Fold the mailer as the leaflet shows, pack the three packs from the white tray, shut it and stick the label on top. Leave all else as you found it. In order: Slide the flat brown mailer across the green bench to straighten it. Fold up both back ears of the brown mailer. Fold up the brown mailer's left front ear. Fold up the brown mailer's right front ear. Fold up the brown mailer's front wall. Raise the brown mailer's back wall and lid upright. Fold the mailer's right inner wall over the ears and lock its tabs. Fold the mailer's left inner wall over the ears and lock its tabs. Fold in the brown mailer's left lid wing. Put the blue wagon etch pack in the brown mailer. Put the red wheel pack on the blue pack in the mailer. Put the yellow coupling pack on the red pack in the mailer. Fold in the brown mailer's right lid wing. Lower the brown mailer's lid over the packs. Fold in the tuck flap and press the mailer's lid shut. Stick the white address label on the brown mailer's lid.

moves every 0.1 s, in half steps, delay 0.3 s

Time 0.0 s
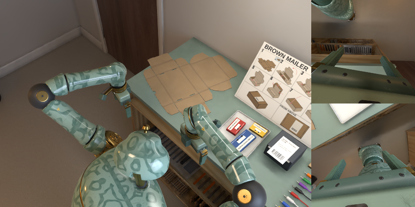C551 R526761398500600500550500413110e558713334 L453770462500600501449499586110e391706426

hold
R498494499 L500494498
R498484499e493484496 L498484499e496486499
R497470497e486468493 L495472497e494466499
R495456497501500498500e481456490 L495458497501500498500e496450499
R495448497e479450491 L498448499e499442496
R498444499e477448491 L498444499e502440493
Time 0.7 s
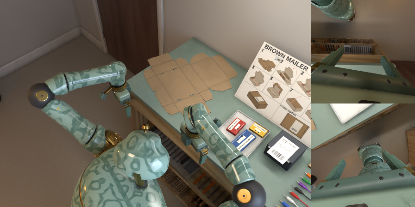C551 R526756398500600500550500413110e557709333 L452766462500600501449499586110e390703425

R500450500e482454492 L500452498e501444498
R500458500e484458494 L500456500e499450504
R500460500e484458494 L500458500e498452507
R500458500e484456494 L500458500e499452504
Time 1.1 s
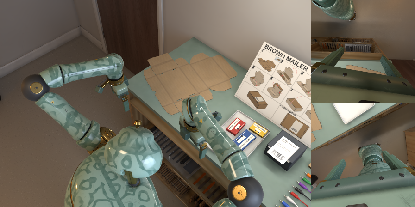C551 R525745397501600501550500413110e552699331 L452755462501600501449499586110e390691424

R500458498e484458494 L500458498e499452504
R500458498e486458493 L500458498e497454505
R502458500e484458496 L500458500e498454507
R500458502e484458496 L500458500e499454506
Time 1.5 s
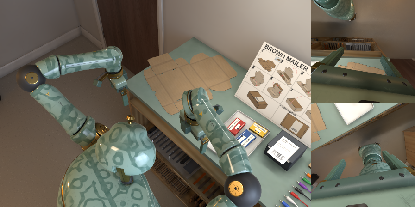C551 R525737397501600500550500413110e548690330 L452747462501600501449499586110e390680425

R500460500e485460498 L500460500e499454506
R502460500e487460497 L500458500e502454508
R502464500e489462497 L502464500500500500500e500454510
R502476501500500502500e491468498 L502474500e501462514
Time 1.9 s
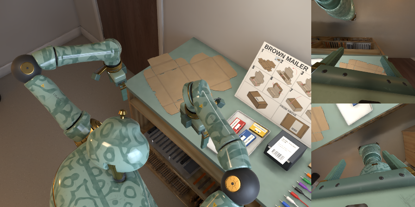C551 R526728398501600501550500413110e545681329 L452738462501600501449499586110e390670427

Re496484501
L500498500
L502500500500500502500
R500494498500500500500 L500496500
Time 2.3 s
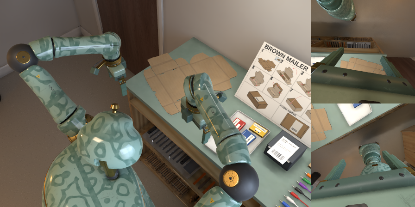C551 R526724398500600500550500413110e544674328 L452733462501600501449499586110e390663429

L498496499500500500500
hold
B501503501
R500500500 B503511503
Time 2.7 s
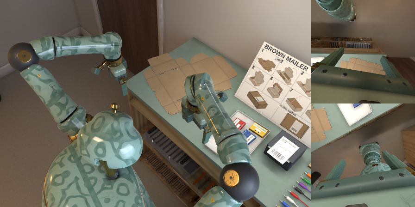C551 R526723398500600500550500413110e544674328 L453733462500600501449499586110e390663429

B506520506
L498502507 B509528509
B512536512
B514543514
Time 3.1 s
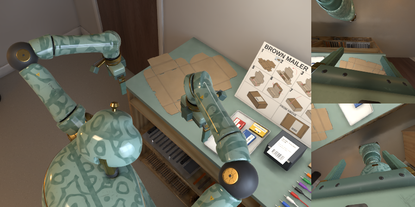C551 R525723402500600501551501414110e543675334 L451732466500600501448499586110e388663433

B515550516
B516555518
B518559519
B519562520
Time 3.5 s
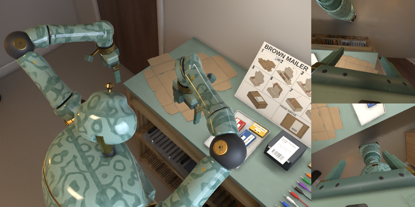C551 R518723424500600501554501416110e538675356 L441733485500600501445499584110e380663449

B519563520
B519563520
B519562520
B518559519
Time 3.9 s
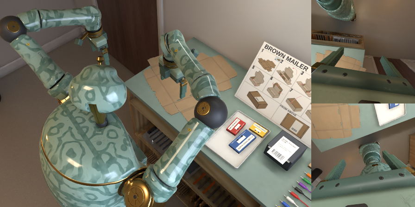C551 R504723459500600500560500420110e530674387 L423733515500600501440499580110e367663471

B517555518
B515550516
B513543514
B511535511
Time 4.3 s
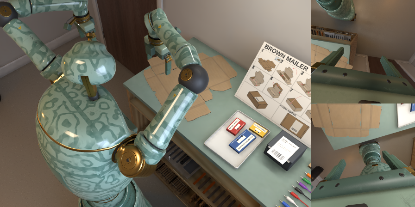C551 R492723484500600500564500423110e521674418 L409733536500600501436499577110e353663492

B509527509
B506519506
B503510503
hold
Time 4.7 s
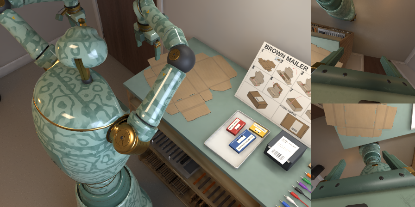C551 R483723502500600500566500425110e514674436 L398733550500600501433499574110e344663504

hold
hold
hold
hold
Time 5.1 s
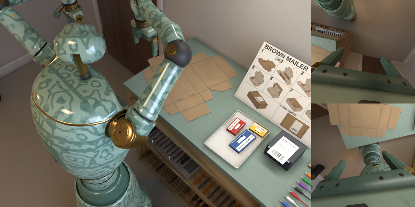C551 R482723504500600500567500425110e513674439 L397733552500600501433499574110e342663506

hold
hold
E491502
E469507
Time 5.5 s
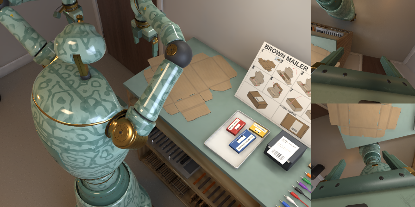C551 R482723504500600500567500425110e513674439 L396733552500600501433499574110e342663506

E436513
E403520
E375526
E358530
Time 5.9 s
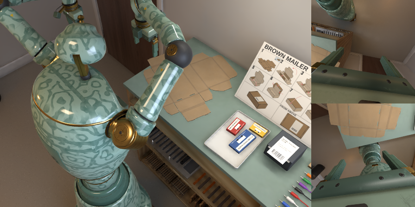C551 R482723504500600500567500425110e513674439 L396733552500600501433499574110e342663506

E354531
E364529
E386524
E419517
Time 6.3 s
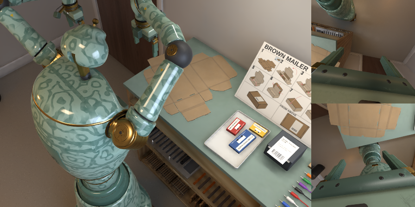C551 R482723504500600500567500425110e513674439 L396733552500600501433499574110e342663506

hold
hold
hold
hold
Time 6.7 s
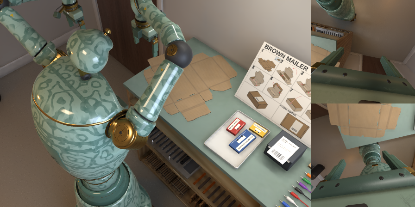C551 R482723504500600500567500425110e513674439 L396733552500600501433499574110e342663506

hold
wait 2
R540528494502504501500
R581556491502510501492
R602568490503512503500
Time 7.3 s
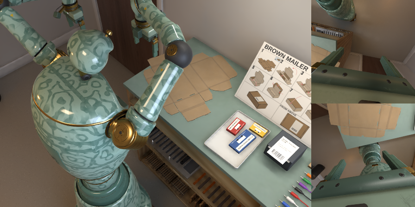C551 R482724504500600501567500425110e513674439 L396733552500600501433499574110e342663506

R599566491504512502491
R597566490504512502500
R595566489502512501492
R597566490502512501500
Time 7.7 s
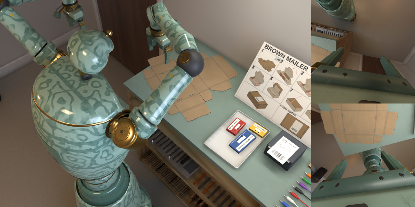C551 R501736502498600502561503420093e525683433 L397733552500600501433499574110e342663506

R599566491504512502492
R599566491504510502500
R597566490503510499491
R596566492503512499500
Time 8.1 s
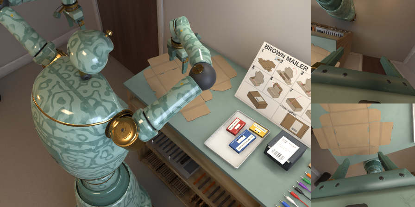C551 R524753500497600505552506415077e535692427 L397733552500600501433499574110e342663506

R595568491504512502492
R590574491504512502500
R580582493503510499493
R551596495503506499500
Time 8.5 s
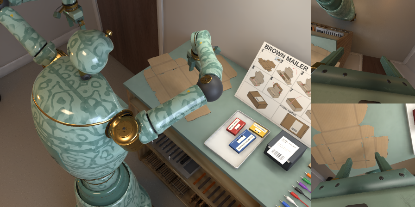C551 R542766498496600506546508412060e540702423 L396733552500600501433499574110e342663506

R521602497
R504566500
R499522502
hold
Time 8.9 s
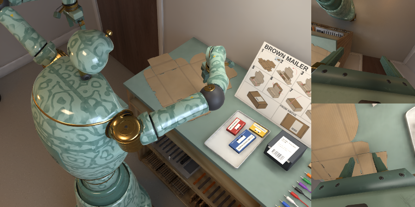C551 R554788497496600508542509410053e542715424 L397733552500600501433499574110e342663506

hold
hold
hold
hold
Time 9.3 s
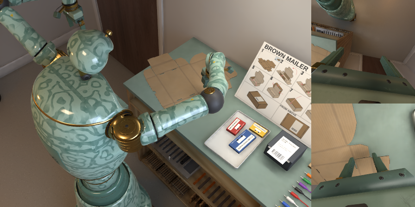C551 R554789497496600508542509410053e542717424 L396733552500600501433499574110e342663506

hold
R497498501
hold
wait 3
L501500503501502498500
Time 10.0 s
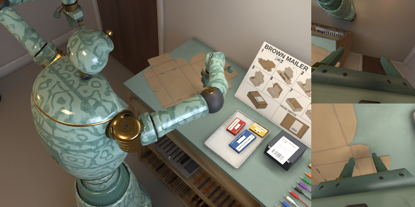C551 R554788497496600508542509410053e542717424 L397733552500600501433499574110e342663506

L502502510503508497500
L503504517505514494500
L507506523506518492500e487518514
L511508529509522491500e487520518
L516510536512528488500e482528525
L520510542516534485500e476538528
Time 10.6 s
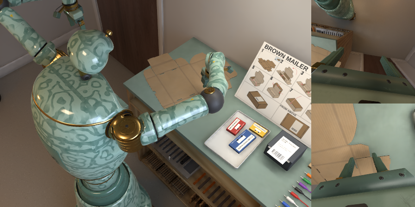C551 R554788497496600508542509410053e542717424 L397734555503600503438499579110e340666509

L522512548518540484500e477546531
L528514555523544484500e477552536
L537514559527548484500e479558541
L542514561532552484500e482566544
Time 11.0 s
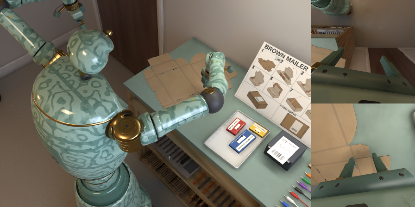C551 R554788497496600508542509410053e542717424 L401736564515598512461495592110e336673515

L549512565536556484500e486574549
L562510566542558484500e492578551
L573508567547560484500e503582556
L583504563553562485500e508586554
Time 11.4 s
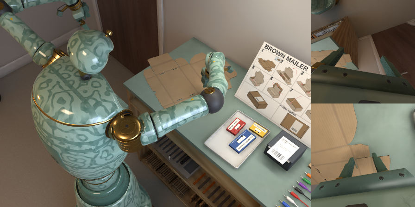C551 R554788497496600508542509410053e542717424 L409739576530593522491480598110e332687525

L594498559561564487500e520590556
L605492553568564487500e531594556
L618484546576564489500e545592556
L628476537582560490500e560588556
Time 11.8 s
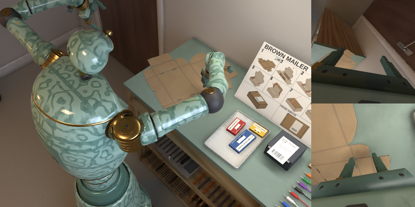C551 R554788497496600508542509410053e542717424 L425741590552579533529447580110e335706537

L638468531591556489500e573584552
L643456524597548490500e586578547
L639454518597538490500e592564540
L628456513595530491500e591552531
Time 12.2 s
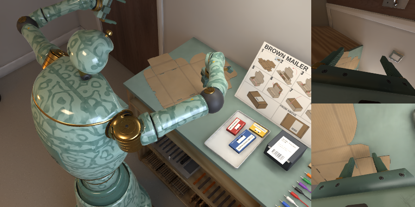C551 R554788497496600508542509410053e542716424 L450738600574554541550416521110e347725549

L617462504592524492500e586538524
L610470491587520494500e582528518
L606478476583520497500e577518514
L603486458584522499500e577514509
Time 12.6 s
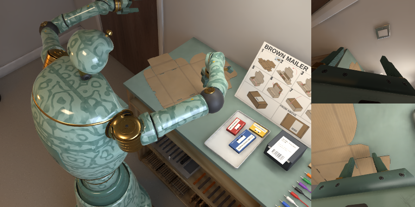C551 R554788497496600508542509410053e542717424 L479730604588520544543425449110e367737556

L602496437585526502500e576512507
L601508419586532505500
L599522405586536509500
L592536393587538512500
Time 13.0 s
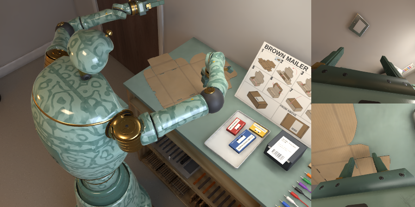C551 R554788497496600508542509410053e542716424 L505726596595493530528478406110e384739559

L581552383587542516500e573490494
L569570384587544521500
L558584390585546522500
L543594403583548525500
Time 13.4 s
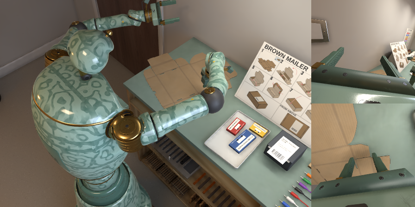C551 R554788497496600508542509410053e542716424 L525733574600494497500542409110e400738559

L527600418580546528500e563474487
L513600438577544529500e558476485
L501600459574542530500e555474481
L492592479571540533500e551470480
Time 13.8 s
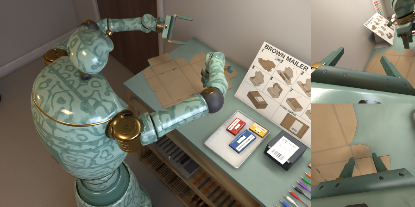C551 R554788497496600508542509410053e542717424 L535752553592523468464582456110e414734556

L484584497568536534500e549472481
L479574512564532534500e544472481
L477560527560528532500e541472479
L474546537556524531500e538474480
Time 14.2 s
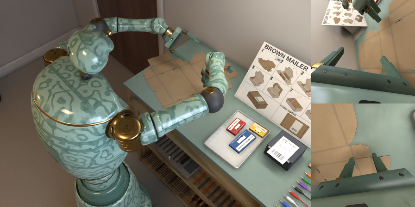C551 R554788497496600508542509410053e542717424 L534773548572561466440579514110e425729552

L474532543550522530500e532478479
L476520546546518528500e532476479
L479510545541514526500e526480481
L481502542536510521500e520484485
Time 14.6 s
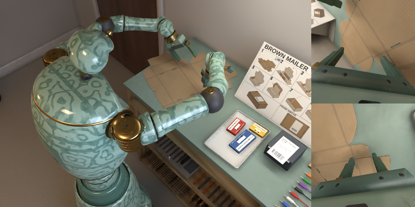C551 R554788497496600508542509410053e542717424 L530783554552583482432553551110e433724548

L482498538531508519500
L488496532524506515500
L490494526519504511500
L492494518515502507500
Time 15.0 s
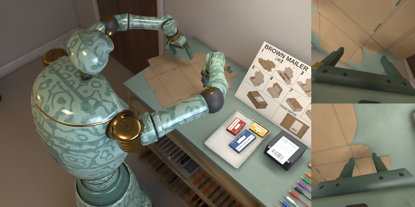C551 R554788497496600508542509410053e542717424 L526785564536593504431523569110e437720545

L493496510509502504500
hold
hold
hold
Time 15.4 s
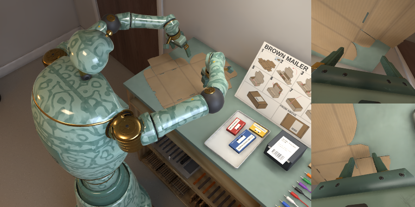C551 R554788497496600508542509410053e542717424 L524784569529595515432509573110e439718543

hold
hold
L499496497
hold
L498498499
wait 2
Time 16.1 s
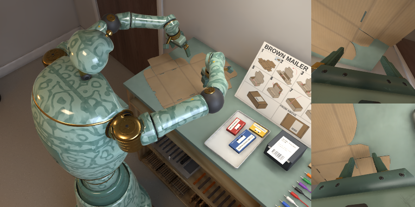C551 R554788497496600508542509410053e542717424 L524783569528595516432508573110e439717543

L498510499
L498520499499500502471
L497526501
L500524500
L500514500
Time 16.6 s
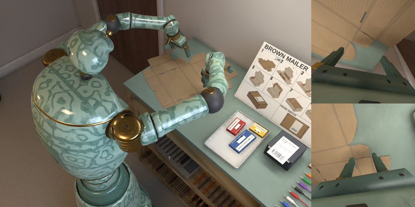C551 R554788497496600508542509410053e542717424 L523786569528595515432508573084e439719543

hold
L498498499
L498498499500500500471
hold
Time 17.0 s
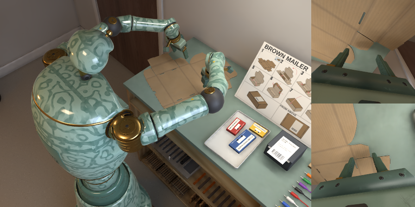C551 R554788497496600508542509410053e542717424 L523789569527595515432508573081e440721542

hold
hold
hold
hold
R498534499 L500528500
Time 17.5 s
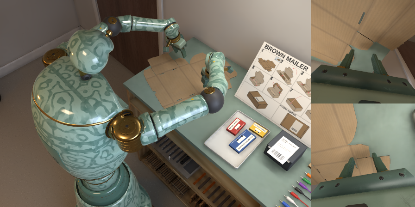C551 R554788497496600508542509410053e542717424 L523789569527595515432508573052e440721542

R496568500 L499554502501498498500
R496560500 L499550502
R499528502 L499524502
R498514499 L498512499
R499512497 L499512497
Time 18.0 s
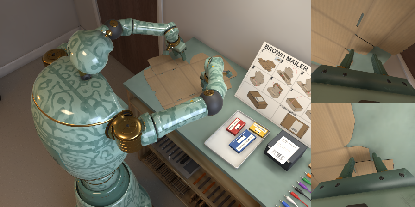C551 R554799498496600508542509410053e541722426 L524798570528595516431508572052e441726542

R499510497
L500508500
hold
hold
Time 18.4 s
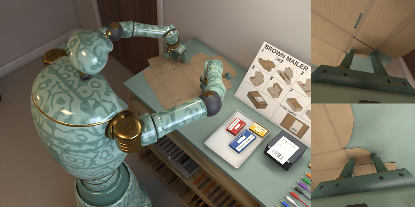C551 R554800498497600508542509410053e541723426 L523799569528595516431508572052e441727541

R497504501 L502504496
R496500505 L503500493
R493498510 L506500487
R491498514 L506500483
R490498507500498500500 L493500481496502500500
R485498500502494501500 L480500477492502503500
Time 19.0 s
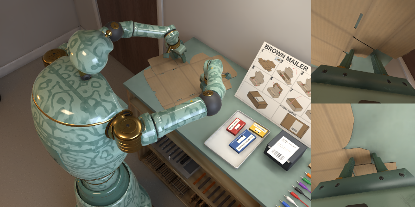C551 R553800498497600508542508410053e541723427 L524799569527595516431507572052e442727541

R479498497502492501497 L467500471490500507500
R477498494502490501500 L458500467490502507500
R470498493501488503500 L450500461488502508500
R465498490503486503500 L441500455486502511500e461490528
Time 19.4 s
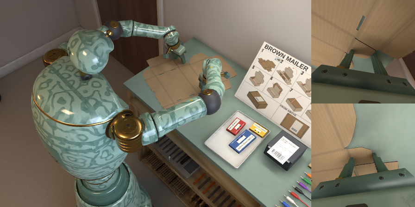C551 R552800498497600507544508411054e541723427 L521799566526595514432508573053e438725544

R461498489504484502500 L434500452485502513500
R459498488502482501500 L431498448485502513500
R459498488501482503500 L433498449485504513500
R461498489503484503500 L439500452484504510500
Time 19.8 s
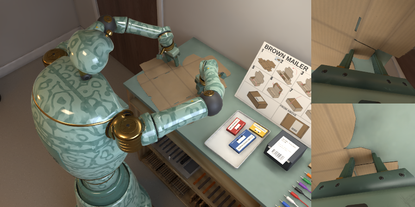C551 R547800496496600507552508415052e542721424 L510799560519598508432507573053e430722550

R466498493503486503500 L447500458487502509500
R469500495501488503500 L455500464490502508500
R473500496501490503500 L464500468490502507500
R476500495501494503500 L472500474493500506500
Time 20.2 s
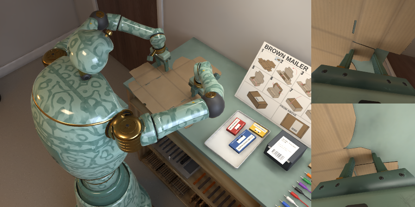C551 R540800492495600506562508422052e543720421 L496800551511599499433508574053e422719554

R480494500498496499500 L487494481497500507500
R487486505494498495500 L497486488505500509500
R490478508488500488500 L505478489512500512500
R489474510484500486500 L509474486515502516500
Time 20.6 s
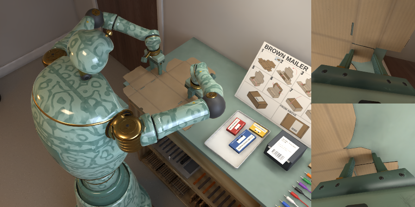C551 R536800491496600505566507425052e543719422 L489800547505600496433507574053e419718555

R485472513483498485500 L512472484517502517500
R482472516484498486500 L514472480516502514500
R480474519486500487500 L517474477514502513500
R480478519491500491500 L516478479509500509500
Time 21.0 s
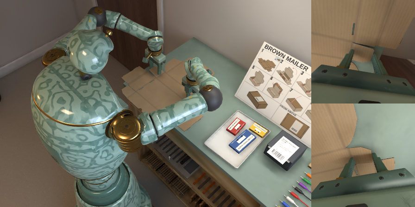C551 R535795492507599492566489426053e539713430 L489794545493599508433489574054e427712550

R497484503508498506500 L503484495493500492500
R512494484525498523508 L487494514475500477507
R516512479534500531500 L483512518465500471500
R511528485532502530516 L488528512466500469519
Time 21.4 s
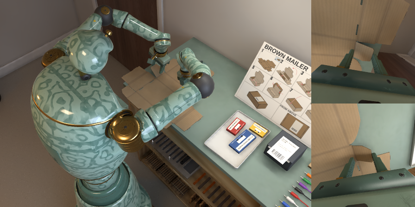C551 R533790494512598486566481427051e535709436 L491789543488598514434482573052e432708547

R505524494522502519500 L493524506479500479500
hold
hold
hold
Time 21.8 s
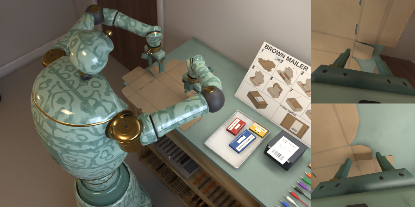C551 R535794491494600506566508425076e544717419 L489793546506600494433509574076e417715556

R501500498
hold
L501502498
hold
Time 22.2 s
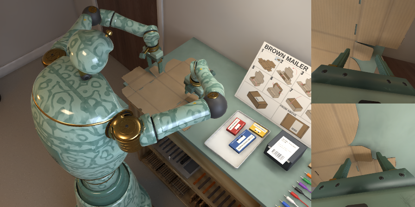C551 R535794491493599508566510426076e544717419 L489794546507599492434511574076e416715556

L498500499
hold
hold
R494516504503498503500 L503516495496500498500
R490530508506498505504 L504528491494500495504
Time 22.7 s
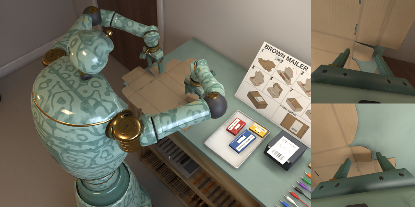C551 R536794491493599508566510425076e544717419 L489794546507599492434511574076e417716556

R487522514506500507500 L509520486492500494500
R487502514506500505500 L511500485494500495496
R491494509505500503496 L514482484494500493500
L513472482493500492494
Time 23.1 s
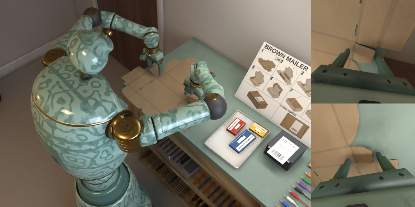C551 R534798493490599511566515426080e544721419 L490798544510599488434515573080e416719556

L516464479493500492500
L523462475492500494494
R497500501 L527464471489500490500
L529472467488500488490
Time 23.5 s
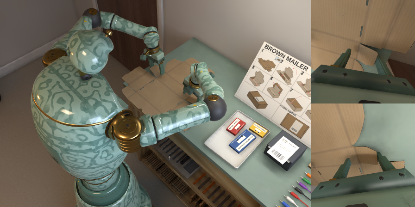C551 R533797494489599513566517427076e544721419 L493793541515598484435522573070e416718556

L529488465486500487500
L530504463485500489491
L526522468487500490500
R498498499 L521532474491500491492
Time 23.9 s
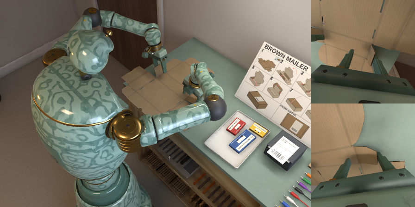C551 R533797494489599513566517427076e544721419 L499787534522595476437533570054e417719556

R494486504503500503500 L515538483
R488472512506500507494 L510536487
R483462518507500508500 L506526492
R477460525508500506493 L501514498
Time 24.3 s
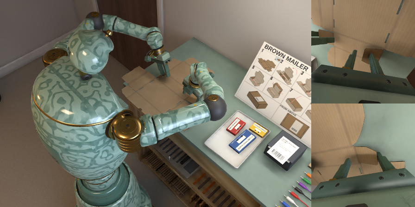C551 R532797495488598514566518427076e544721419 L504793529527591470439540568038e420725555

R473466529509500509500 L499512497
R471474533512500512490 L499512497
R471490535514500513500
R471506535515500511492
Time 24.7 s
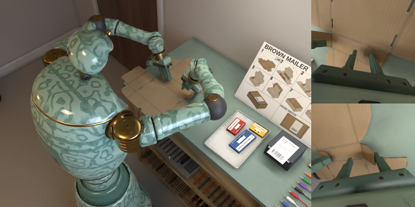C551 R529789499484597519565525428064e544719419 L504796528527592470439540568037e421727554

R472522531513500510500 L499512497498500499500
R477532525509500509492 L496502498
R483538517 L483460499503500503500
R488538512 L461416498507500508506
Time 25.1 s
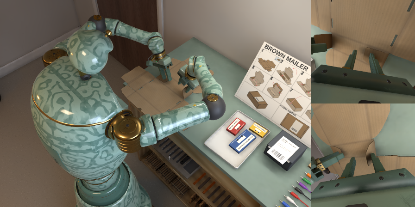C551 R522789506475593528562537431046e543724421 L504796528527592470439540568037e421727554

R491526505 L427412491
R496516500 L396446478500500500511
L380488473495500497500
L379518470495500497509
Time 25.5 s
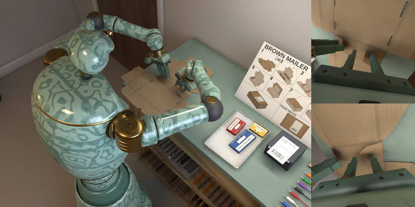C551 R519796510473591530561541432038e542729424 L499785528525593473438536569043e414718557

L380536469495500497500e392516509
L381542467495500497508e391518502
L381544467493500497500
L389542468493500497509
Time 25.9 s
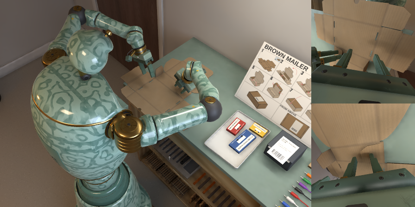C551 R519796510473592530561540432037e542729424 L475784522527592471438539568063e391719561

L430526481
L473510492
hold
hold
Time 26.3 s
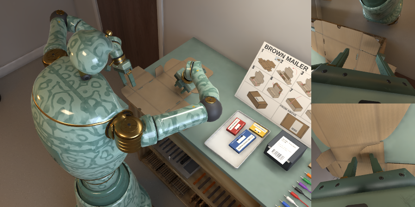C551 R519796510473592530561540432038e542729424 L451793515530590468440544566080e370724559

hold
hold
L502498501
L501498503
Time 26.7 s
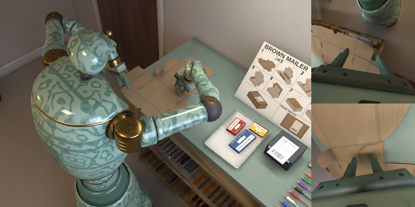C551 R519796510473592530561540432037e542729424 L450794515530590467439544566080e370724559

hold
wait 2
L507520490498500499500
L514536480
L516526479499500497500
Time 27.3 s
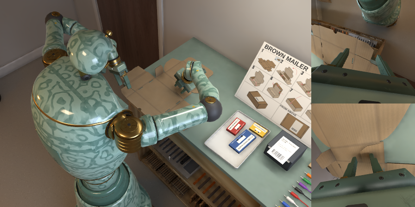C551 R519796510473592530561540432037e542729424 L450794515530590467439544566080e370723559

L517502483
L512482488503500503500
L511470490509500509497
L512466488515500511500
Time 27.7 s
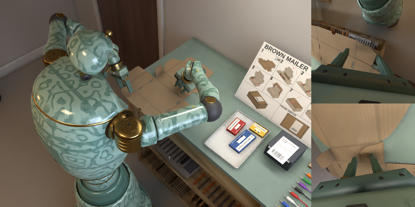C551 R519796510473592530561540432037e542729424 L453799511530589467440545566080e375726560

L513468486516500514492
L516476485517502515500
L519480482516502514494
L524478476505500504500
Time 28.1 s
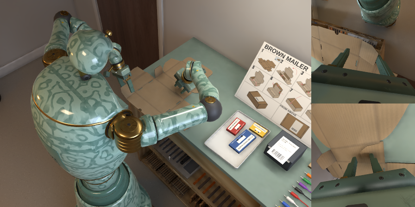C551 R519796509473592530561540432038e542729424 L455792509523594475436534569070e385722561

L527478471492500494490
L529490465486500487500e512508499
L531506466486500487491
L528522469487500490500
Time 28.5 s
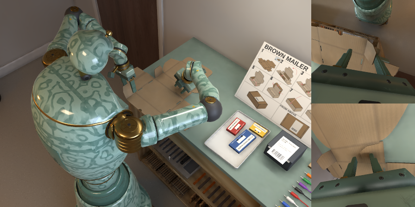C551 R519796509473592530561540432038e542729424 L460787504519596478435529570055e396719561

L523532475491500491492
L517536483
L512536488
L505524494
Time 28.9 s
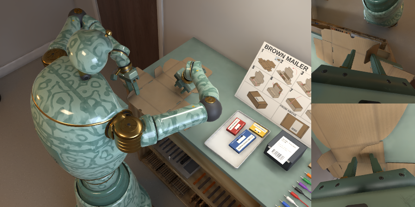C551 R519796509473592530561540432038e542729424 L466791497527592471438540568038e399724560

hold
hold
R497502497 L499492502
R493460486496500498500 L497456512503498503500
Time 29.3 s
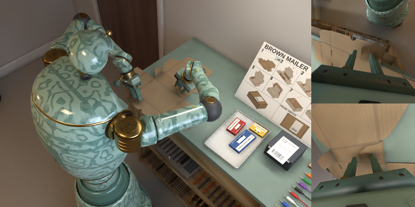C551 R519796509473592530561540432037e542729424 L467796496527591470438540568037e402727560

R487414465492498494506 L497424525507494510500
R477410432 L508434530502476514500
R467444401500500500511 L523466531496456518495
R463490386503500503500 L537494530492446518500
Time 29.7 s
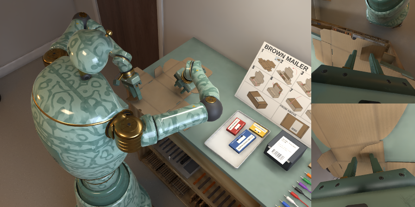C551 R519791508474592528562538431042e543722422 L467790498526592472437539567038e401721560

R458520381504500506509 L540510527490444517489
R455536382504500506500 L538518527491442515500
R455542384504498506508 L536518528491442515495
R455546384504498506500 L537516526489444515500
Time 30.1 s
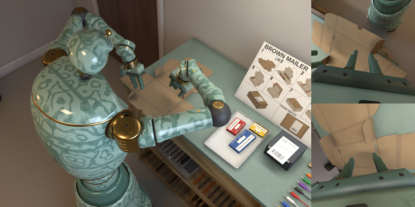C551 R511783487475592529562538432064e548719402 L473784504523594476415531542026e404720560

R457544392504500506508 L537518526489444515495
R472526432 L538518527489444515500
R489508475 L538516527490444513494
L538516528491444514500
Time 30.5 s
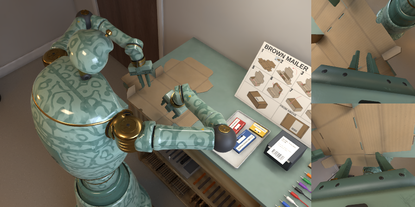C551 R502792463471590532561543433080e547726380 L481788510521595477402522500017e408724559

R500500500 L536518528491444515497
L537516526489442515500
L533516524490446513495
L522510515494468508500
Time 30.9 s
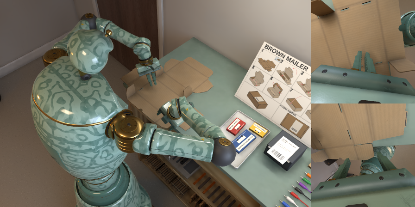C551 R500794458470590533560544434080e546726377 L489792516520595478410510458005e413728557

L506504505499488502500
hold
L498498499
hold
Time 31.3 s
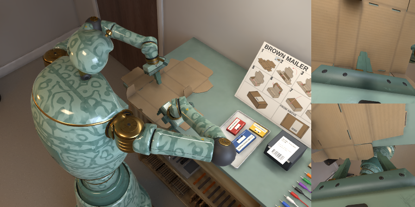C551 R500794457470590532560544433080e546726377 L495795520520596478426499432000e416730556

hold
hold
hold
hold
L499500497
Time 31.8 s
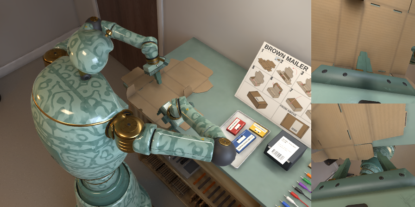C551 R500794457470590532560544433080e546726377 L494795520520596478426500432000e416730556

R501500498
L498498499
R498500499
hold
R497510503500498500500 L501508498
R495530511502496501500 L502522496500496500500
R490532517504496502500 L502530496
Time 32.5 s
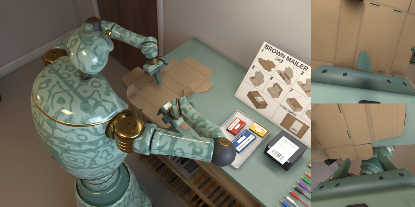C551 R500794457470590532560544433080e546726377 L494794520520596478426500432000e416730556

R484514519 L501526498500498500500
R486490516499500497500e505492531 L499516497
R489474510494500495500 Le504496500
R490466511489500490497 L498508499
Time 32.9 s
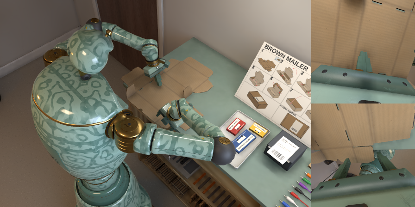C551 R498799461469589533561545435080e547730381 L495799519520596479428500431000e417733555

R489466515486500487500
R485470517485498484492
R483476518483498483500
R478480523490500489494
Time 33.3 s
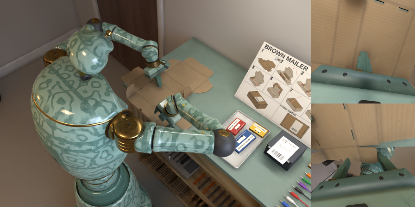C551 R496794462474592527563538433077e548724390 L495799519520596479428500431000e417732555

R474478528502500501500
R470482532510500511490
R467496533515500516500
R470512532514500513492
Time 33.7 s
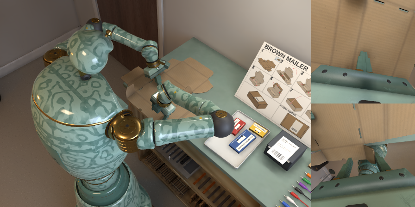C551 R492789466482597519566526430064e548719403 L495799519521596479428500431000e417732555

R474528528511500510500
R479536521506500505492
R485538513
R492530507
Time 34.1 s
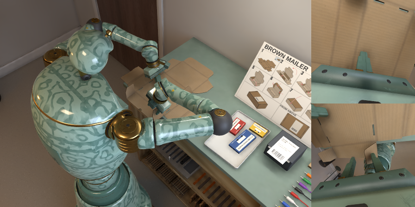C551 R485790474473592528563539433046e547726406 L495799519521596479428500431000e417732555

R497514503
hold
hold
R503476497498500499500
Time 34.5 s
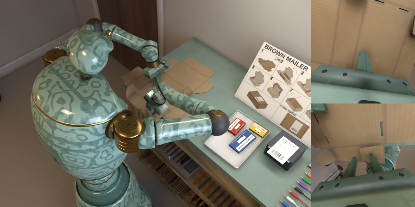C551 R483796476472592529563540434038e546730409 L495799519521596479428500431000e417732555

R508432493495500496500
R510412489492510494504
R509426486485532493500
R505454485483550494509
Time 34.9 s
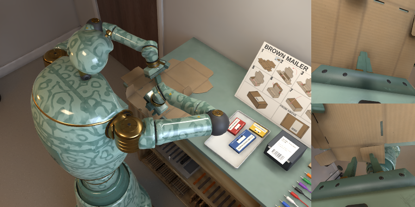C551 R483793475473592528563539433038e547725409 L495799519520596479428500431000e417732555

R501478487485558495500
R501492489486560496508
R501500489486560496500
R498504490486560496509
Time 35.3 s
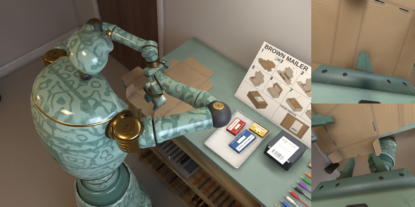C551 R485779472486596524540528413051e546717412 L495799519521596479428500431000e417732555

R494506495486560496500
R491512505488560497509
R488520516492560498500
R480532533494562499509
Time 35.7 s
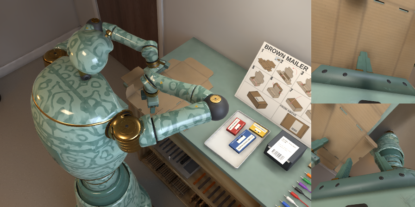C551 R484780470499598518498518402068e544716420 L495799519521596479428500431000e417732555

R471546553497562501500
R466554568500562500511
R467556571500562500500
R475542554500548500511
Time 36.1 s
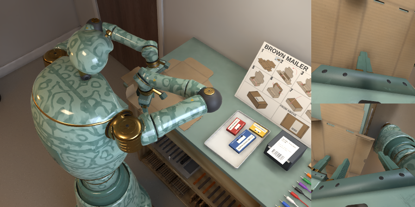C551 R481785475505599512460514409086e538722433 L495799519521596479428500431000e417732555

R486520526503522499500
R497504507503506499500
hold
hold
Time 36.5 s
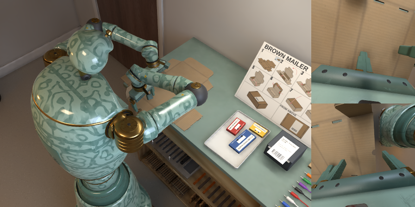C551 R475795488510599509429513431108e529730444 L495799519521596479428500431000e417732555

hold
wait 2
R502500501
hold
hold
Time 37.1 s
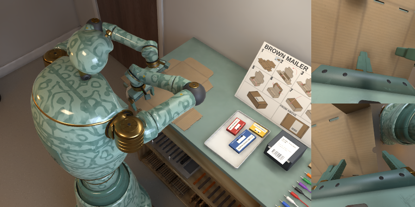C551 R475795488510599510428514432108e529730444 L495799519521596479428500431000e417732555

hold
R502514505507500494500
R504526511513502486500
R504532511515502483500
R506528511517502483500e483498518
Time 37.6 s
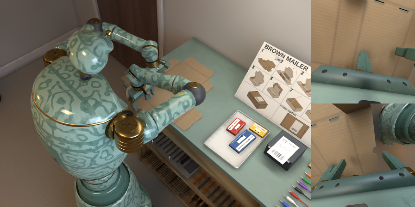C551 R475795489511599510428515432108e529730444 L495799519521596479428500431000e417732555

R511518514e490490511
R513506515503500497500e497484505
R511492510
R505478503
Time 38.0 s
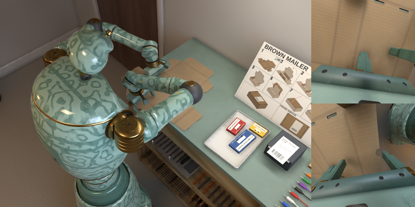C551 R477802491522595521430530435108e526730447 L495799519521596479428500431000e417732555

R505470503
R505466504500500500491
R501466503497500501500
R501468503495500506468
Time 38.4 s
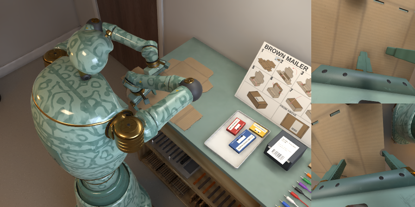C551 R478799493522595521430531435109e526727447 L495799519521596479428501431000e417732555

R503476503490502513500
R510482511485502517468
R506490507477502527500
R503494503473500529480
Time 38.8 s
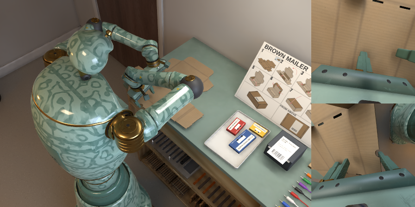C551 R478793492519597518430526434071e528723446 L495799520521596480428502431000e417732555

R501494503482500520500
R501498503494500508478 L496502498
L494468508497502501500
L495430524493502497529
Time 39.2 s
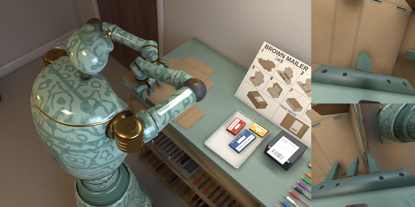C551 R478791493501600500427501432022e530726444 L495799520521596479428501431000e417732555

R497506497 L498418537481502484500
R497512497 L499430544469502472540
L500450548461502466528
L502464547457500465538
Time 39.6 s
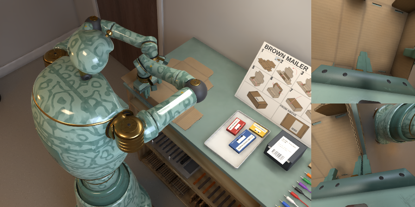C551 R479791493501600501427501432002e530726444 L494788524525593473427500432029e411728558

L504482544454498466500
L504494539457498469522
L502500525473498478500
L502500510
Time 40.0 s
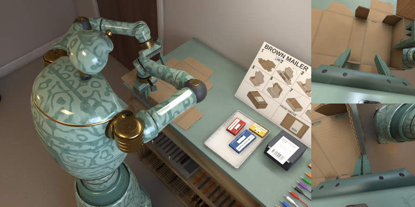C551 R479791493501600501427502432002e530726444 L494780533543576451426498432078e397736559

hold
hold
hold
hold
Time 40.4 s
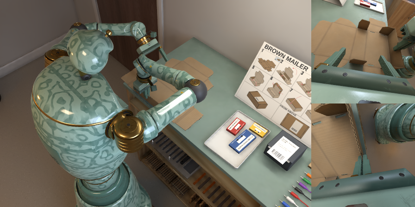C551 R479791493501600501427502432002e530726444 L495780537552561440427496432100e395740559

hold
L500502500
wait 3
L500538500500498500500
L500572500
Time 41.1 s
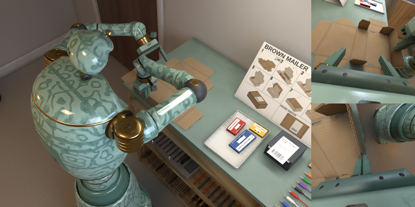C551 R479791493501600501427502432002e530726444 L495780537552561440427496432100e395741559

L498574495
L497552492500498500500
L493528490498498499500
L493508490496500500500
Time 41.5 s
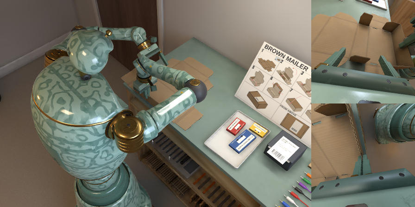C551 R479791493501600501427502432002e530726444 L494792537552561441427496432100e395746557

L495490491494500499500
L493480490490500498500
L492474490486498498500
L489470486484498497500
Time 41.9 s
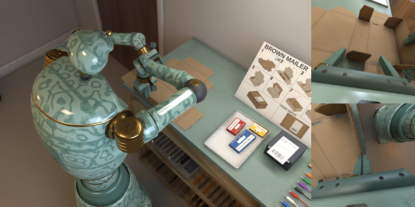C551 R479791493501600501427502432002e530726444 L493794535553559439427495431100e394748556

L488468479481500493500
L483468475482500492500
L477472469484498488500
L473476468484498486500
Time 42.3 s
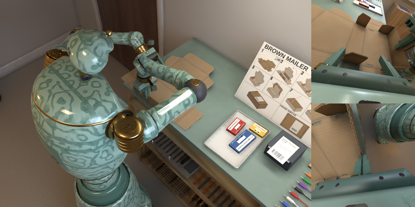C551 R479791493501600501427501432002e530726444 L492788532556550434428490431101e390749556

L469484466485500484500
L469490466487500481500
L474498470490500480500
L478506476491500481485
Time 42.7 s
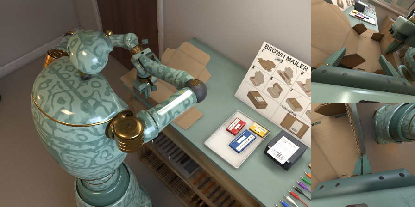C551 R478791493500600501427501431002e530726444 L486783526563535431428491431101e382751555

L481512480492500483500
L483516483494500489489
R503506499 L489518486497502497500
R503500497497500501500 L490516489497502501493
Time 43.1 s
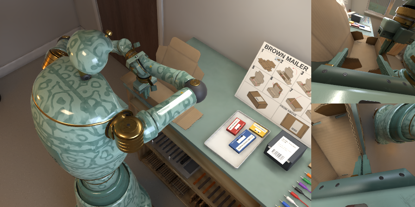C551 R478791493500600501427501431002e530726444 L482782522567523430428499431086e375756552

R497498492497502501500 L488514488498502504500
R487498485 L483510485500504504500
R472498474497506501500 L475508477
R465498471497506501500 L471506473499504502500
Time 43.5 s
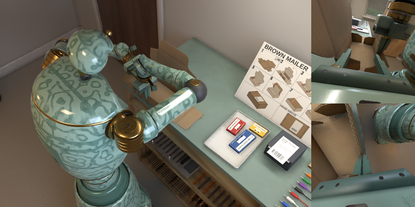C551 R478791492500600501427501431002e530726443 L479784519567520429427501432068e372758550

R468498474499504502500 L472506476499504502500
R475500482499502502500 L478504481498504504500
R485500489 L487504490
L495504496499502502500
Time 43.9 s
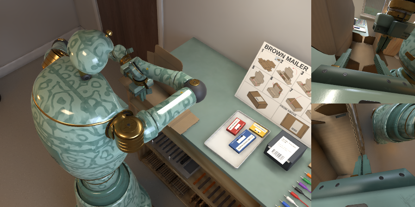C551 R473791488501600501424502435002e529726444 L474785514565520427425501434068e368757550

hold
hold
L500510500
R499500497497500501524 L500514500
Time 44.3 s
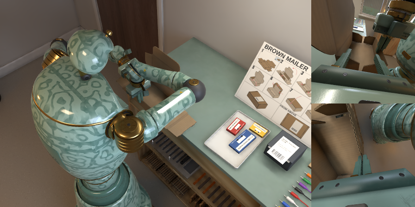C551 R471791487501600501424501435002e529727445 L473784513564520426424501435068e367756549

L500516500
L500514500
hold
R502494501499498502500
R512460492502492501500
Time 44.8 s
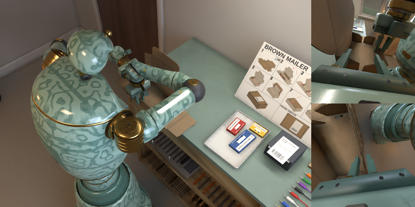C551 R471791486501600500424501435026e528727445 L473785513564519426424501435068e368757549

R528430482504482502500
R553444461506466501500e546460438
R577476443507450499494e561476407
R589494436509442500500
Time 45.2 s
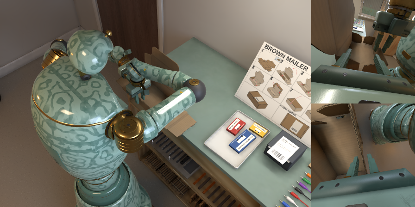C551 R473783484500600502428501430026e532721442 L473785513564519426424501435068e368757549

R590498434509440500495
R588502433509440500500
R586504434511440501496
R576514436515442500500
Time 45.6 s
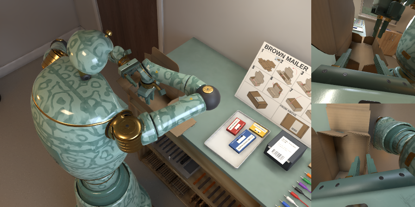C551 R488780473498600507456506410017e544717419 L473785513564519426424501435068e368757549

R562526438520444500497
R548538443523444502500
R541542444525444503500
R539544445525446503500
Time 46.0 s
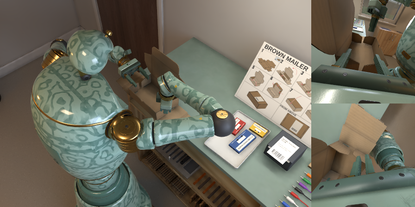C551 R506783458492598518503518402010e548718387 L473785513564519426424501435068e368757549

R537544444527446504497
R538544443527446504500
R536540446525450503495
R522524466515468500500
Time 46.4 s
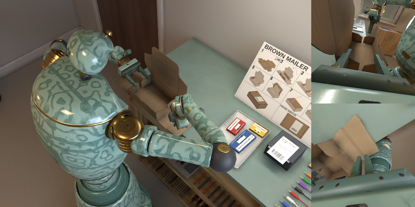C551 R513791447481594529536535413003e541724361 L473785513564519426424501435068e368757549

R508508488506488501500
hold
R501500503
hold
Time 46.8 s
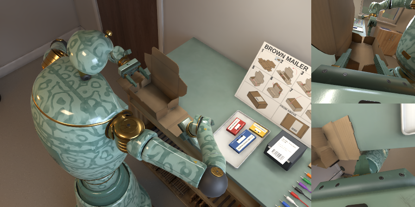C551 R519797438470588536557547433000e535725350 L473785513564519426424501435068e368757549

hold
hold
hold
R499500502498498499500
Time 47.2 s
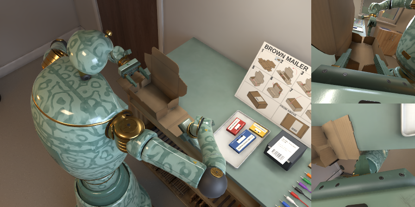C551 R519797438470588536557547433000e535725350 L473785513564519426424501435068e368757549

hold
hold
hold
R497528505503500503500
R495552511506500507500
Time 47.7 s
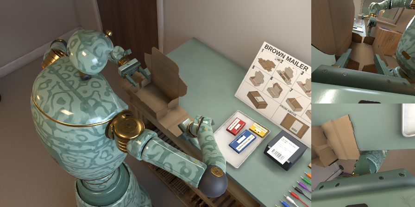C551 R519797438470588535558547433000e536725351 L473785513564519426424501435068e368757549

R488544516
R484516519
R489484515497502497500
R493464510494502493500
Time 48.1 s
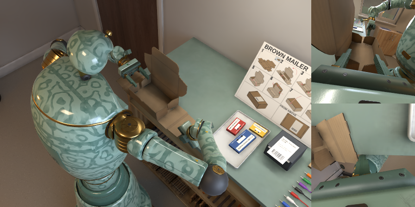C551 R517805441467586538557550435000e538728354 L473785513564519426424501435068e368757549

R488454516491500491500
R481452522487498490500e520478533
R477454527484498486500
R472456531483500485500
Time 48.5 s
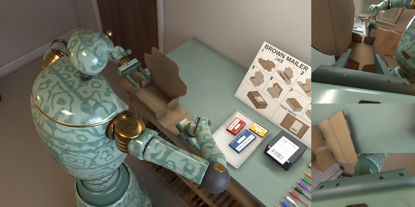C551 R515798443472590533558544431000e539726356 L473785513564520426424500435068e368757549

R469456534484500486500
R469456534486500487510
R469456534
R469458534496498498524
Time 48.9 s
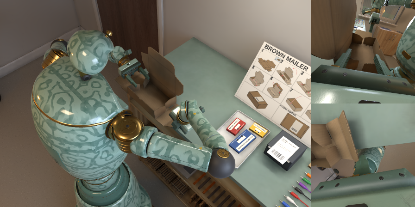C551 R510788449481596522562529427000e545721369 L473785513564520426424500435068e368757549

R468462536
R466468539500500500515
R463474542
R463484542500500500509
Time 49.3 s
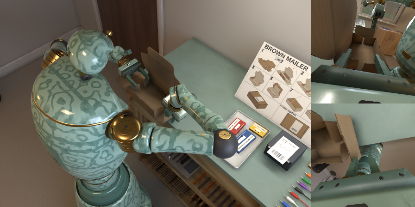C551 R504781455483597519563526427030e547716382 L473785513564520426424500435068e368757549

R463500542
R464516540498500499500
R469532534494500495500
R476544528490498493500
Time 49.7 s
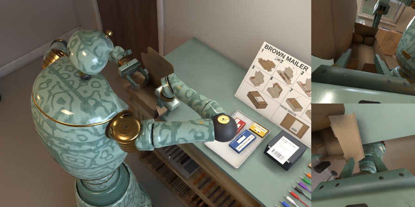C551 R496777464484597519563525426054e548714396 L473785513564520426424500435068e368757549

R483542518478498496500
R489532510466498502500
R496524505460496510500
R500526500459496516495
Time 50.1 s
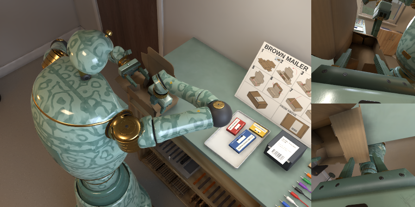C551 R491785470487599510564516425054e546716412 L473785513564520426424500435068e368757549

R504532495460496519500
R508534493463496518494
R510530489467496518500
R511524485470496517492
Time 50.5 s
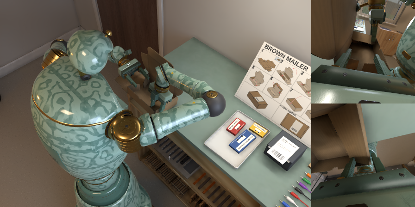C551 R491790471475594478566500425043e542718423 L473785513564520426424500435068e368757549

R514518484477498516500
R514514484485500513478
R512508488496502509500
R506508492501502507493
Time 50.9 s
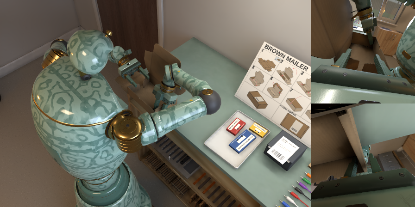C551 R493794468464585461568495426021e540723428 L473785513564519426424501435068e368757549

R501504498505504504500
R501504498503504503500
hold
R501504498
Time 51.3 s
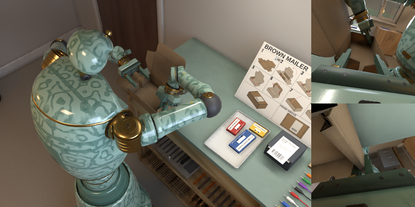C551 R494795467459583463566499425009e541725425 L473785513564519426424501435068e368757549

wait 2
R501516498
R501524498
R501526498
R501522498502504501503
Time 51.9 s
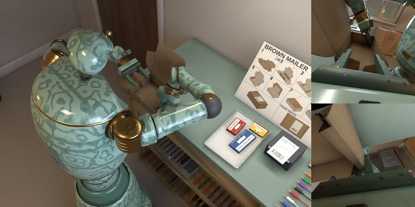C551 R494795467458583463566499425009e542725425 L473785513564519426424501435068e368757549

R501516498502504501495
hold
hold
R499510497
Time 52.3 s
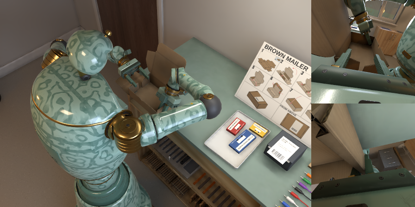C551 R494797467459584464566500425009e542726425 L473785513564519426424501435068e368757549

R499514497
R499518497 L501510503
R499520497 L501492503e501484507
L496474505503500508500
L475470526517500517500
L450484550531502528489
L438500562542504533500
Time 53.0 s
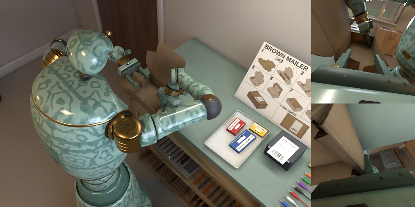C551 R494797467459584464566500425009e541726425 L473783513564520426424500435068e367754551

L435512558550508530479
L441520547552520517500
L447522539549532503490
L453524529544540492500
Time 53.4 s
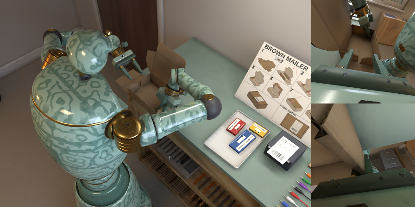C551 R494797467459584464566500425009e541726425 L460781524555553436423503437045e359739553

L460522519540546485493
L466522515537548482500
L470522513533548480495
L471522511532548479500
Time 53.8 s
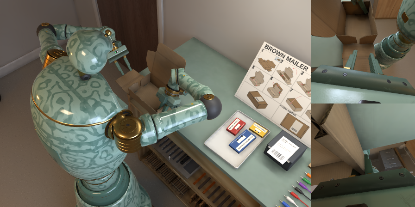C551 R494797467459584464566500425009e541726425 L449785530541572444410524464028e356734553

L471522511532548479494
L470522513532548479500
L472522513532548479494
L473522512532546478500
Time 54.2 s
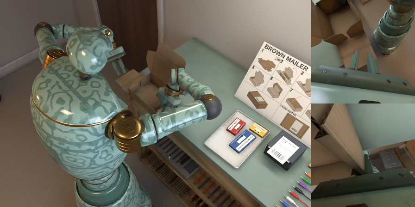C551 R494797467459584464566500425009e541726425 L443790533534579450409542505017e354733552

L473520512532546478497
L473520512532548479500
L477520511529544480493
L485512508518528489500
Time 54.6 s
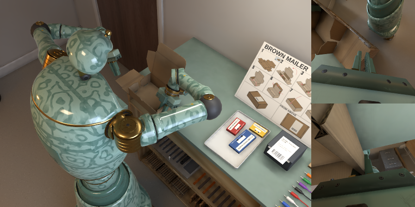C551 R494797467459584464566500425009e542726425 L436794535531586459426549546007e350730550

hold
hold
hold
hold
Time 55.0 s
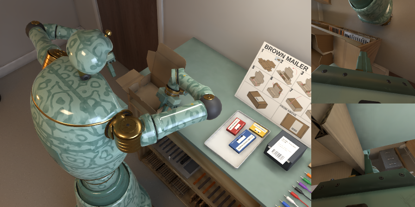C551 R494797467459584464566500425009e542726424 L432797537530588464443547567000e347728548

hold
L504502502
hold
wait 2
L507528494497498497500
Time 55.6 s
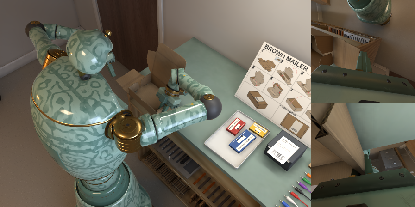C551 R494797467459584464566500425009e542726424 L433797537530588464442547567000e347729549

L511552490494498495500
L514542484495498496500
L517516482
L513486486504500502500
L510464492506500505500
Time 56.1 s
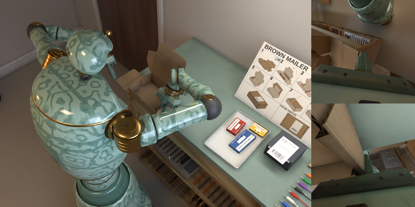C551 R494797467459584464565500424009e542726424 L434804535532587462443550565000e349732549

L514454489509500509500
L522454481512502512500
L529456476516502514500
L534458474517500515500
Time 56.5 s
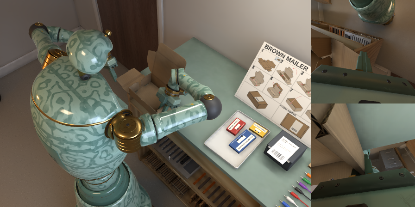C551 R494797467459584464565500424009e542726424 L436798533530589466441545567000e350731550

L539460474516500514500e566510529
L539458474515500511510
L537458473510500507500
L536460470503500503521
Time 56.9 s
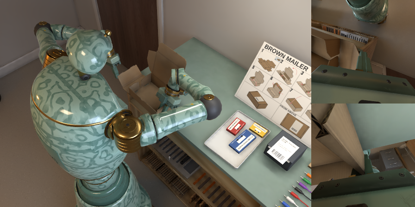C551 R494797467458584465565500424009e542726424 L442789527520595477437531571000e361733555

L536462466
R500520496497498503500 L537466464500500500515
L538474460
L540484461500500500509
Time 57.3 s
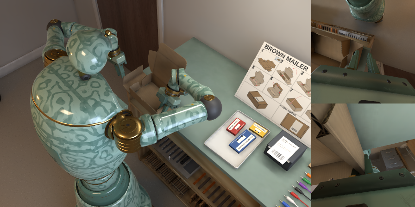C551 R494797467458584465565500424009e542727424 L449780521517597480436526572030e373734559

L539500459502500501500
L537516462504500502500
L531534466505500504500
L526544472507500510500
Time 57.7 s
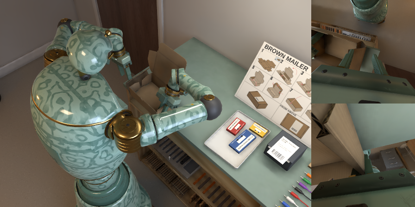C551 R494797467458584465565500424009e542726424 L457777512516597481436525573054e387735560

L517540482507502523500
L511530490504502535497
L506524496497502540497
L502524501490504541495
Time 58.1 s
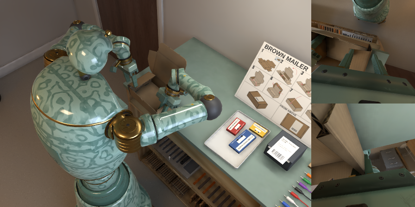C551 R494797467458584465565500424009e542727424 L462784506508599486435516574054e402738558

L500524504485504542500
L497524507484504539493
L495524511487504533500
L494522513487504529492
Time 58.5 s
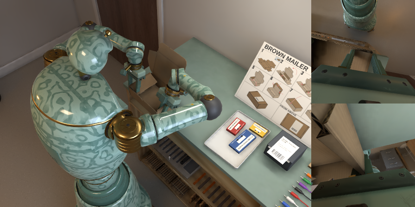C551 R494797467458584465565500424009e542726424 L462789506481596481434502575049e414737555

L491518515486504525500
L488516516488502516479
L490510511490498507500
L494510508496496500491
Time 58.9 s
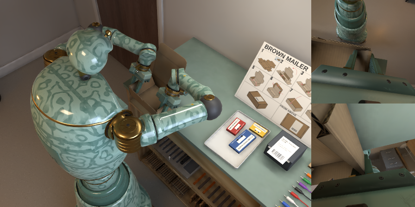C551 R494797467458584465565500424009e542726424 L461794508457585471437495577034e419738553

L498510504498496499492
L499508502499498497500
L500508500499498497500
hold
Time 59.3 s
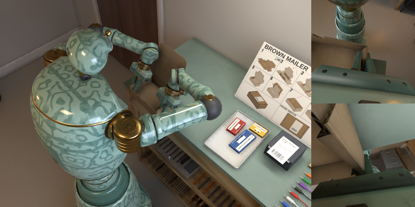C551 R494797468458584465565500424009e542727424 L460794509457583464435499576009e417739554

hold
R508510502 L507508508
R517504510 L516508514
R526502519 L527508523
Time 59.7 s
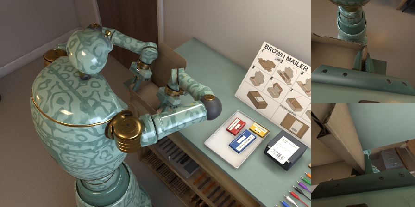C551 R494797468458584465565500424009e542727424 L460794509458583463434500575009e416739554

R528502524497498503500 L529508529
R526502521 L526508525
R521502516 L521510521501498498500
R512506508 L514520513
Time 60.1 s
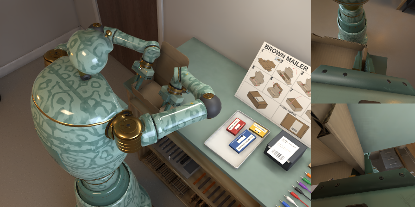C551 R499797472459584465565500424009e541726427 L465794513458583463434500575009e419737553

R504510502 L506528507e500520496
R500512500 L502530505
L500524504500500500503
hold
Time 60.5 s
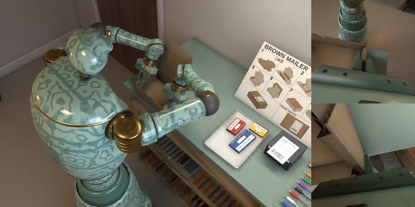C551 R501797474459584464566500425009e540725428 L467795515458583463434500575009e421737552

L499516502500500500495
L500512500500500500497
L500516500
hold
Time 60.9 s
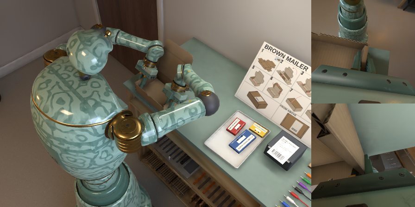C551 R501797474459584464566500425009e540725428 L467797515459584464434500575009e421739552

hold
hold
hold
hold
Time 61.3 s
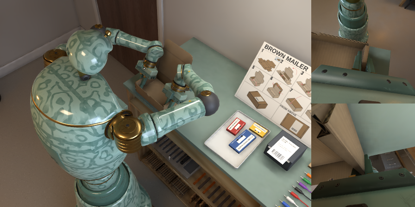C551 R501797474459584464566500425009e540725429 L467798515460584464434500575010e421739552

hold
R500508500499500502515 L498506499497500503514
R499490506509498491500 L499486497506500492500
R502466514522498477500 L504460495518500480500
R510440520530498468500 L514436504529500467500
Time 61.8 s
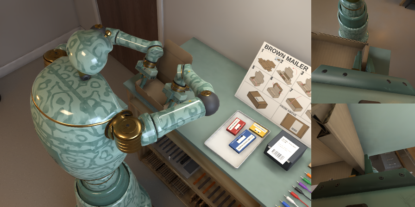C551 R501797474459584464566500425014e540725428 L467798515461585465434500575012e420739552

R520430523536500461500 L521428516534498461500
R529436522541500459500 L525436527536498455500
R532448521543500465500 L523448531530496454500
R527472519534502483500 L507462532506478468500e440504516
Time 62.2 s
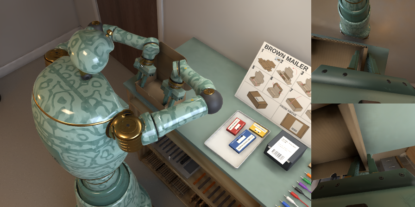C551 R504787478480596482566500425024e542715424 L470786517481596482433500575024e415732556

R520498518520502500476 L492476536480460482503
R512508512508500506500 L486486540467452491500
R505506504 L487486542464450492500
R498512499 L486482540464450492500
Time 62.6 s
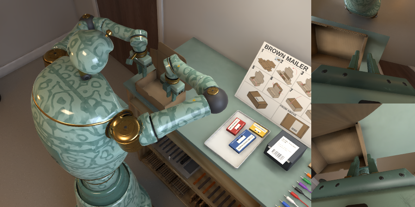C551 R510780482494600507566509425024e544710416 L472777524507599488424513563027e403731559

R498522499 L486480540464450492505
R498526499 L490482541466450493500
R498524499 L493482543464452492503
R499518497 L502482543460454495500
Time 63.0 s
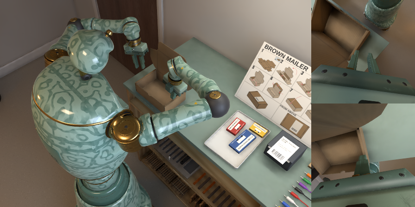C551 R510783483493599508566510426000e545712415 L469774533521592467408530526032e387736560

L516484542457458498500
L534484545452464500500
L548484544449468501504
L555484543446470502500
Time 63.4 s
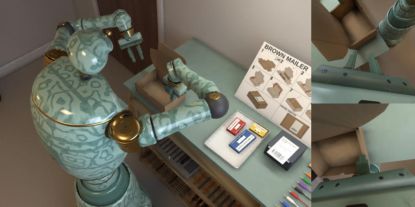C551 R510784483493599508566511426000e545713416 L469770541536581454407535489035e378739558

L557482544446472502500
L556482546446472502500
L558484540448472502500
L565490512457476502500
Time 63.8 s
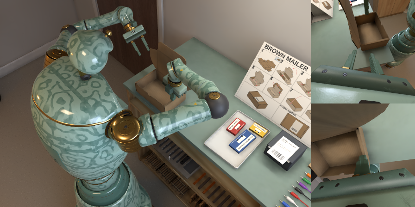C551 R510784483493599508566511426000e545713416 L480766552550557435415521452039e387744558

L568492483469482501503
L546496477482490501500
hold
hold
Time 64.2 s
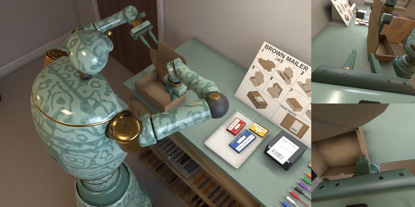C551 R510784483493599508566511426000e545713416 L491764556561537430424503436039e398749555

hold
hold
hold
L488502483
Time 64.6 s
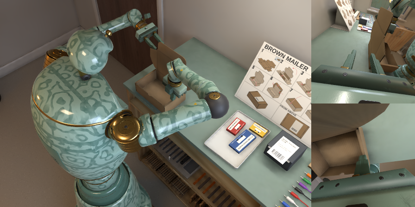C551 R510784483493599508566511426000e545713416 L495763554563534430425500433042e399750555

L475502469500498500500
L468500461
L468498461500498500500
L478500461
L491502463
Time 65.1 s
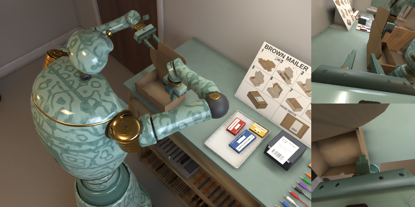C551 R510784483493599508566511426000e545713416 L491764549563534431426500433042e391753555

L502502463
L509502462
L515502463
L519502465
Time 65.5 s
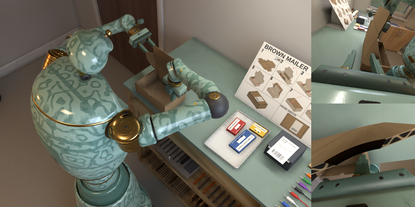C551 R510784483493599508566511426000e545713416 L487764542564534431427500432041e385755554

L522504462
L527506462500500500503
L532508464
L530504468500500500496
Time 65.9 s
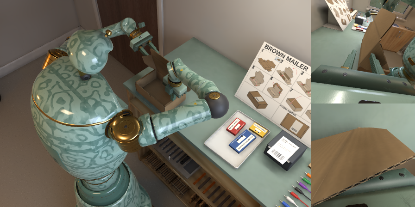C551 R510784482494599508566510426000e545713415 L490763535564534431426500432042e386756553

L529506476
L530504483500498500486
L526502488
L517506486
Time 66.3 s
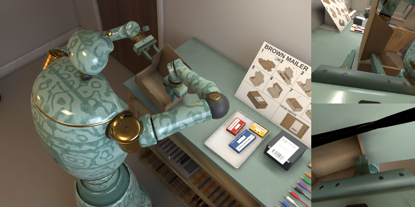C551 R511785482494600507566510425000e545713416 L495764528563534430426500433037e391758552

L512510488501500503490
L510510489501502503490
L505510489501502503490
L505512489
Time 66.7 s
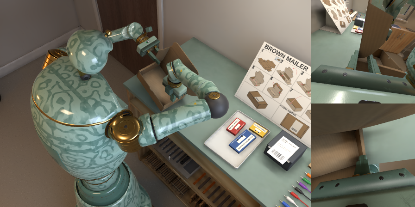C551 R510785482494600507566509425000e545713416 L499763527565533431427501431027e393758552

hold
hold
hold
R505500504502496501500 L503506495499502502500
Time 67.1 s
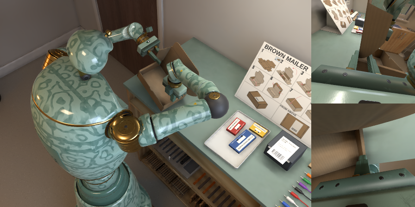C551 R510785482494600507566509425000e545713416 L499764527565533432428501431026e393758552

R508490506 L502502501500500500500
R508476506502496501500 L498504504498500499500
R504468502 L492506507495498496500
R500476500 L482516511493494492500
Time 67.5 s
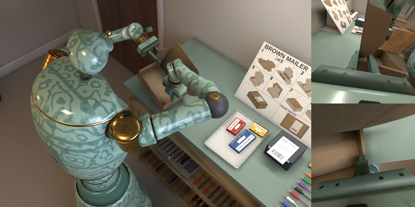C551 R511784483493599507567510426000e545713416 L500764527565533432428501431025e393759552

L478526514487494490491
L479532512485494489484
L489522506490496493500
hold
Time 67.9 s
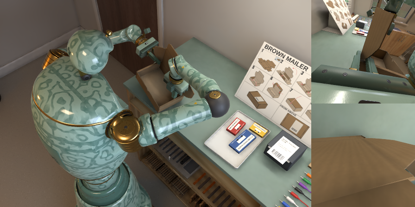C551 R512780483493599508568510427000e544710415 L496768530569524432430500429003e389762550

hold
R490498502498500499500 L497506501496498498500
R480496504497500497500 L495514506494494495500
R475494506495500496500 L491522509490490493500
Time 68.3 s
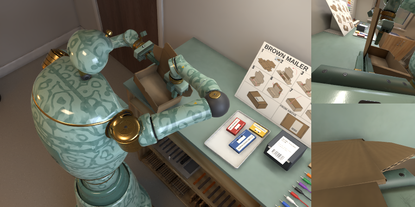C551 R512780483493599508568510427000e544710415 L495770530571520432431499428002e387765548

R476496504495500496500 L491526509488488492500
R478496505495500496500 L490530507488488492500
R478496505497500497500 L491530505489488490500
R478496505497500497500 L494528504490488493500
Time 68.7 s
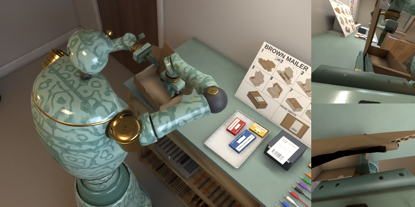C551 R507779484496600504568506427000e543708420 L493775532577510436436497423002e383770544

R478496505495500496500 L495524502494490495500
R478494505495500496500 L496520500495492496500
R478496505496500498500 L496516500496494498500
R486498502498500499500 L498508499
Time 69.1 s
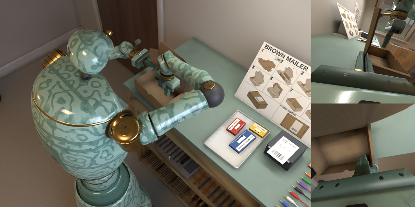C551 R502778486499600501568502427000e540707425 L492780533582500442442495418002e380776538

hold
hold
hold
hold
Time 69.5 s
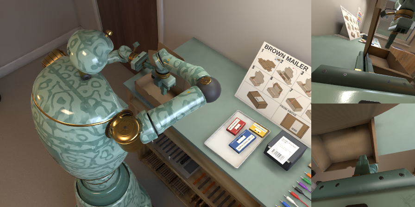C551 R500778486500600500568500427000e538706428 L492782533583497444444494417002e379778536

hold
hold
R499498497
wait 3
R478518519500502500500
R458536538
R451552543500502500500
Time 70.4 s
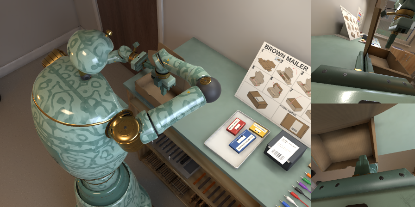C551 R500778486500600500568500427000e539706428 L492782533583497444444494417002e379778536

R459558536500502500500
R476570520
R490574507
R497558501 L500502500
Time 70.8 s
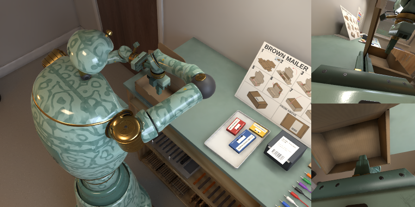C551 R492786493500600500567500426000e533713439 L492782533583497444444494417002e379778536

R498534499 L500502500504500502534
R498522499
R501518498 L495498502
L470496521
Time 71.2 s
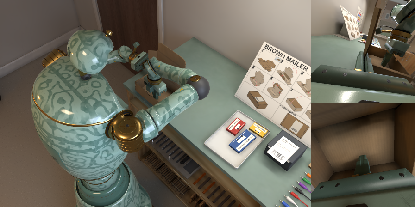C551 R490799495500600499567500425000e531720442 L492782533583497444444494417008e379778536

R501518498 L444494545
L435486554501502503500
L446478554506506505505
L479464550515514511500
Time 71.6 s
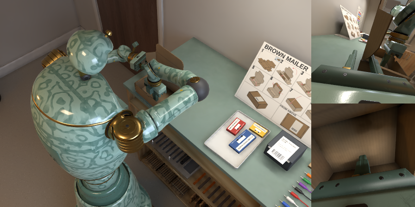C551 R490800495500600500566500425000e531721442 L485781538583499444444495417036e375776537

L513450543522522519500
L531442538527526523500
L535442534528526524500
L543452511524520520500
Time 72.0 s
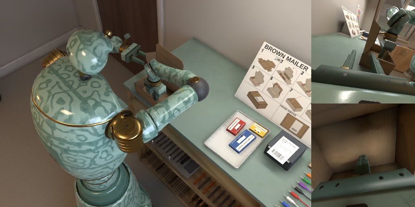C551 R490800495500600500566500425000e531721442 L479776547579508439439497421041e375766546

L550468488517514515500
L534484485510508507500
L513494495
hold
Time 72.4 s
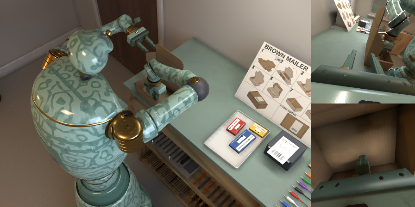C551 R490800495500600500566500425000e531721442 L489764550563533430426500433041e391754554

hold
L489502482
L480502462
L483500457
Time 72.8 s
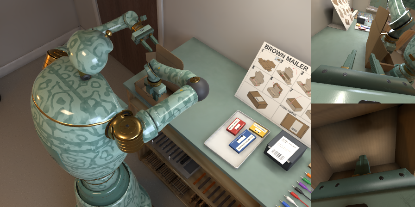C551 R490800495500600500566500425000e531721442 L490763549562534430425500434041e392753554

L491502463499502502500
L501502465
L507502466
L512502466
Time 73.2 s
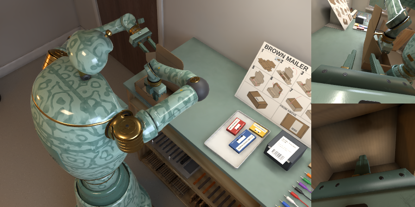C551 R490800495500600500566500425000e531721442 L487763542562534430425500434041e386755553

L517502468
L521502468
L522504466500500500503
L523504469
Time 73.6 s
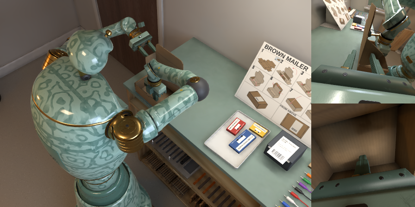C551 R490800495500600500566500425000e531721442 L488764535562535429425500434041e387757553

L527502475500498500493
L529502480
L527502484500500500481
L524502487
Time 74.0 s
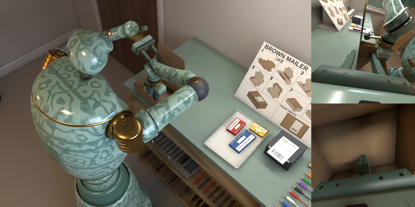C551 R490800495500600500566500425000e531721442 L494764528562535429425500434043e390759552

L518502491
hold
hold
L501500503500498500476
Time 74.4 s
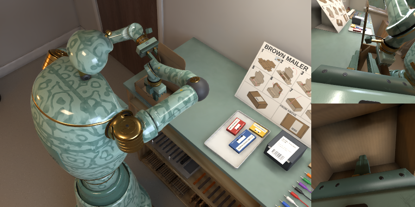C551 R490800495500600500566500425000e531721442 L498765525561535429424500434024e395760551

hold
hold
hold
hold
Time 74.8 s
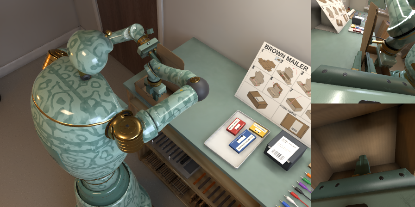C551 R490800495500600500566500425000e531721442 L499765524561535429425500434009e395760551

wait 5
R501464498 L501502503
R504412495500502500500
R521390483500514500500
R542406462499528502510 L496502498
R569442442498542504506
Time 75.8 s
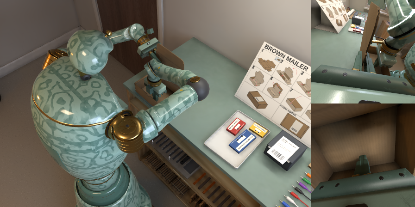C551 R490792495500600500566500425000e532715441 L499765525562534429425499434008e395760551

R590476425498556504500
R600494417498562504507e551510380
R601496415498562504512
R599498414496564505500
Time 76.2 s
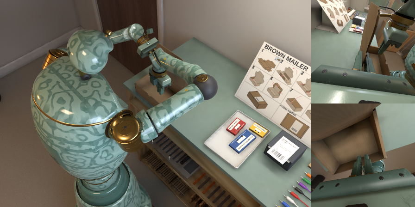C551 R501779486499600500547501412002e541707424 L499765525562534430425500434008e394760551

R601498415497566503505
R600500418498572504500
R596502426501582503507
R589506437504590502500
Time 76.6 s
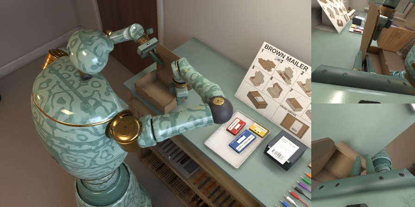C551 R524778466495600501496501400019e547710398 L499765525562534430425500434008e394760551

R582506448506594501509
R579508453506594501500
R578508455506594501508
R577508454506594501500
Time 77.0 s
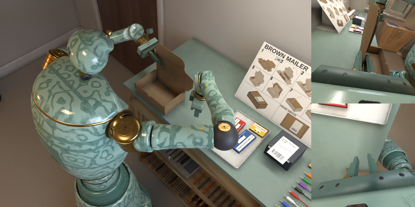C551 R543779453495600507437503422035e546714377 L499765525562534430425500434008e394760551

R577510454506594501508
R576508454506594501500
R577508452506594501508
R577508452506594501500
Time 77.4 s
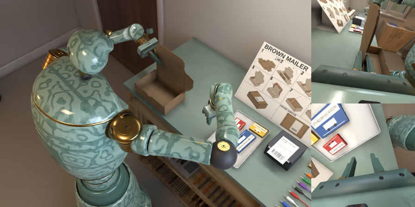C551 R560781443501599514402504481051e543718366 L498765525562534430425500434008e394760551

R575512453506592501508e491502481
R569526457506586501500
R560536462504574500507
R537528477503544499500
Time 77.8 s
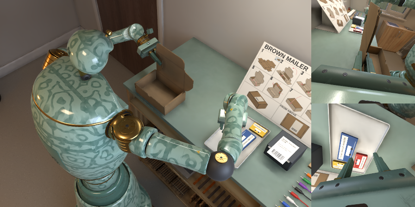C551 R576783433510598514413502549067e541720360 L498765525562534430425500434008e394760551

R512510492501516498500
hold
hold
hold
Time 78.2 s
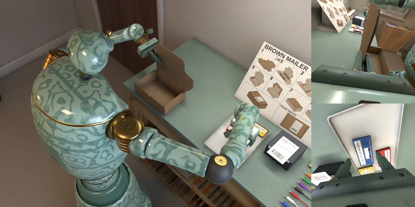C551 R585789427514598512435500576074e541722360 L499765525562534430425500434008e394760551

R490524502
R483546503500498500500
R487546500
R496534500
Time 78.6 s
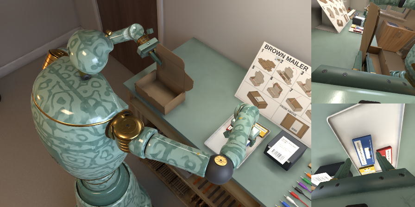C551 R584790428515598512435500576074e541722360 L499765525562534430425500434008e394760551

R498522499
R497514501
hold
R500502500
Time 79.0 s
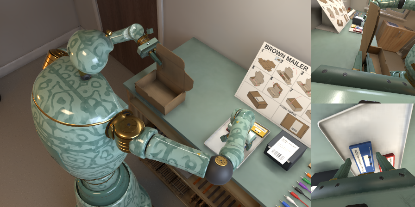C551 R582798428515598512434500576074e541725360 L499765525562534430425500434008e394760551

hold
R500500500502500501475
L501502498500500500500
R500498500500500500500
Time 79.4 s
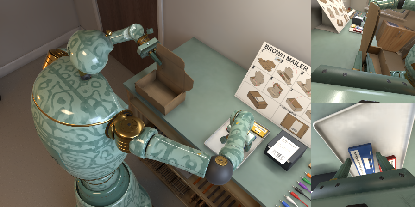C551 R582799428515598512434500576074e541725360 L499765525562534430425500434008e394760551

hold
R500494500
R500484500
R500464500
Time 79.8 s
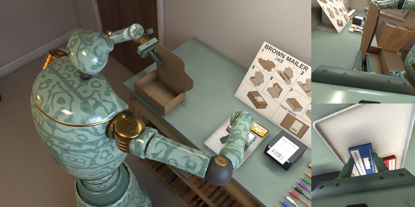C551 R582799428514598513434500576057e541725360 L499765525562534430425500434008e394760551

R500440500500500500490
R498440499
R501466498
R500492500
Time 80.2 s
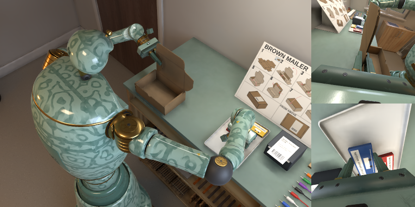C551 R582792428515598513434500575057e541723359 L499765525562534429425500434008e394760551

hold
hold
hold
hold
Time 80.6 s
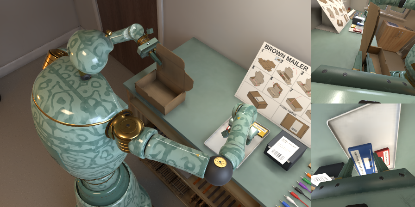C551 R582788428514598513434500575057e540722359 L499765525562534429425500434008e394760551

R455490530500470500500
R411480563500440500500
R389474577500428500500e511488523
R389476577500426500500e514484531
R390476575499426502500
R390474575501426503500
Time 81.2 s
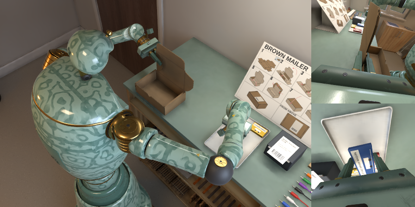C551 R570785436511598516416500555057e542721361 L499765524562534430425500434008e395760551

R388476576501426503500
R389480577502430501500
R393484583502440501500
R400490588502452501500e512486607
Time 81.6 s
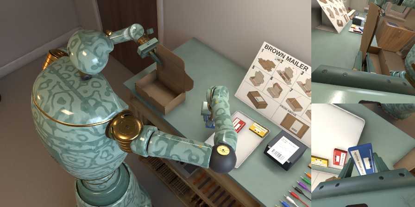C551 R547780452501598519400500504057e546718372 L499765524562534430425500434008e394760551

R402496591500460500500
R405498595500464500500
R405498595502464501500
R408502594502466501500
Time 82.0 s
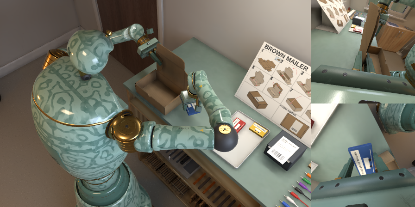C551 R525778470493598517407500463057e548716395 L499765525562534429425500434008e394760551

R412516589502468501500
R421536580502472501500
R450574550502482501500
R479602521
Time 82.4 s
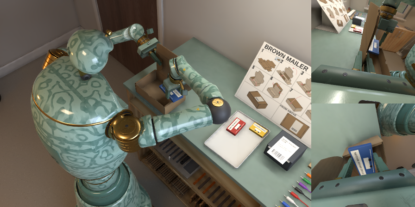C551 R506779490489598514420500441057e543717421 L499765525562534429425500434008e395760551

R497584503
R500546500
R502520501
R500512500
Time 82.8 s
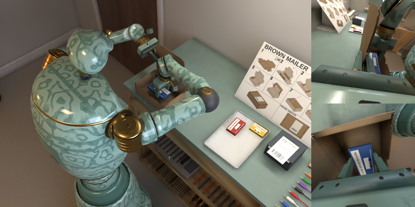C551 R497796498487598513427499432057e539727430 L499765525562534429425500434008e394760551

hold
R500502500502500501513
hold
R501500498500500500500
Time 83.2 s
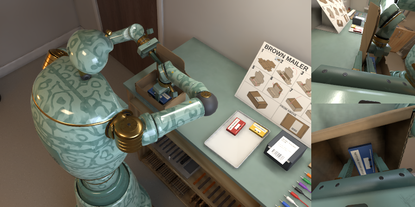C551 R497799499487598514427500432057e539729430 L499765524562534430425500434008e394760551

hold
R500500500
hold
hold
R500448500
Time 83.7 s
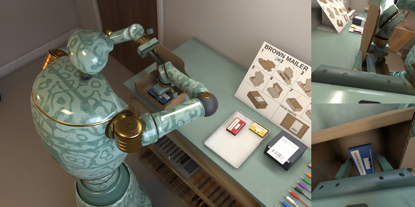C551 R497800499487598514427500432070e539729430 L499765524562534429425500434008e394760551

R504398495
R525392474500508500500
R548420449498518499500
R571456427497526501500
R584482413499530502500
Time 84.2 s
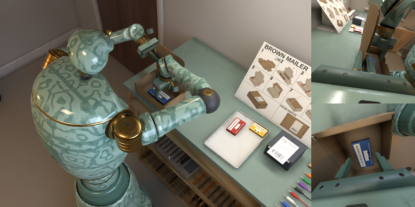C551 R501782495488598515424501435070e541720426 L499765525562534430425500434008e395760551

R591496408500532500500
R592498406498532499500
R593498409498532499500
R596500412498536499500
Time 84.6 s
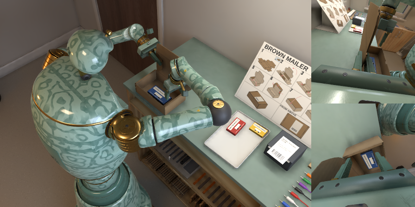C551 R516778480491598518413500451070e547716404 L499765525562534429425500434008e394760551

R606504428497550501500
R617510448497564501500
R625514463498574499500
R630516472498578499497
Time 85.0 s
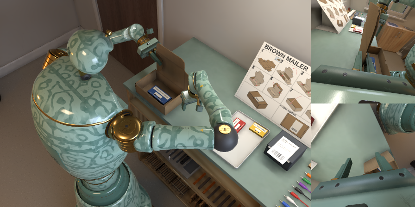C551 R537778462495598519403500477070e547717381 L499765524562534429425500434008e394760551

R631516475498580499500
R628520476499580497500
R617532477499574497500
R600542480501562498500e505514522
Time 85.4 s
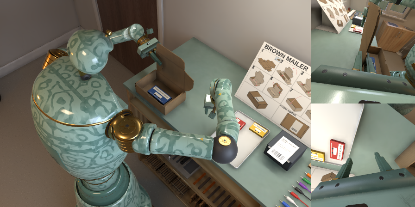C551 R563781456505598518405499532067e546720376 L499765525562534429425500434008e394760551

R559530488501538498500
R522510495
L498502499
hold
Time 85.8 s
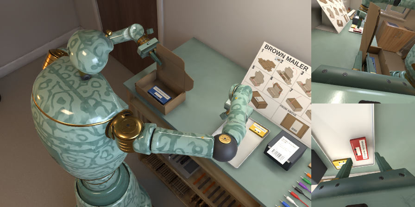C551 R583788452512598514428499569067e547722379 L499765525562534429425500434008e394760551

hold
R492524494
R485548491500498500493
R487548494
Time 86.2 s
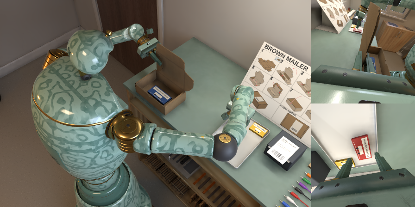C551 R584788452513598514428500569067e547722379 L499765524562534429425500434008e394760551

R494534499500498500500
R498522499
R500514500
R500506500
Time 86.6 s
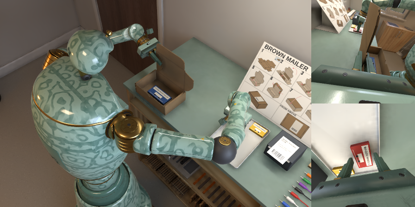C551 R581798450513598514427500568060e547726379 L499765524562534429425500434008e394760551

hold
hold
R498500499500500500481
hold
hold
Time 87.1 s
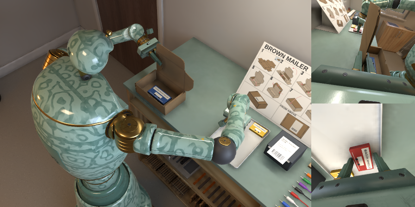C551 R582799450513598514427500568060e547727379 L499765524562534429425500434008e394760551

hold
hold
R500490500
R500478500500500500490
R500450500
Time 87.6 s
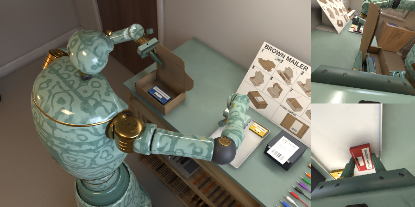C551 R581799450513598514427500568048e547727379 L499765524562534429425500434008e394760551

R500434500
R500452500
R500482500
hold
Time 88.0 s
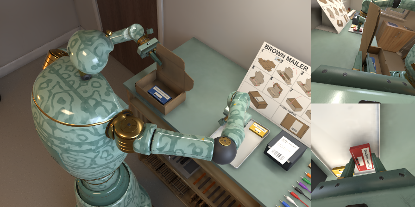C551 R581790450513598514427500568048e547723377 L499765524562534429425500434008e394760551

hold
hold
hold
R450488512500468500500
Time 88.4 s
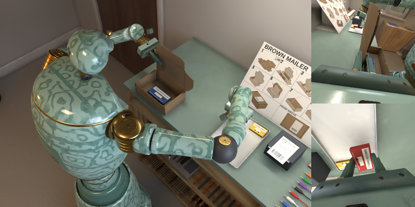C551 R582788450513598514427500568048e547722377 L499765524562534429425500434008e394760551

R401478523500436500500
R377472527500424500500
R377472527499422502500
R377474527499422502500
R379474528499422502500e504480520
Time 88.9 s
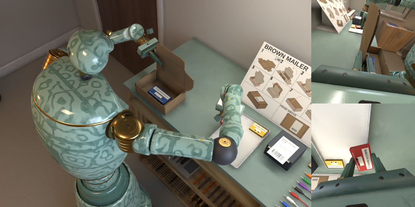C551 R562784455507598518405501531048e546721375 L499765524562534429425500434008e394760551

R382476536499428502500e507480536
R388480547501438503500e509486557
R397490565501452503500e509490581
R406496580502464501500
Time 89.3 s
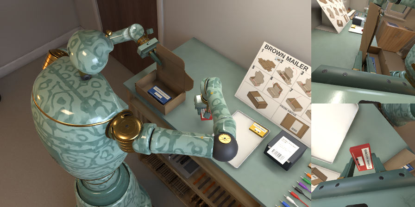C551 R540779461498598518401501483048e547717379 L499765524562534429425500434008e394760551

R410498589500470500500
R410498589500472500500
R410498589502472501500
R413500588502472501500
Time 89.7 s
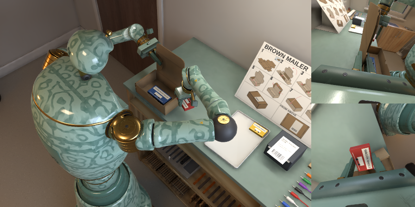C551 R520778476492598516411500455048e548716400 L499765524562534429425500434008e394760551

R416510587502474501500
R422526578502476501500
R447562553502484501500
R476592524
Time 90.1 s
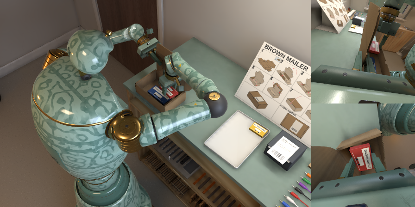C551 R502779495489598514422500438048e542716424 L499765524562534429425500434008e394760551

R493578506
R499544502502500501500
R500520500
R500510500
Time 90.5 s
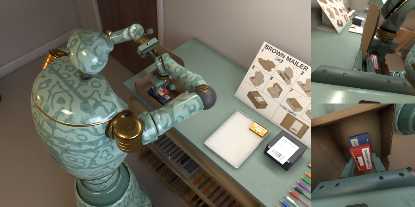C551 R494794502487598514427500432048e537725434 L499765525562534429425500434008e394760551

hold
R500502500500500500514
hold
hold
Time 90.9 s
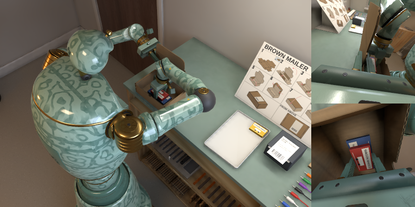C551 R494797502487598514427500432048e537727434 L499765524562534429425500434008e394760551

hold
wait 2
R501446498
R509398491500504500500
R534404461500518500500
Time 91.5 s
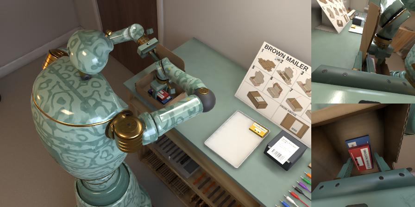C551 R494796502487598514427500432062e537727434 L499765524562534429425500434008e394760551

R562442427498532499497
R580472407498540499500
R587490399496542500496
R588496395496544500500
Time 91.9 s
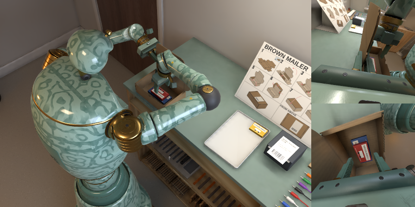C551 R503779492490598516417501444059e542717423 L499765525562534429425500434008e394760551

R588498395496546500497
R588498395496546498500
R590498396496546498496
R590498396496546500500
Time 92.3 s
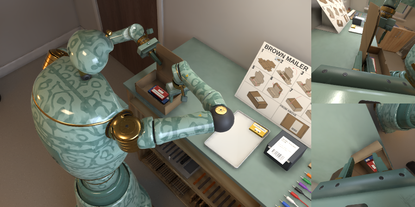C551 R522778470495598517403500474052e548716397 L499765525562534429425500434008e394760551

R590500401496550500497
R598502431496566500500
R605506465495584502492
R604510495497596503500
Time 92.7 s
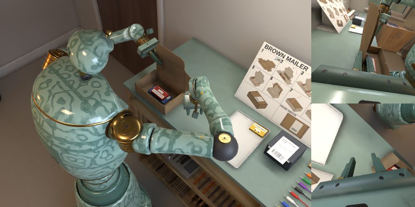C551 R541778449501599516400499510045e545717371 L499765525562534429425500434008e394760551

R599512511497598503492e511500534
R596512516497598503500
R597510519497598503493
R595512520497598503500
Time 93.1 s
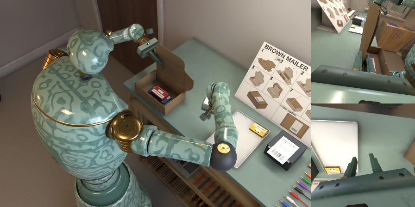C551 R562780449507599511429497571029e545719371 L499765525562534429425500434008e394760551

R595512520497598501492
R595512520497598501500
R593514519499598502494
R585530517499590502500
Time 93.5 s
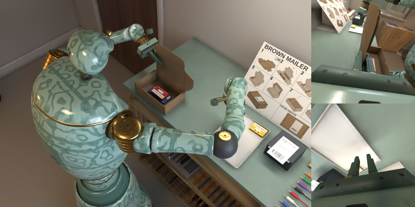C551 R582783453509600502493498600014e548720384 L499765525562534429425500434008e394760551

R570542515497576501494
R542532509498546499500
R516514503501518498500
R503502497501504498500
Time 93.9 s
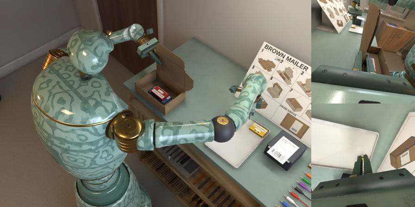C551 R597788456506600497546500589000e548725403 L499765525562534429425500434008e394760551

hold
hold
R500498500
hold
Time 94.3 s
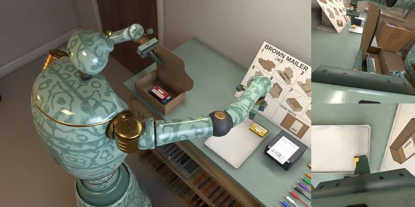C551 R599790456506600496553500585000e547726406 L499765525562534429425500434008e394760551

hold
R499520502
R499538502
R499542502
R500532500
R503518497
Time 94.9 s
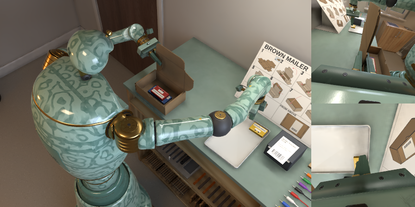C551 R599793456506600496553500585000e547728407 L499765525562534429425500434008e394760551

R506506492
R506500478
R504498467
R502498463
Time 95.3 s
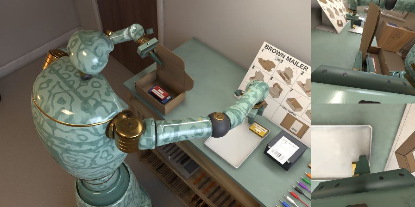C551 R600799456506600496553500585000e547731407 L499765525562534429425500434008e394760551

R502498468
R500494487
R499488506
R499472513
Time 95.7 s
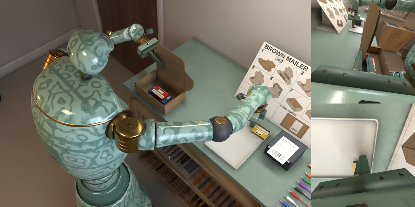C551 R600798449506600496553500585000e548730400 L499765525562534429425500434008e394760551

R498460504499500497535
R500456487492500488500
R501464474487500481540
R500478480490500484524
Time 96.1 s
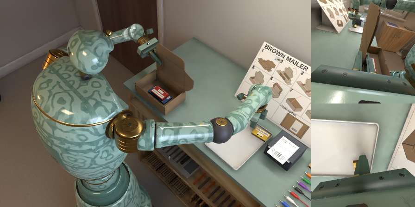C551 R600793450507600496553500585000e548728400 L499765525562534429425500434008e394760551

hold
hold
hold
hold
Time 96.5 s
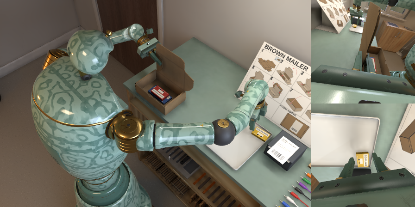C551 R600788446517598490553499585055e548724395 L499765525562534429425500434008e394760551

R489522506500518500500
R478542510500536500500
R483546508499528502500
R495536502
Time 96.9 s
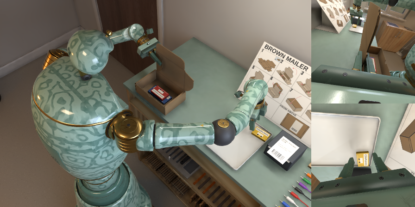C551 R600790447516598489557500582055e548725396 L499765525562534429425500434008e394760551

R505522498
R511510494
R516502490
R517500483
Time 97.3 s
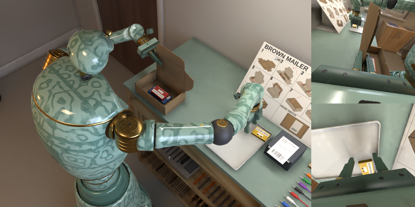C551 R598798447514598487567501574055e548729399 L499765525562534429425500434008e394760551

R518500480
R516500481
R510500487
R504500495501500498481
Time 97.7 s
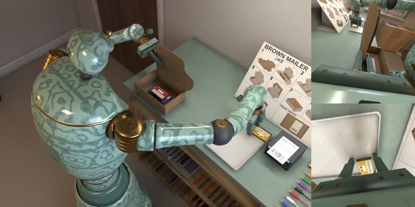C551 R602799444514598487567500574055e548730398 L499765525562534429425500434008e394760551

hold
R498498499
hold
hold
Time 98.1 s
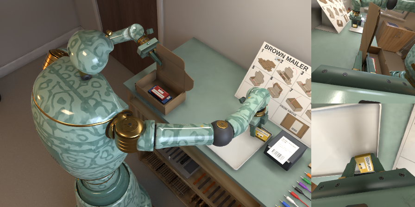C551 R603799443515598487567500574043e548730398 L499765525562534429425500434008e394760551

R497490501500500500490
R493476501
R486450502
R481434502
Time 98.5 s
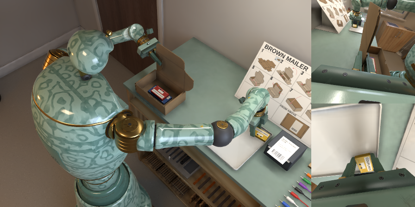C551 R603798443515598487567500574043e548729397 L499765525562534429425500434008e394760551

R487452500
hold
hold
hold
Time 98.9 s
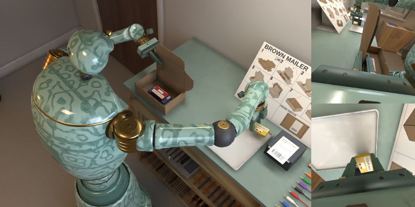C551 R600787443515598487567499574043e548724393 L499765525562534429425500434008e394760551

R464492506500460500500
R429486511500420500500
R412482510500404500500
R409484511499404502500
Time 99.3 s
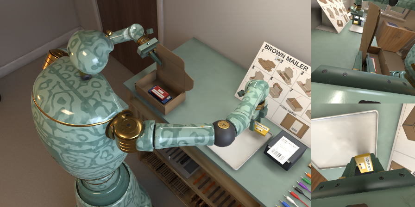C551 R595787444517598490551500586043e548723391 L499765525562534429425499434008e394760551

R409484511499404502500e491482452
R409484511499404502500
R408484513501402503500
R407486510499402502500
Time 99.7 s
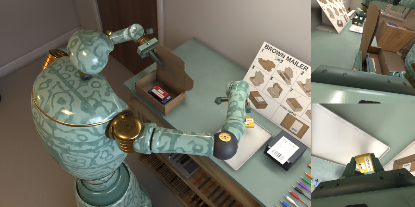C551 R576783447520598503483501599043e547720378 L499765525562534429425500434008e394760551

R406484512499402502500
R405484511499402502500
R401484518501402503500
R398486530501406503500
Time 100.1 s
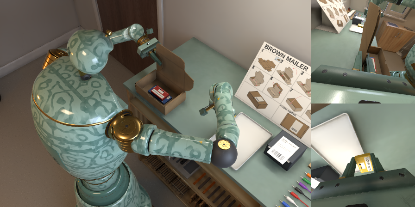C551 R556780449513598514423501563043e545718370 L499765525562534429425500434008e394760551

R399490557499416502500e514482560
R402496582499428502500
R404498597501438503500
R405500599501444503500
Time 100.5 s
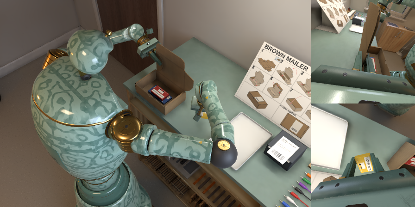C551 R536778458501598518400501504043e546716375 L499765524562534429425500434008e394760551

R407498600502444501500
R407500600502444501500
R407500600502444501500
R412508596502448501500
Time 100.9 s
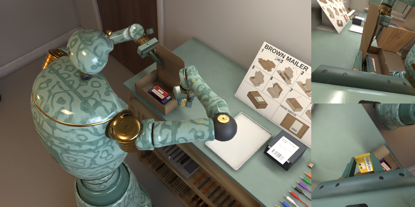C551 R516778479493598517407500462043e548715401 L499765525562534429425500434008e394760551

R433546573504460502500
R457580546504474502500
R479570521
R492540507
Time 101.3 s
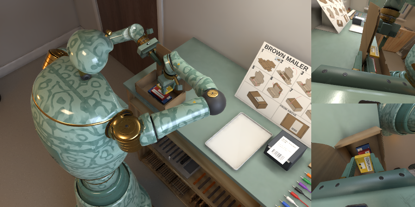C551 R501782495488598513423499436043e541717425 L499765525562534429425500434008e394760551

R500520500
R500512500500500500500
R500506500
R500504500500500500514
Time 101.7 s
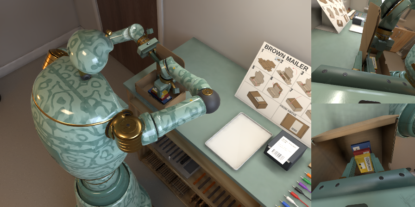C551 R499793498487598514427500432043e540723429 L499765525562534429425500434008e394760551

hold
hold
hold
hold
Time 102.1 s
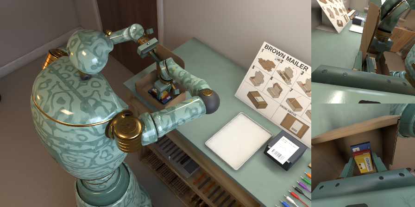C551 R499794498487598514427500432057e540724429 L499765525562534429425500434008e394760551

R500498500
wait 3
R501452498
R507408494504500502500
R528410473512500512500
R551438451522498524496
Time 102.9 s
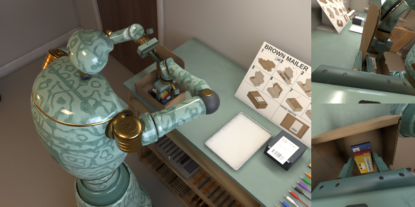C551 R499790498487598514427500432057e540722428 L499765525562534429425500434008e394760551

R570462435530500530500
R577474430532500530496
R579478429533500533500
R579476433535500534496
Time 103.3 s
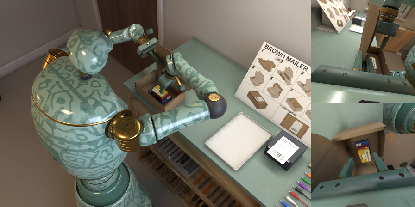C551 R508775489474592528427500432053e547720406 L499765525562534429425500434008e394760551

R577474454538500537500
R576472483541500539497
R572470520544500543500
R568468547546500543500
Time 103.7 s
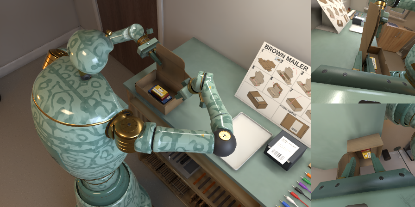C551 R523771477456576547427500432045e546728377 L498765525562534429425500434008e394760551

R564468561548502544500
R559470563546502543500e498554570
R527476570538502537500
R497484573529502527500
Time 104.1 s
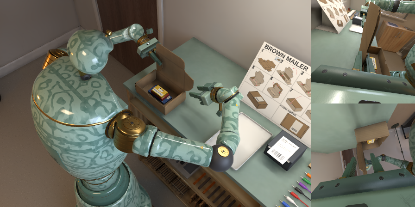C551 R538764482437542566428500431042e545739381 L498765525562534429425500434008e394760551

R486492549517502515500
R493498519
hold
R500500500
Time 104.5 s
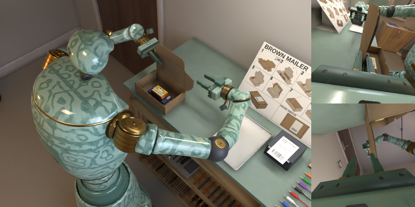C551 R542759496431508572427500431042e544747394 L499765525562534429425500434008e394760551

R496500498
R486500491
R474500484
R468498479
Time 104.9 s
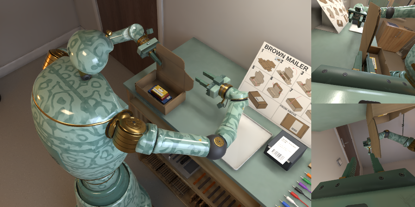C551 R541759497432507573427500432042e544747394 L498765525562534429425500434008e394760551

R466498478
R465500486500498500500
R463500494
R461500504
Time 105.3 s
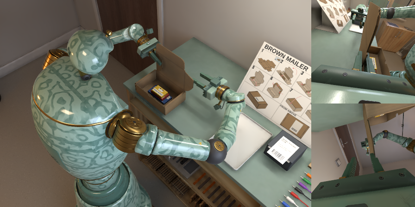C551 R536759493432507573427500432042e543748387 L498765525562534429425500434008e394760551

R460500510
R463502518
R466502522
R467504524
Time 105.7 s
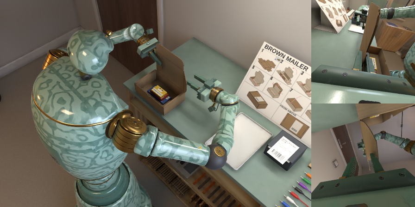C551 R528759493431507573427500431042e543749385 L498765525562534429425499434008e394760551

R466504526500500500503
R469504528e500502520
R477502527500502500493
R484500526
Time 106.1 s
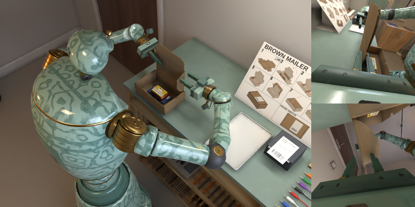C551 R522760496431507572427500431043e542751387 L498765525562534429425500434008e394760551

R490502522500500500486
R495500515
R500500509
hold
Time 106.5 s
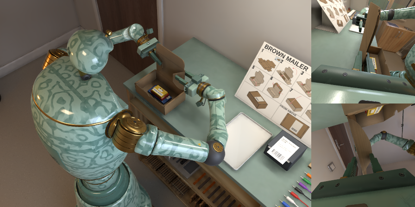C551 R517760502431507572428500431025e542751392 L499765525562534430425500434008e394760551

hold
R499500502500502500475
hold
hold
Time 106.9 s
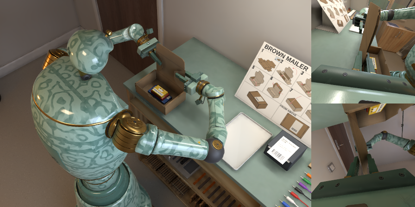C551 R517760503431507572428500431025e542751393 L499765525562534430425500434008e394760551

hold
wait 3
L499502497500500500514
hold
hold
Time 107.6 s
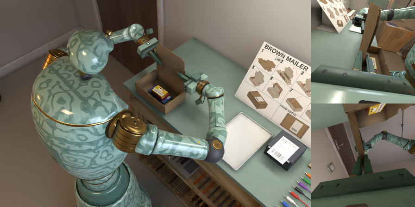C551 R517760503431507572428500431007e542751393 L499765525562534430425500434008e394760551

hold
L494498504
L475496526500498500500
R498500499501500498500 L450494550502496501509
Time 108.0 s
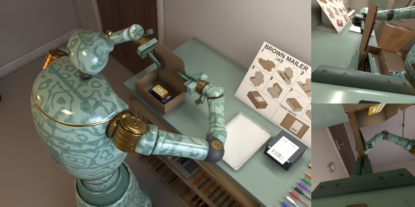C551 R517760504432507573427500432007e542751393 L498765524562534429425500434022e394760551

R492500494506498492500 L435488558505496504500
R486500487514500484500 L433482548512496508513
R476504476526500472500 L442474521524496515500
R469510468536500461500 L447464495535498525516
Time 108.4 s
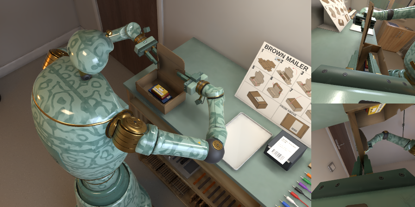C551 R517760503432507573427503431007e542752392 L490764533563536431427500432031e386757552

R464518463543500456500 L453458483539500529500
R465524462546498453500 L456458480541500530515
R466530464543498454500 L456458480542498528500
R469534468541498455500e478526466 L463460476540498527515
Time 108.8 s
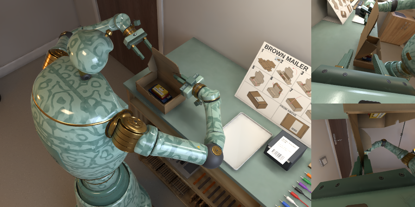C551 R512762499434507575430532435007e540756385 L479758535559556441428504431060e378745557

R471540471541500455500e478528472 L504470453537498524500
R476540476538500460500 L550482426533496520504
R487526485524500476500 L574490411532496517500
L575492409531496514505
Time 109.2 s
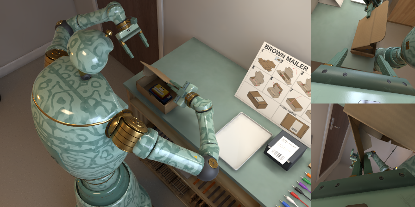C551 R505768492435505576449572452007e535762377 L471749530546581463428509431090e383732560

L572504408523498508500
L567520403511500505500
L564532400504500502500e609512451
L559536406
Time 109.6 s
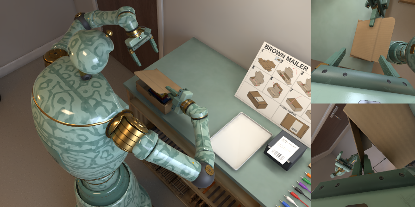C551 R502772489436504577461585464007e533765375 L487747511536592483429516432099e414723557

L537524440
L513510477
hold
hold
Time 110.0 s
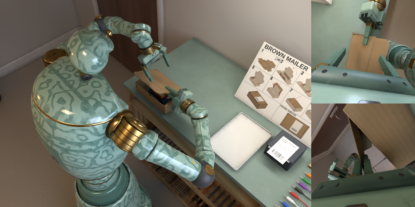C551 R502772489436504577461585464007e533765375 L500754491535593487428517432099e433725548

R501502498
hold
L499498497
R501502498499500502500 L500498496
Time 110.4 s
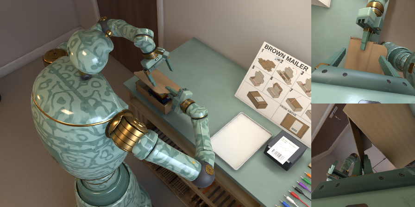C551 R502772489436504577462585464007e533765375 L500755491535593487428517432099e433726548

hold
hold
hold
L494522489500502500500
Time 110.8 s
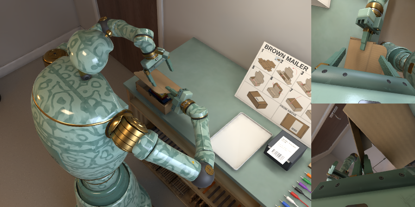C551 R502772489436504577462585464007e533765375 L500754490535593486428517432099e433726548

L491544481500504500500
L492550483500504500500
R500500500 L497546492
L505546503
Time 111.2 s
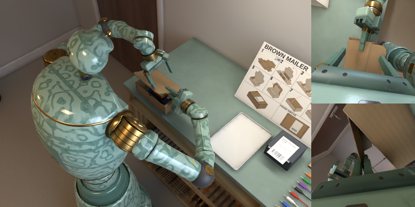C551 R502773489436504577462585464007e533765375 L499759488535593486427517433099e433728547

L515546511
L522540519
L528534524
R496500498501498503500 L530524525
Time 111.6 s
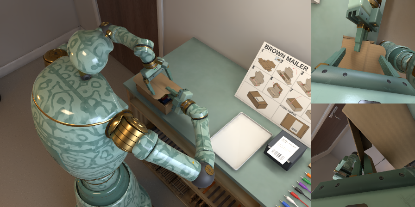C551 R503773489436505577463585464007e533765375 L500769488534593485426516434100e432734547

R495504497503498499500 L527518523
R492510494510498492500 L516520514
R488518492516498485500 L505524504
R488522492519498482500e472532494 L498528499
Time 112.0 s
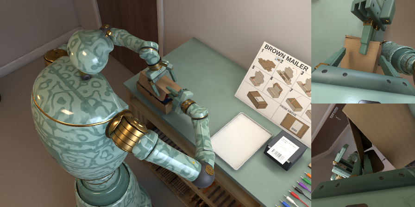C551 R503773489436504577464587465007e533765375 L505774493534593485426516434100e432737547

R490522493517498483500e468538494 L497526497e493526497
R492516494511500490500 L498516499e495520497
L502506501e498508499
R496502498
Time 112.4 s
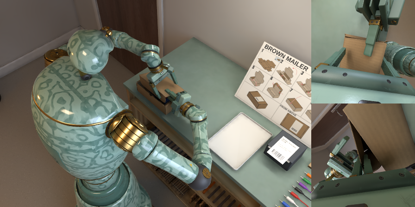C551 R501777488437504577477594476007e528770374 L504780492534593485426516434100e431741546

hold
L499492502
L487460500
L473426505
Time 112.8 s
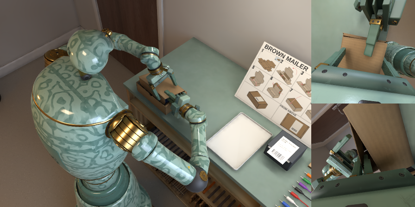C551 R501778488437503578478595478007e527771374 L504781492534593485426517434100e431742546

R495502497499498502500 L476432524497500503500
R496502498 L481464540492500507473
L481494537490500511500
L475512521490500513460
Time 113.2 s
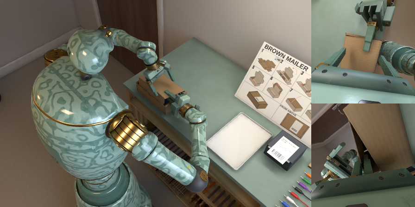C551 R501777488437504577478595477007e527771374 L500770494534593485427516434099e429735549

R500498500 L466522502489500515464
R501494503e494508504 L464520492490500513500
L475512493
L491504496497500503500
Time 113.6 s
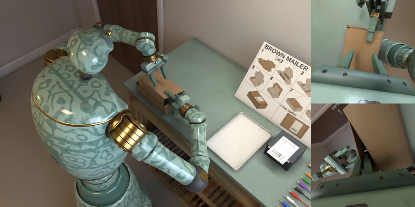C551 R501777488437504577477595477007e527771374 L495771499526594477426504433036e423737552

L497502497499500502500
R503496499502502501513 L497500497500500500464
hold
R500498500 L500500500
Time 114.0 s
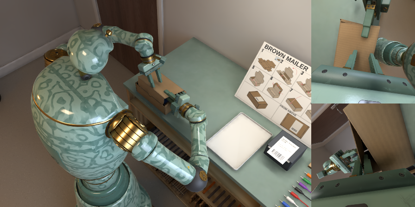C551 R501777488436504577477594476007e527772374 L492773498523594474426500433021e422738552

hold
hold
hold
hold
hold
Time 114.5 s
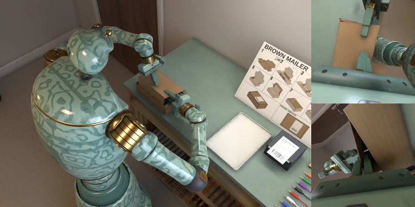C551 R501777488436504577477594476007e527772374 L492773498523594475426500433000e421738552

R502498496
R515498483e491506487
R531498466e486506474
R537498458e479510470
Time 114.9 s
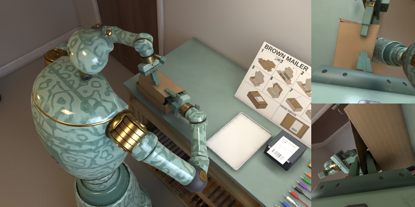C551 R501777487436503577477594477020e527772374 L492773498523594475426500433000e421738552

R537498458e472518476
R537498458e465526481
R540494457e462528487 L499502497
R549478446e473516483 L497516497
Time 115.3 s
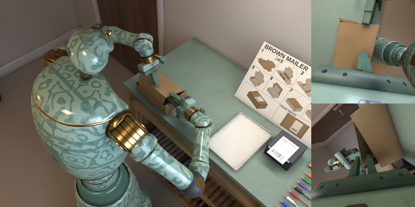C551 R508776480436503577477595477020e522774368 L492773498523594475426500433000e421738552

R555462439e485502480 L495532496
R537470458e493498486 L495538496
R514488484 L497536497
L496530498
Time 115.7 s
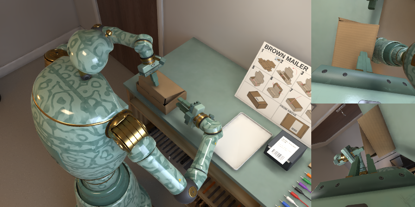C551 R518772469437503577477595477020e517777364 L491776497523594474426500433000e421740552

L498524499
L500520500
L500516500
hold
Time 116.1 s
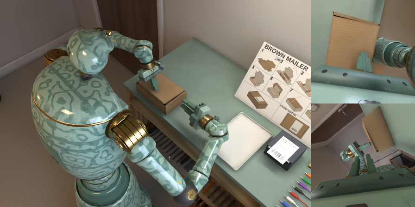C551 R520771467436503577477595477020e516777363 L491782497523594475426500433000e420744551

hold
hold
R536494484495510531500 L500470500
R572490469488518559500 L500438500
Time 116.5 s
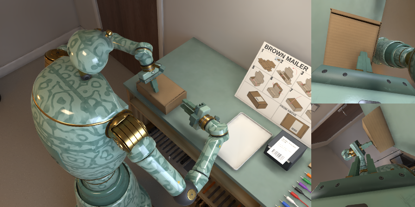C551 R520771467436503577477595477020e516777363 L491785497523594475426500433000e419745551

R588490462485522570500 L498422499
R588490462484522572500 L498428499
R590490462484524572500 L498456499
R592490463485524570500 L500484500
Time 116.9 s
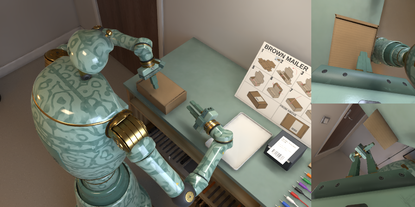C551 R535769460449487585439575475020e514777361 L491772497523594475426500433000e421739552

R593492461487524571500
R593494461486524573503
R594496460484524572500
R592496459485524570500
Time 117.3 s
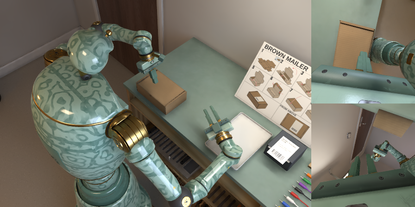C551 R552767454470477593410538481020e512777357 L491768497523594475426500433000e422735553

R592496459485524570500
R594498460486524573500
R594500460486524573500
R592502459484524572500
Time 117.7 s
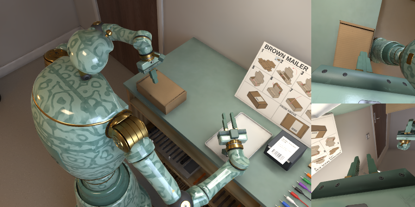C551 R571766445498480598401486495023e512772351 L491769497523594474426500433000e422735553

R590502458485524570500
R588502457485524570500
R587502459484522572500
R582504461484522568500
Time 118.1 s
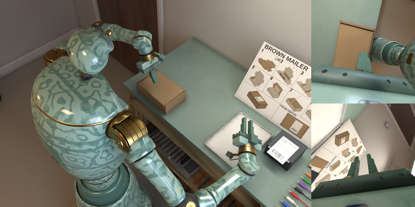C551 R593767436523499597427434517023e518760345 L491769497523594475426500433000e422735553

R553500472490516541500
hold
hold
hold
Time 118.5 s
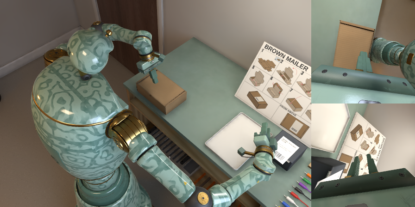C551 R607767429532517593459414530023e526745344 L491769497523594475426500433000e422735553

R500500500
B497497500
B492492500
B487486500
B482480500
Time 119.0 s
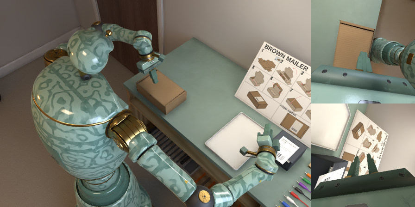C551 R607767429532518593459414531023e526744343 L491769497523594474426500433000e422735552

B477475500
L499498497 B474471500
B471468500
B469467500
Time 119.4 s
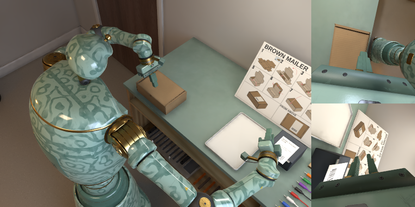C551 R607767420532518593459414531023e526744332 L491769488523594474426500433000e422735541

B469467500
B470467500
B471469500
B474472499
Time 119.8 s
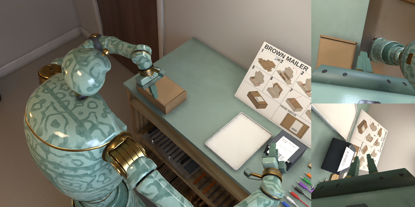C551 R606767398532518593459414531023e526744314 L490768466523594475426500433000e422735522

B478476499
B482481500
B487486500
B493492500
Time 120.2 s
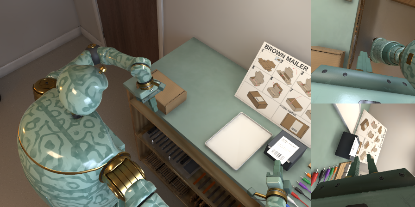C551 R606767381533518593459414531023e526744297 L490768450523594475426500433000e422735506

hold
hold
hold
hold
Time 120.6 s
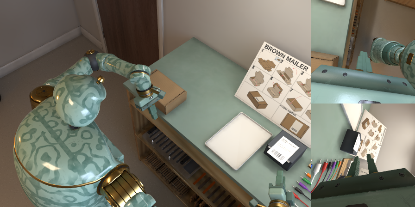C551 R606767376532518593459414531023e526744292 L490768445523594475426500433000e421735501

hold
hold
hold
R503518521508504526500
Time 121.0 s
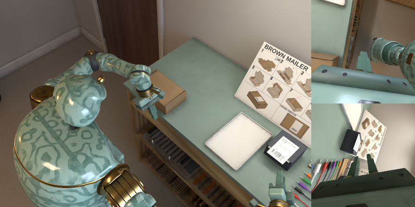C551 R606767377532518593459414531023e526744292 L490768445523594475426500433000e421735501

R509536542517508550500
R513542552521510560500
R514544555521510560500
R520540571517508550500
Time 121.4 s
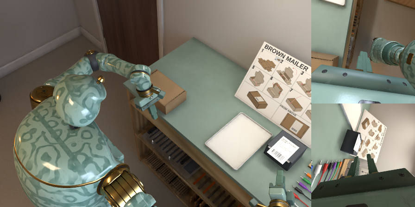C551 R607771381532518593476406526023e528747296 L490768445523594475426500433000e421735501

R525534584510506535500
R519520568505504518500
R510506535502502505500
R502500510
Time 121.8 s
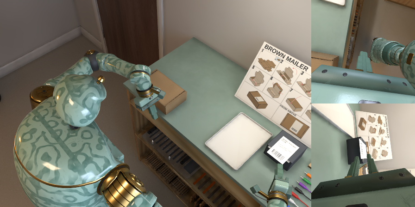C551 R612780395530518594513402515023e533754310 L490768445523594475426500433000e421735501

R499498502500500500477
hold
hold
hold
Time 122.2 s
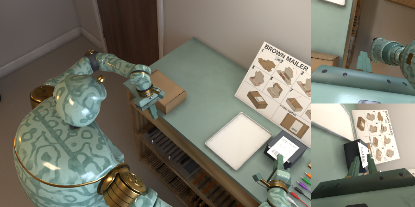C551 R613781400530518594515402513020e535756315 L490768445523594475426500433000e421735501

hold
R498494499
R500480500
R504456502
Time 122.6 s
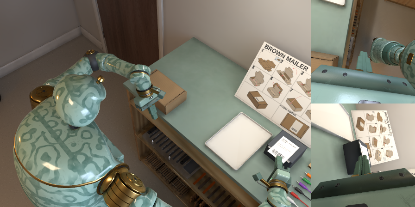C551 R613780400530517594515402513000e535756315 L490768445523594474426500433000e421735501

R506440505
R503426503
R500426500
R499452497
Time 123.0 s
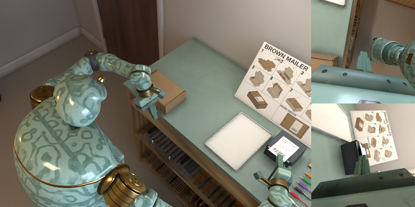C551 R614774401531518594515402513000e536751313 L490768445523594474426500433000e421735501

R498480499500500500500
hold
hold
R459498532 L501500527
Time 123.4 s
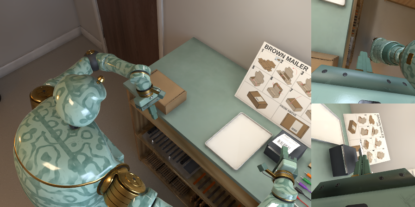C551 R614762401531518593516402514000e537746310 L490768445523594474426500433000e421735501

R418500563 L502500554
R396500577 L501500569
R397496576 L502502567
R403498572 L503502561
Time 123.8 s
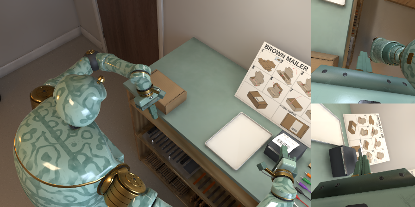C551 R609762405531518593516402514000e536746308 L491769449523594475426500433000e419735502

R409498568501498498500 L503500556
R408496570 L504500559
R404498570500498500500e529450542 L503502561
R401502571 L503502565
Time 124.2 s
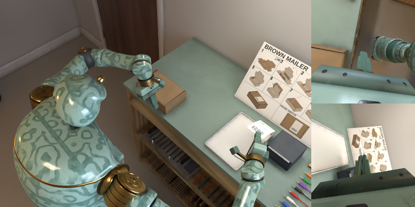C551 R588763421531518593516402514000e538740308 L491769462523594474426500433000e413733505

R398504574 L503500565
R399502576 L503500565
R399502577 L502502567
R397500576e514508588 L505502566
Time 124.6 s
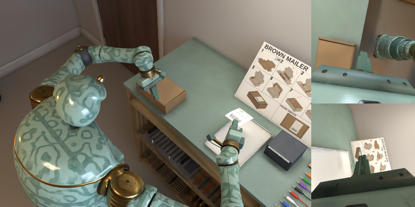C551 R565763439530517594515402513000e543732319 L492769478523594474426500433000e410731506

R398498574e508510596 L505500566
R398500574500498500500e501516604 L503500565
R397500576 L503500565
R397500576 L503502565
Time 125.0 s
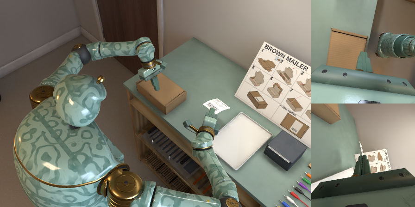C551 R543763455530518594515402514000e546734337 L493770492523594474426500433000e409729506

R398498574e473528611 L503500565
R398498574e462526610 L503500565
R399500575e452526608 L503502565500498500500
R399500575e442526606 L506502564
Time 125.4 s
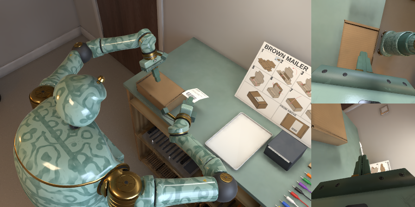C551 R524763470529518594515402514000e543740360 L493770505523594474426500433000e410727506

R398500574e434524600 L506502564
R422498554e447516572 L502500547
R465498523 L499498522
hold
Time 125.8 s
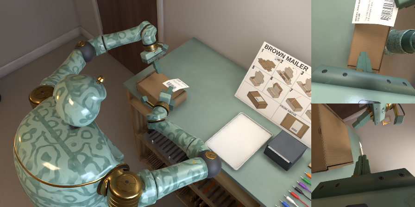C551 R500764488529518594515402514000e531745383 L494771521523594474426499433000e416725504

hold
R500498500
hold
R498504499
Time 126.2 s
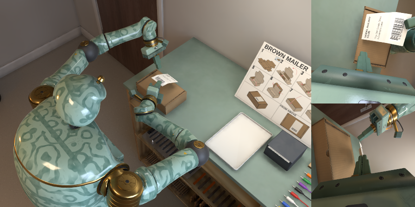C551 R496764491529518594515402514000e528746387 L494770523523594475426500433000e417724504

R494526495
R490546493
R494546495
R495538496 L505500494
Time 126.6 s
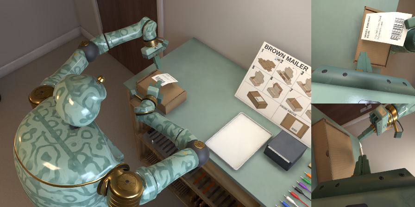C551 R495764491529518594515402514000e527748387 L494771523523594475426500433000e417724504

R495534496 L525508470
R496530494e494512499 L545516446
R496526494 L554520435
R496522494 L554522437
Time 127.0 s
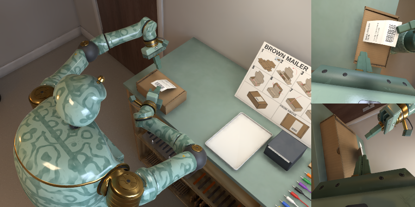C551 R494774490529518594515402514000e525753386 L495771523523594475426500432000e419725503

R495518496 L544536448
R496512498 L532546460
R498506499 L516544479
L505532494
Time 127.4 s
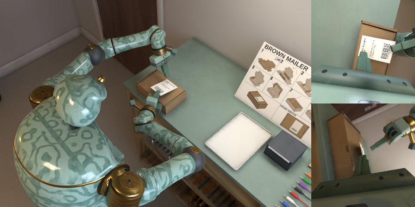C551 R493780489529518594515402514000e524756385 L506776510523594475426500433000e426729500

L500516500
hold
hold
L500512500
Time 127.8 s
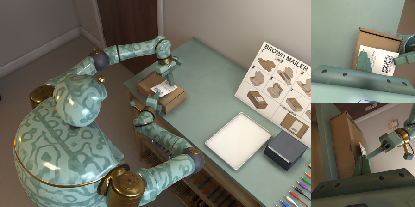C551 R493781489529518594515402514000e524756385 L509783506523594475426500433000e428732498

R498498499500500500510 L500514500
R497494497
R496492494
R493494486
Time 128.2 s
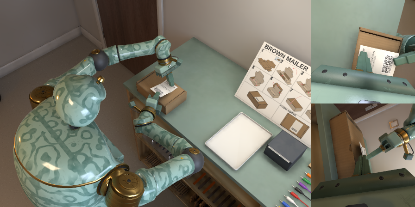C551 R493781489529518594515402514000e524756385 L509783506523594475426500433000e428732498

R495496478
R493500472
R493498468 L500512500
R512494468e520494476 L498500499
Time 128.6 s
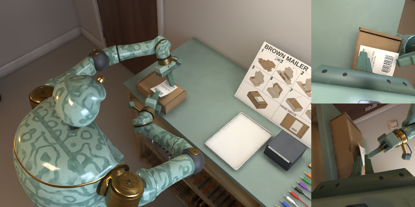C551 R492780486529518594515402514010e525757384 L509783506523594475426500433000e428732498

R532488473 L494488495
R546484477 L482484483
R548480476 L469488472
R551480475 L471506478
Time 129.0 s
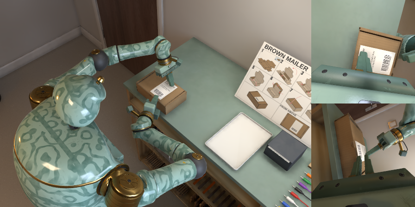C551 R493779481529518594515402514010e529756379 L509783506523594475426500433000e427732499

R555480477e533466462 L485522489
R557476478 L495524496
R559472477500500500514
R560470475 L497500497e498508499
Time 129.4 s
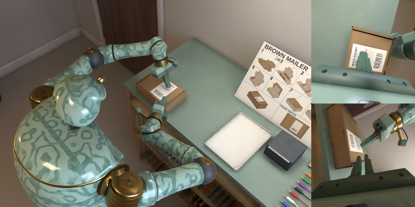C551 R504775475529518594515402514010e536751370 L504783501523594475426500432000e421734501

R557472478500500500528 L493486492
R535482487 L480482482
R511492494 L469488472
L472508478
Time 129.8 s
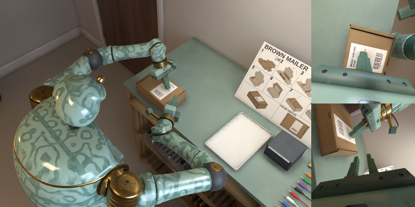C551 R516769470529518594515402514038e542743361 L504784501523594475426500433000e420734502

L485522489
L495524496
L499512497
L497498497
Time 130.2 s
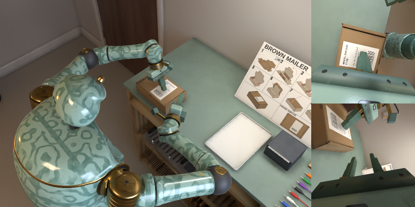C551 R519768469529518594515402514040e543742359 L499784497523594475426500432000e414736504

L494484493
L482480483
L469488472
L473508477
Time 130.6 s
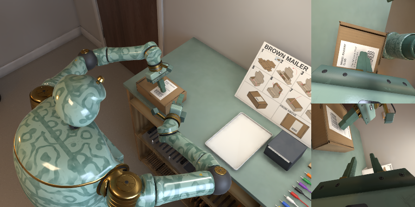C551 R519768469529518594515402514040e543742360 L499784496523594475426500433000e414736504

L487522490
L495524496
L498516499
L498516499
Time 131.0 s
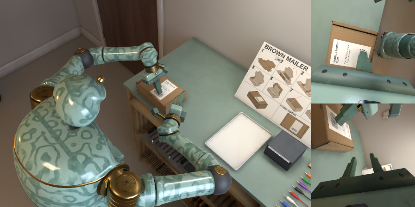C551 R519768469529518594515402514040e543742360 L494783492523594475426500432000e409737505

hold
hold
hold
L487472514
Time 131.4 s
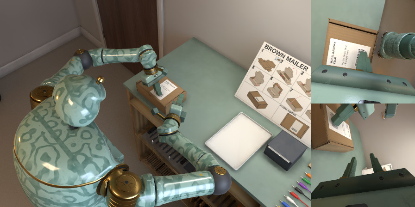C551 R519768469529518594515402514040e542742360 L494784492524594475426501433000e409737505

L472432531499502502510
L457414555500502500507
L444430573500500500518
L437444583
L441454581500500500527
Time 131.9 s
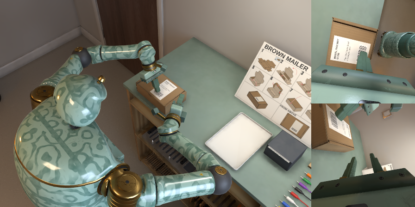C551 R519768469529518594515402514040e543742360 L489774498523594475426500433008e404731507

L463470551
hold
L498500499
hold
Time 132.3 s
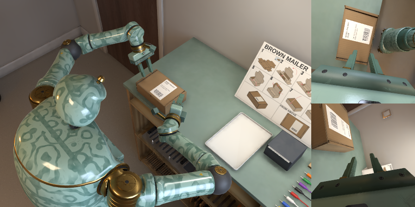C551 R519768469529518594515402514040e543742360 L477764514524594474426501433040e395724509

hold
hold
hold
hold
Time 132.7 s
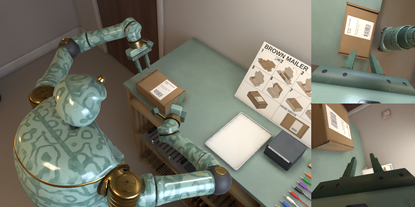C551 R519768469529518594515402514040e543742360 L477764514523594475426500433040e395724509

hold
hold
hold
hold
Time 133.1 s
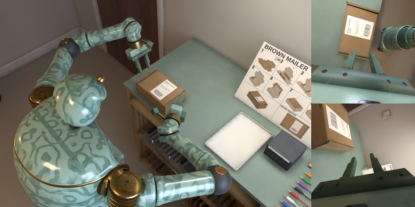C551 R519768469529518594515402514040e543742360 L477764514523594475426500433040e395724509

hold
hold
hold
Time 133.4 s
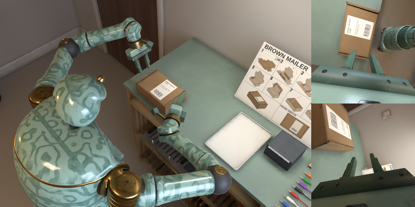C551 R519768469529518594515402514040e543742360 L477764514523594475426500433040e395724509

hold
hold
hold
hold
hold
hold
hold
L500498500
done
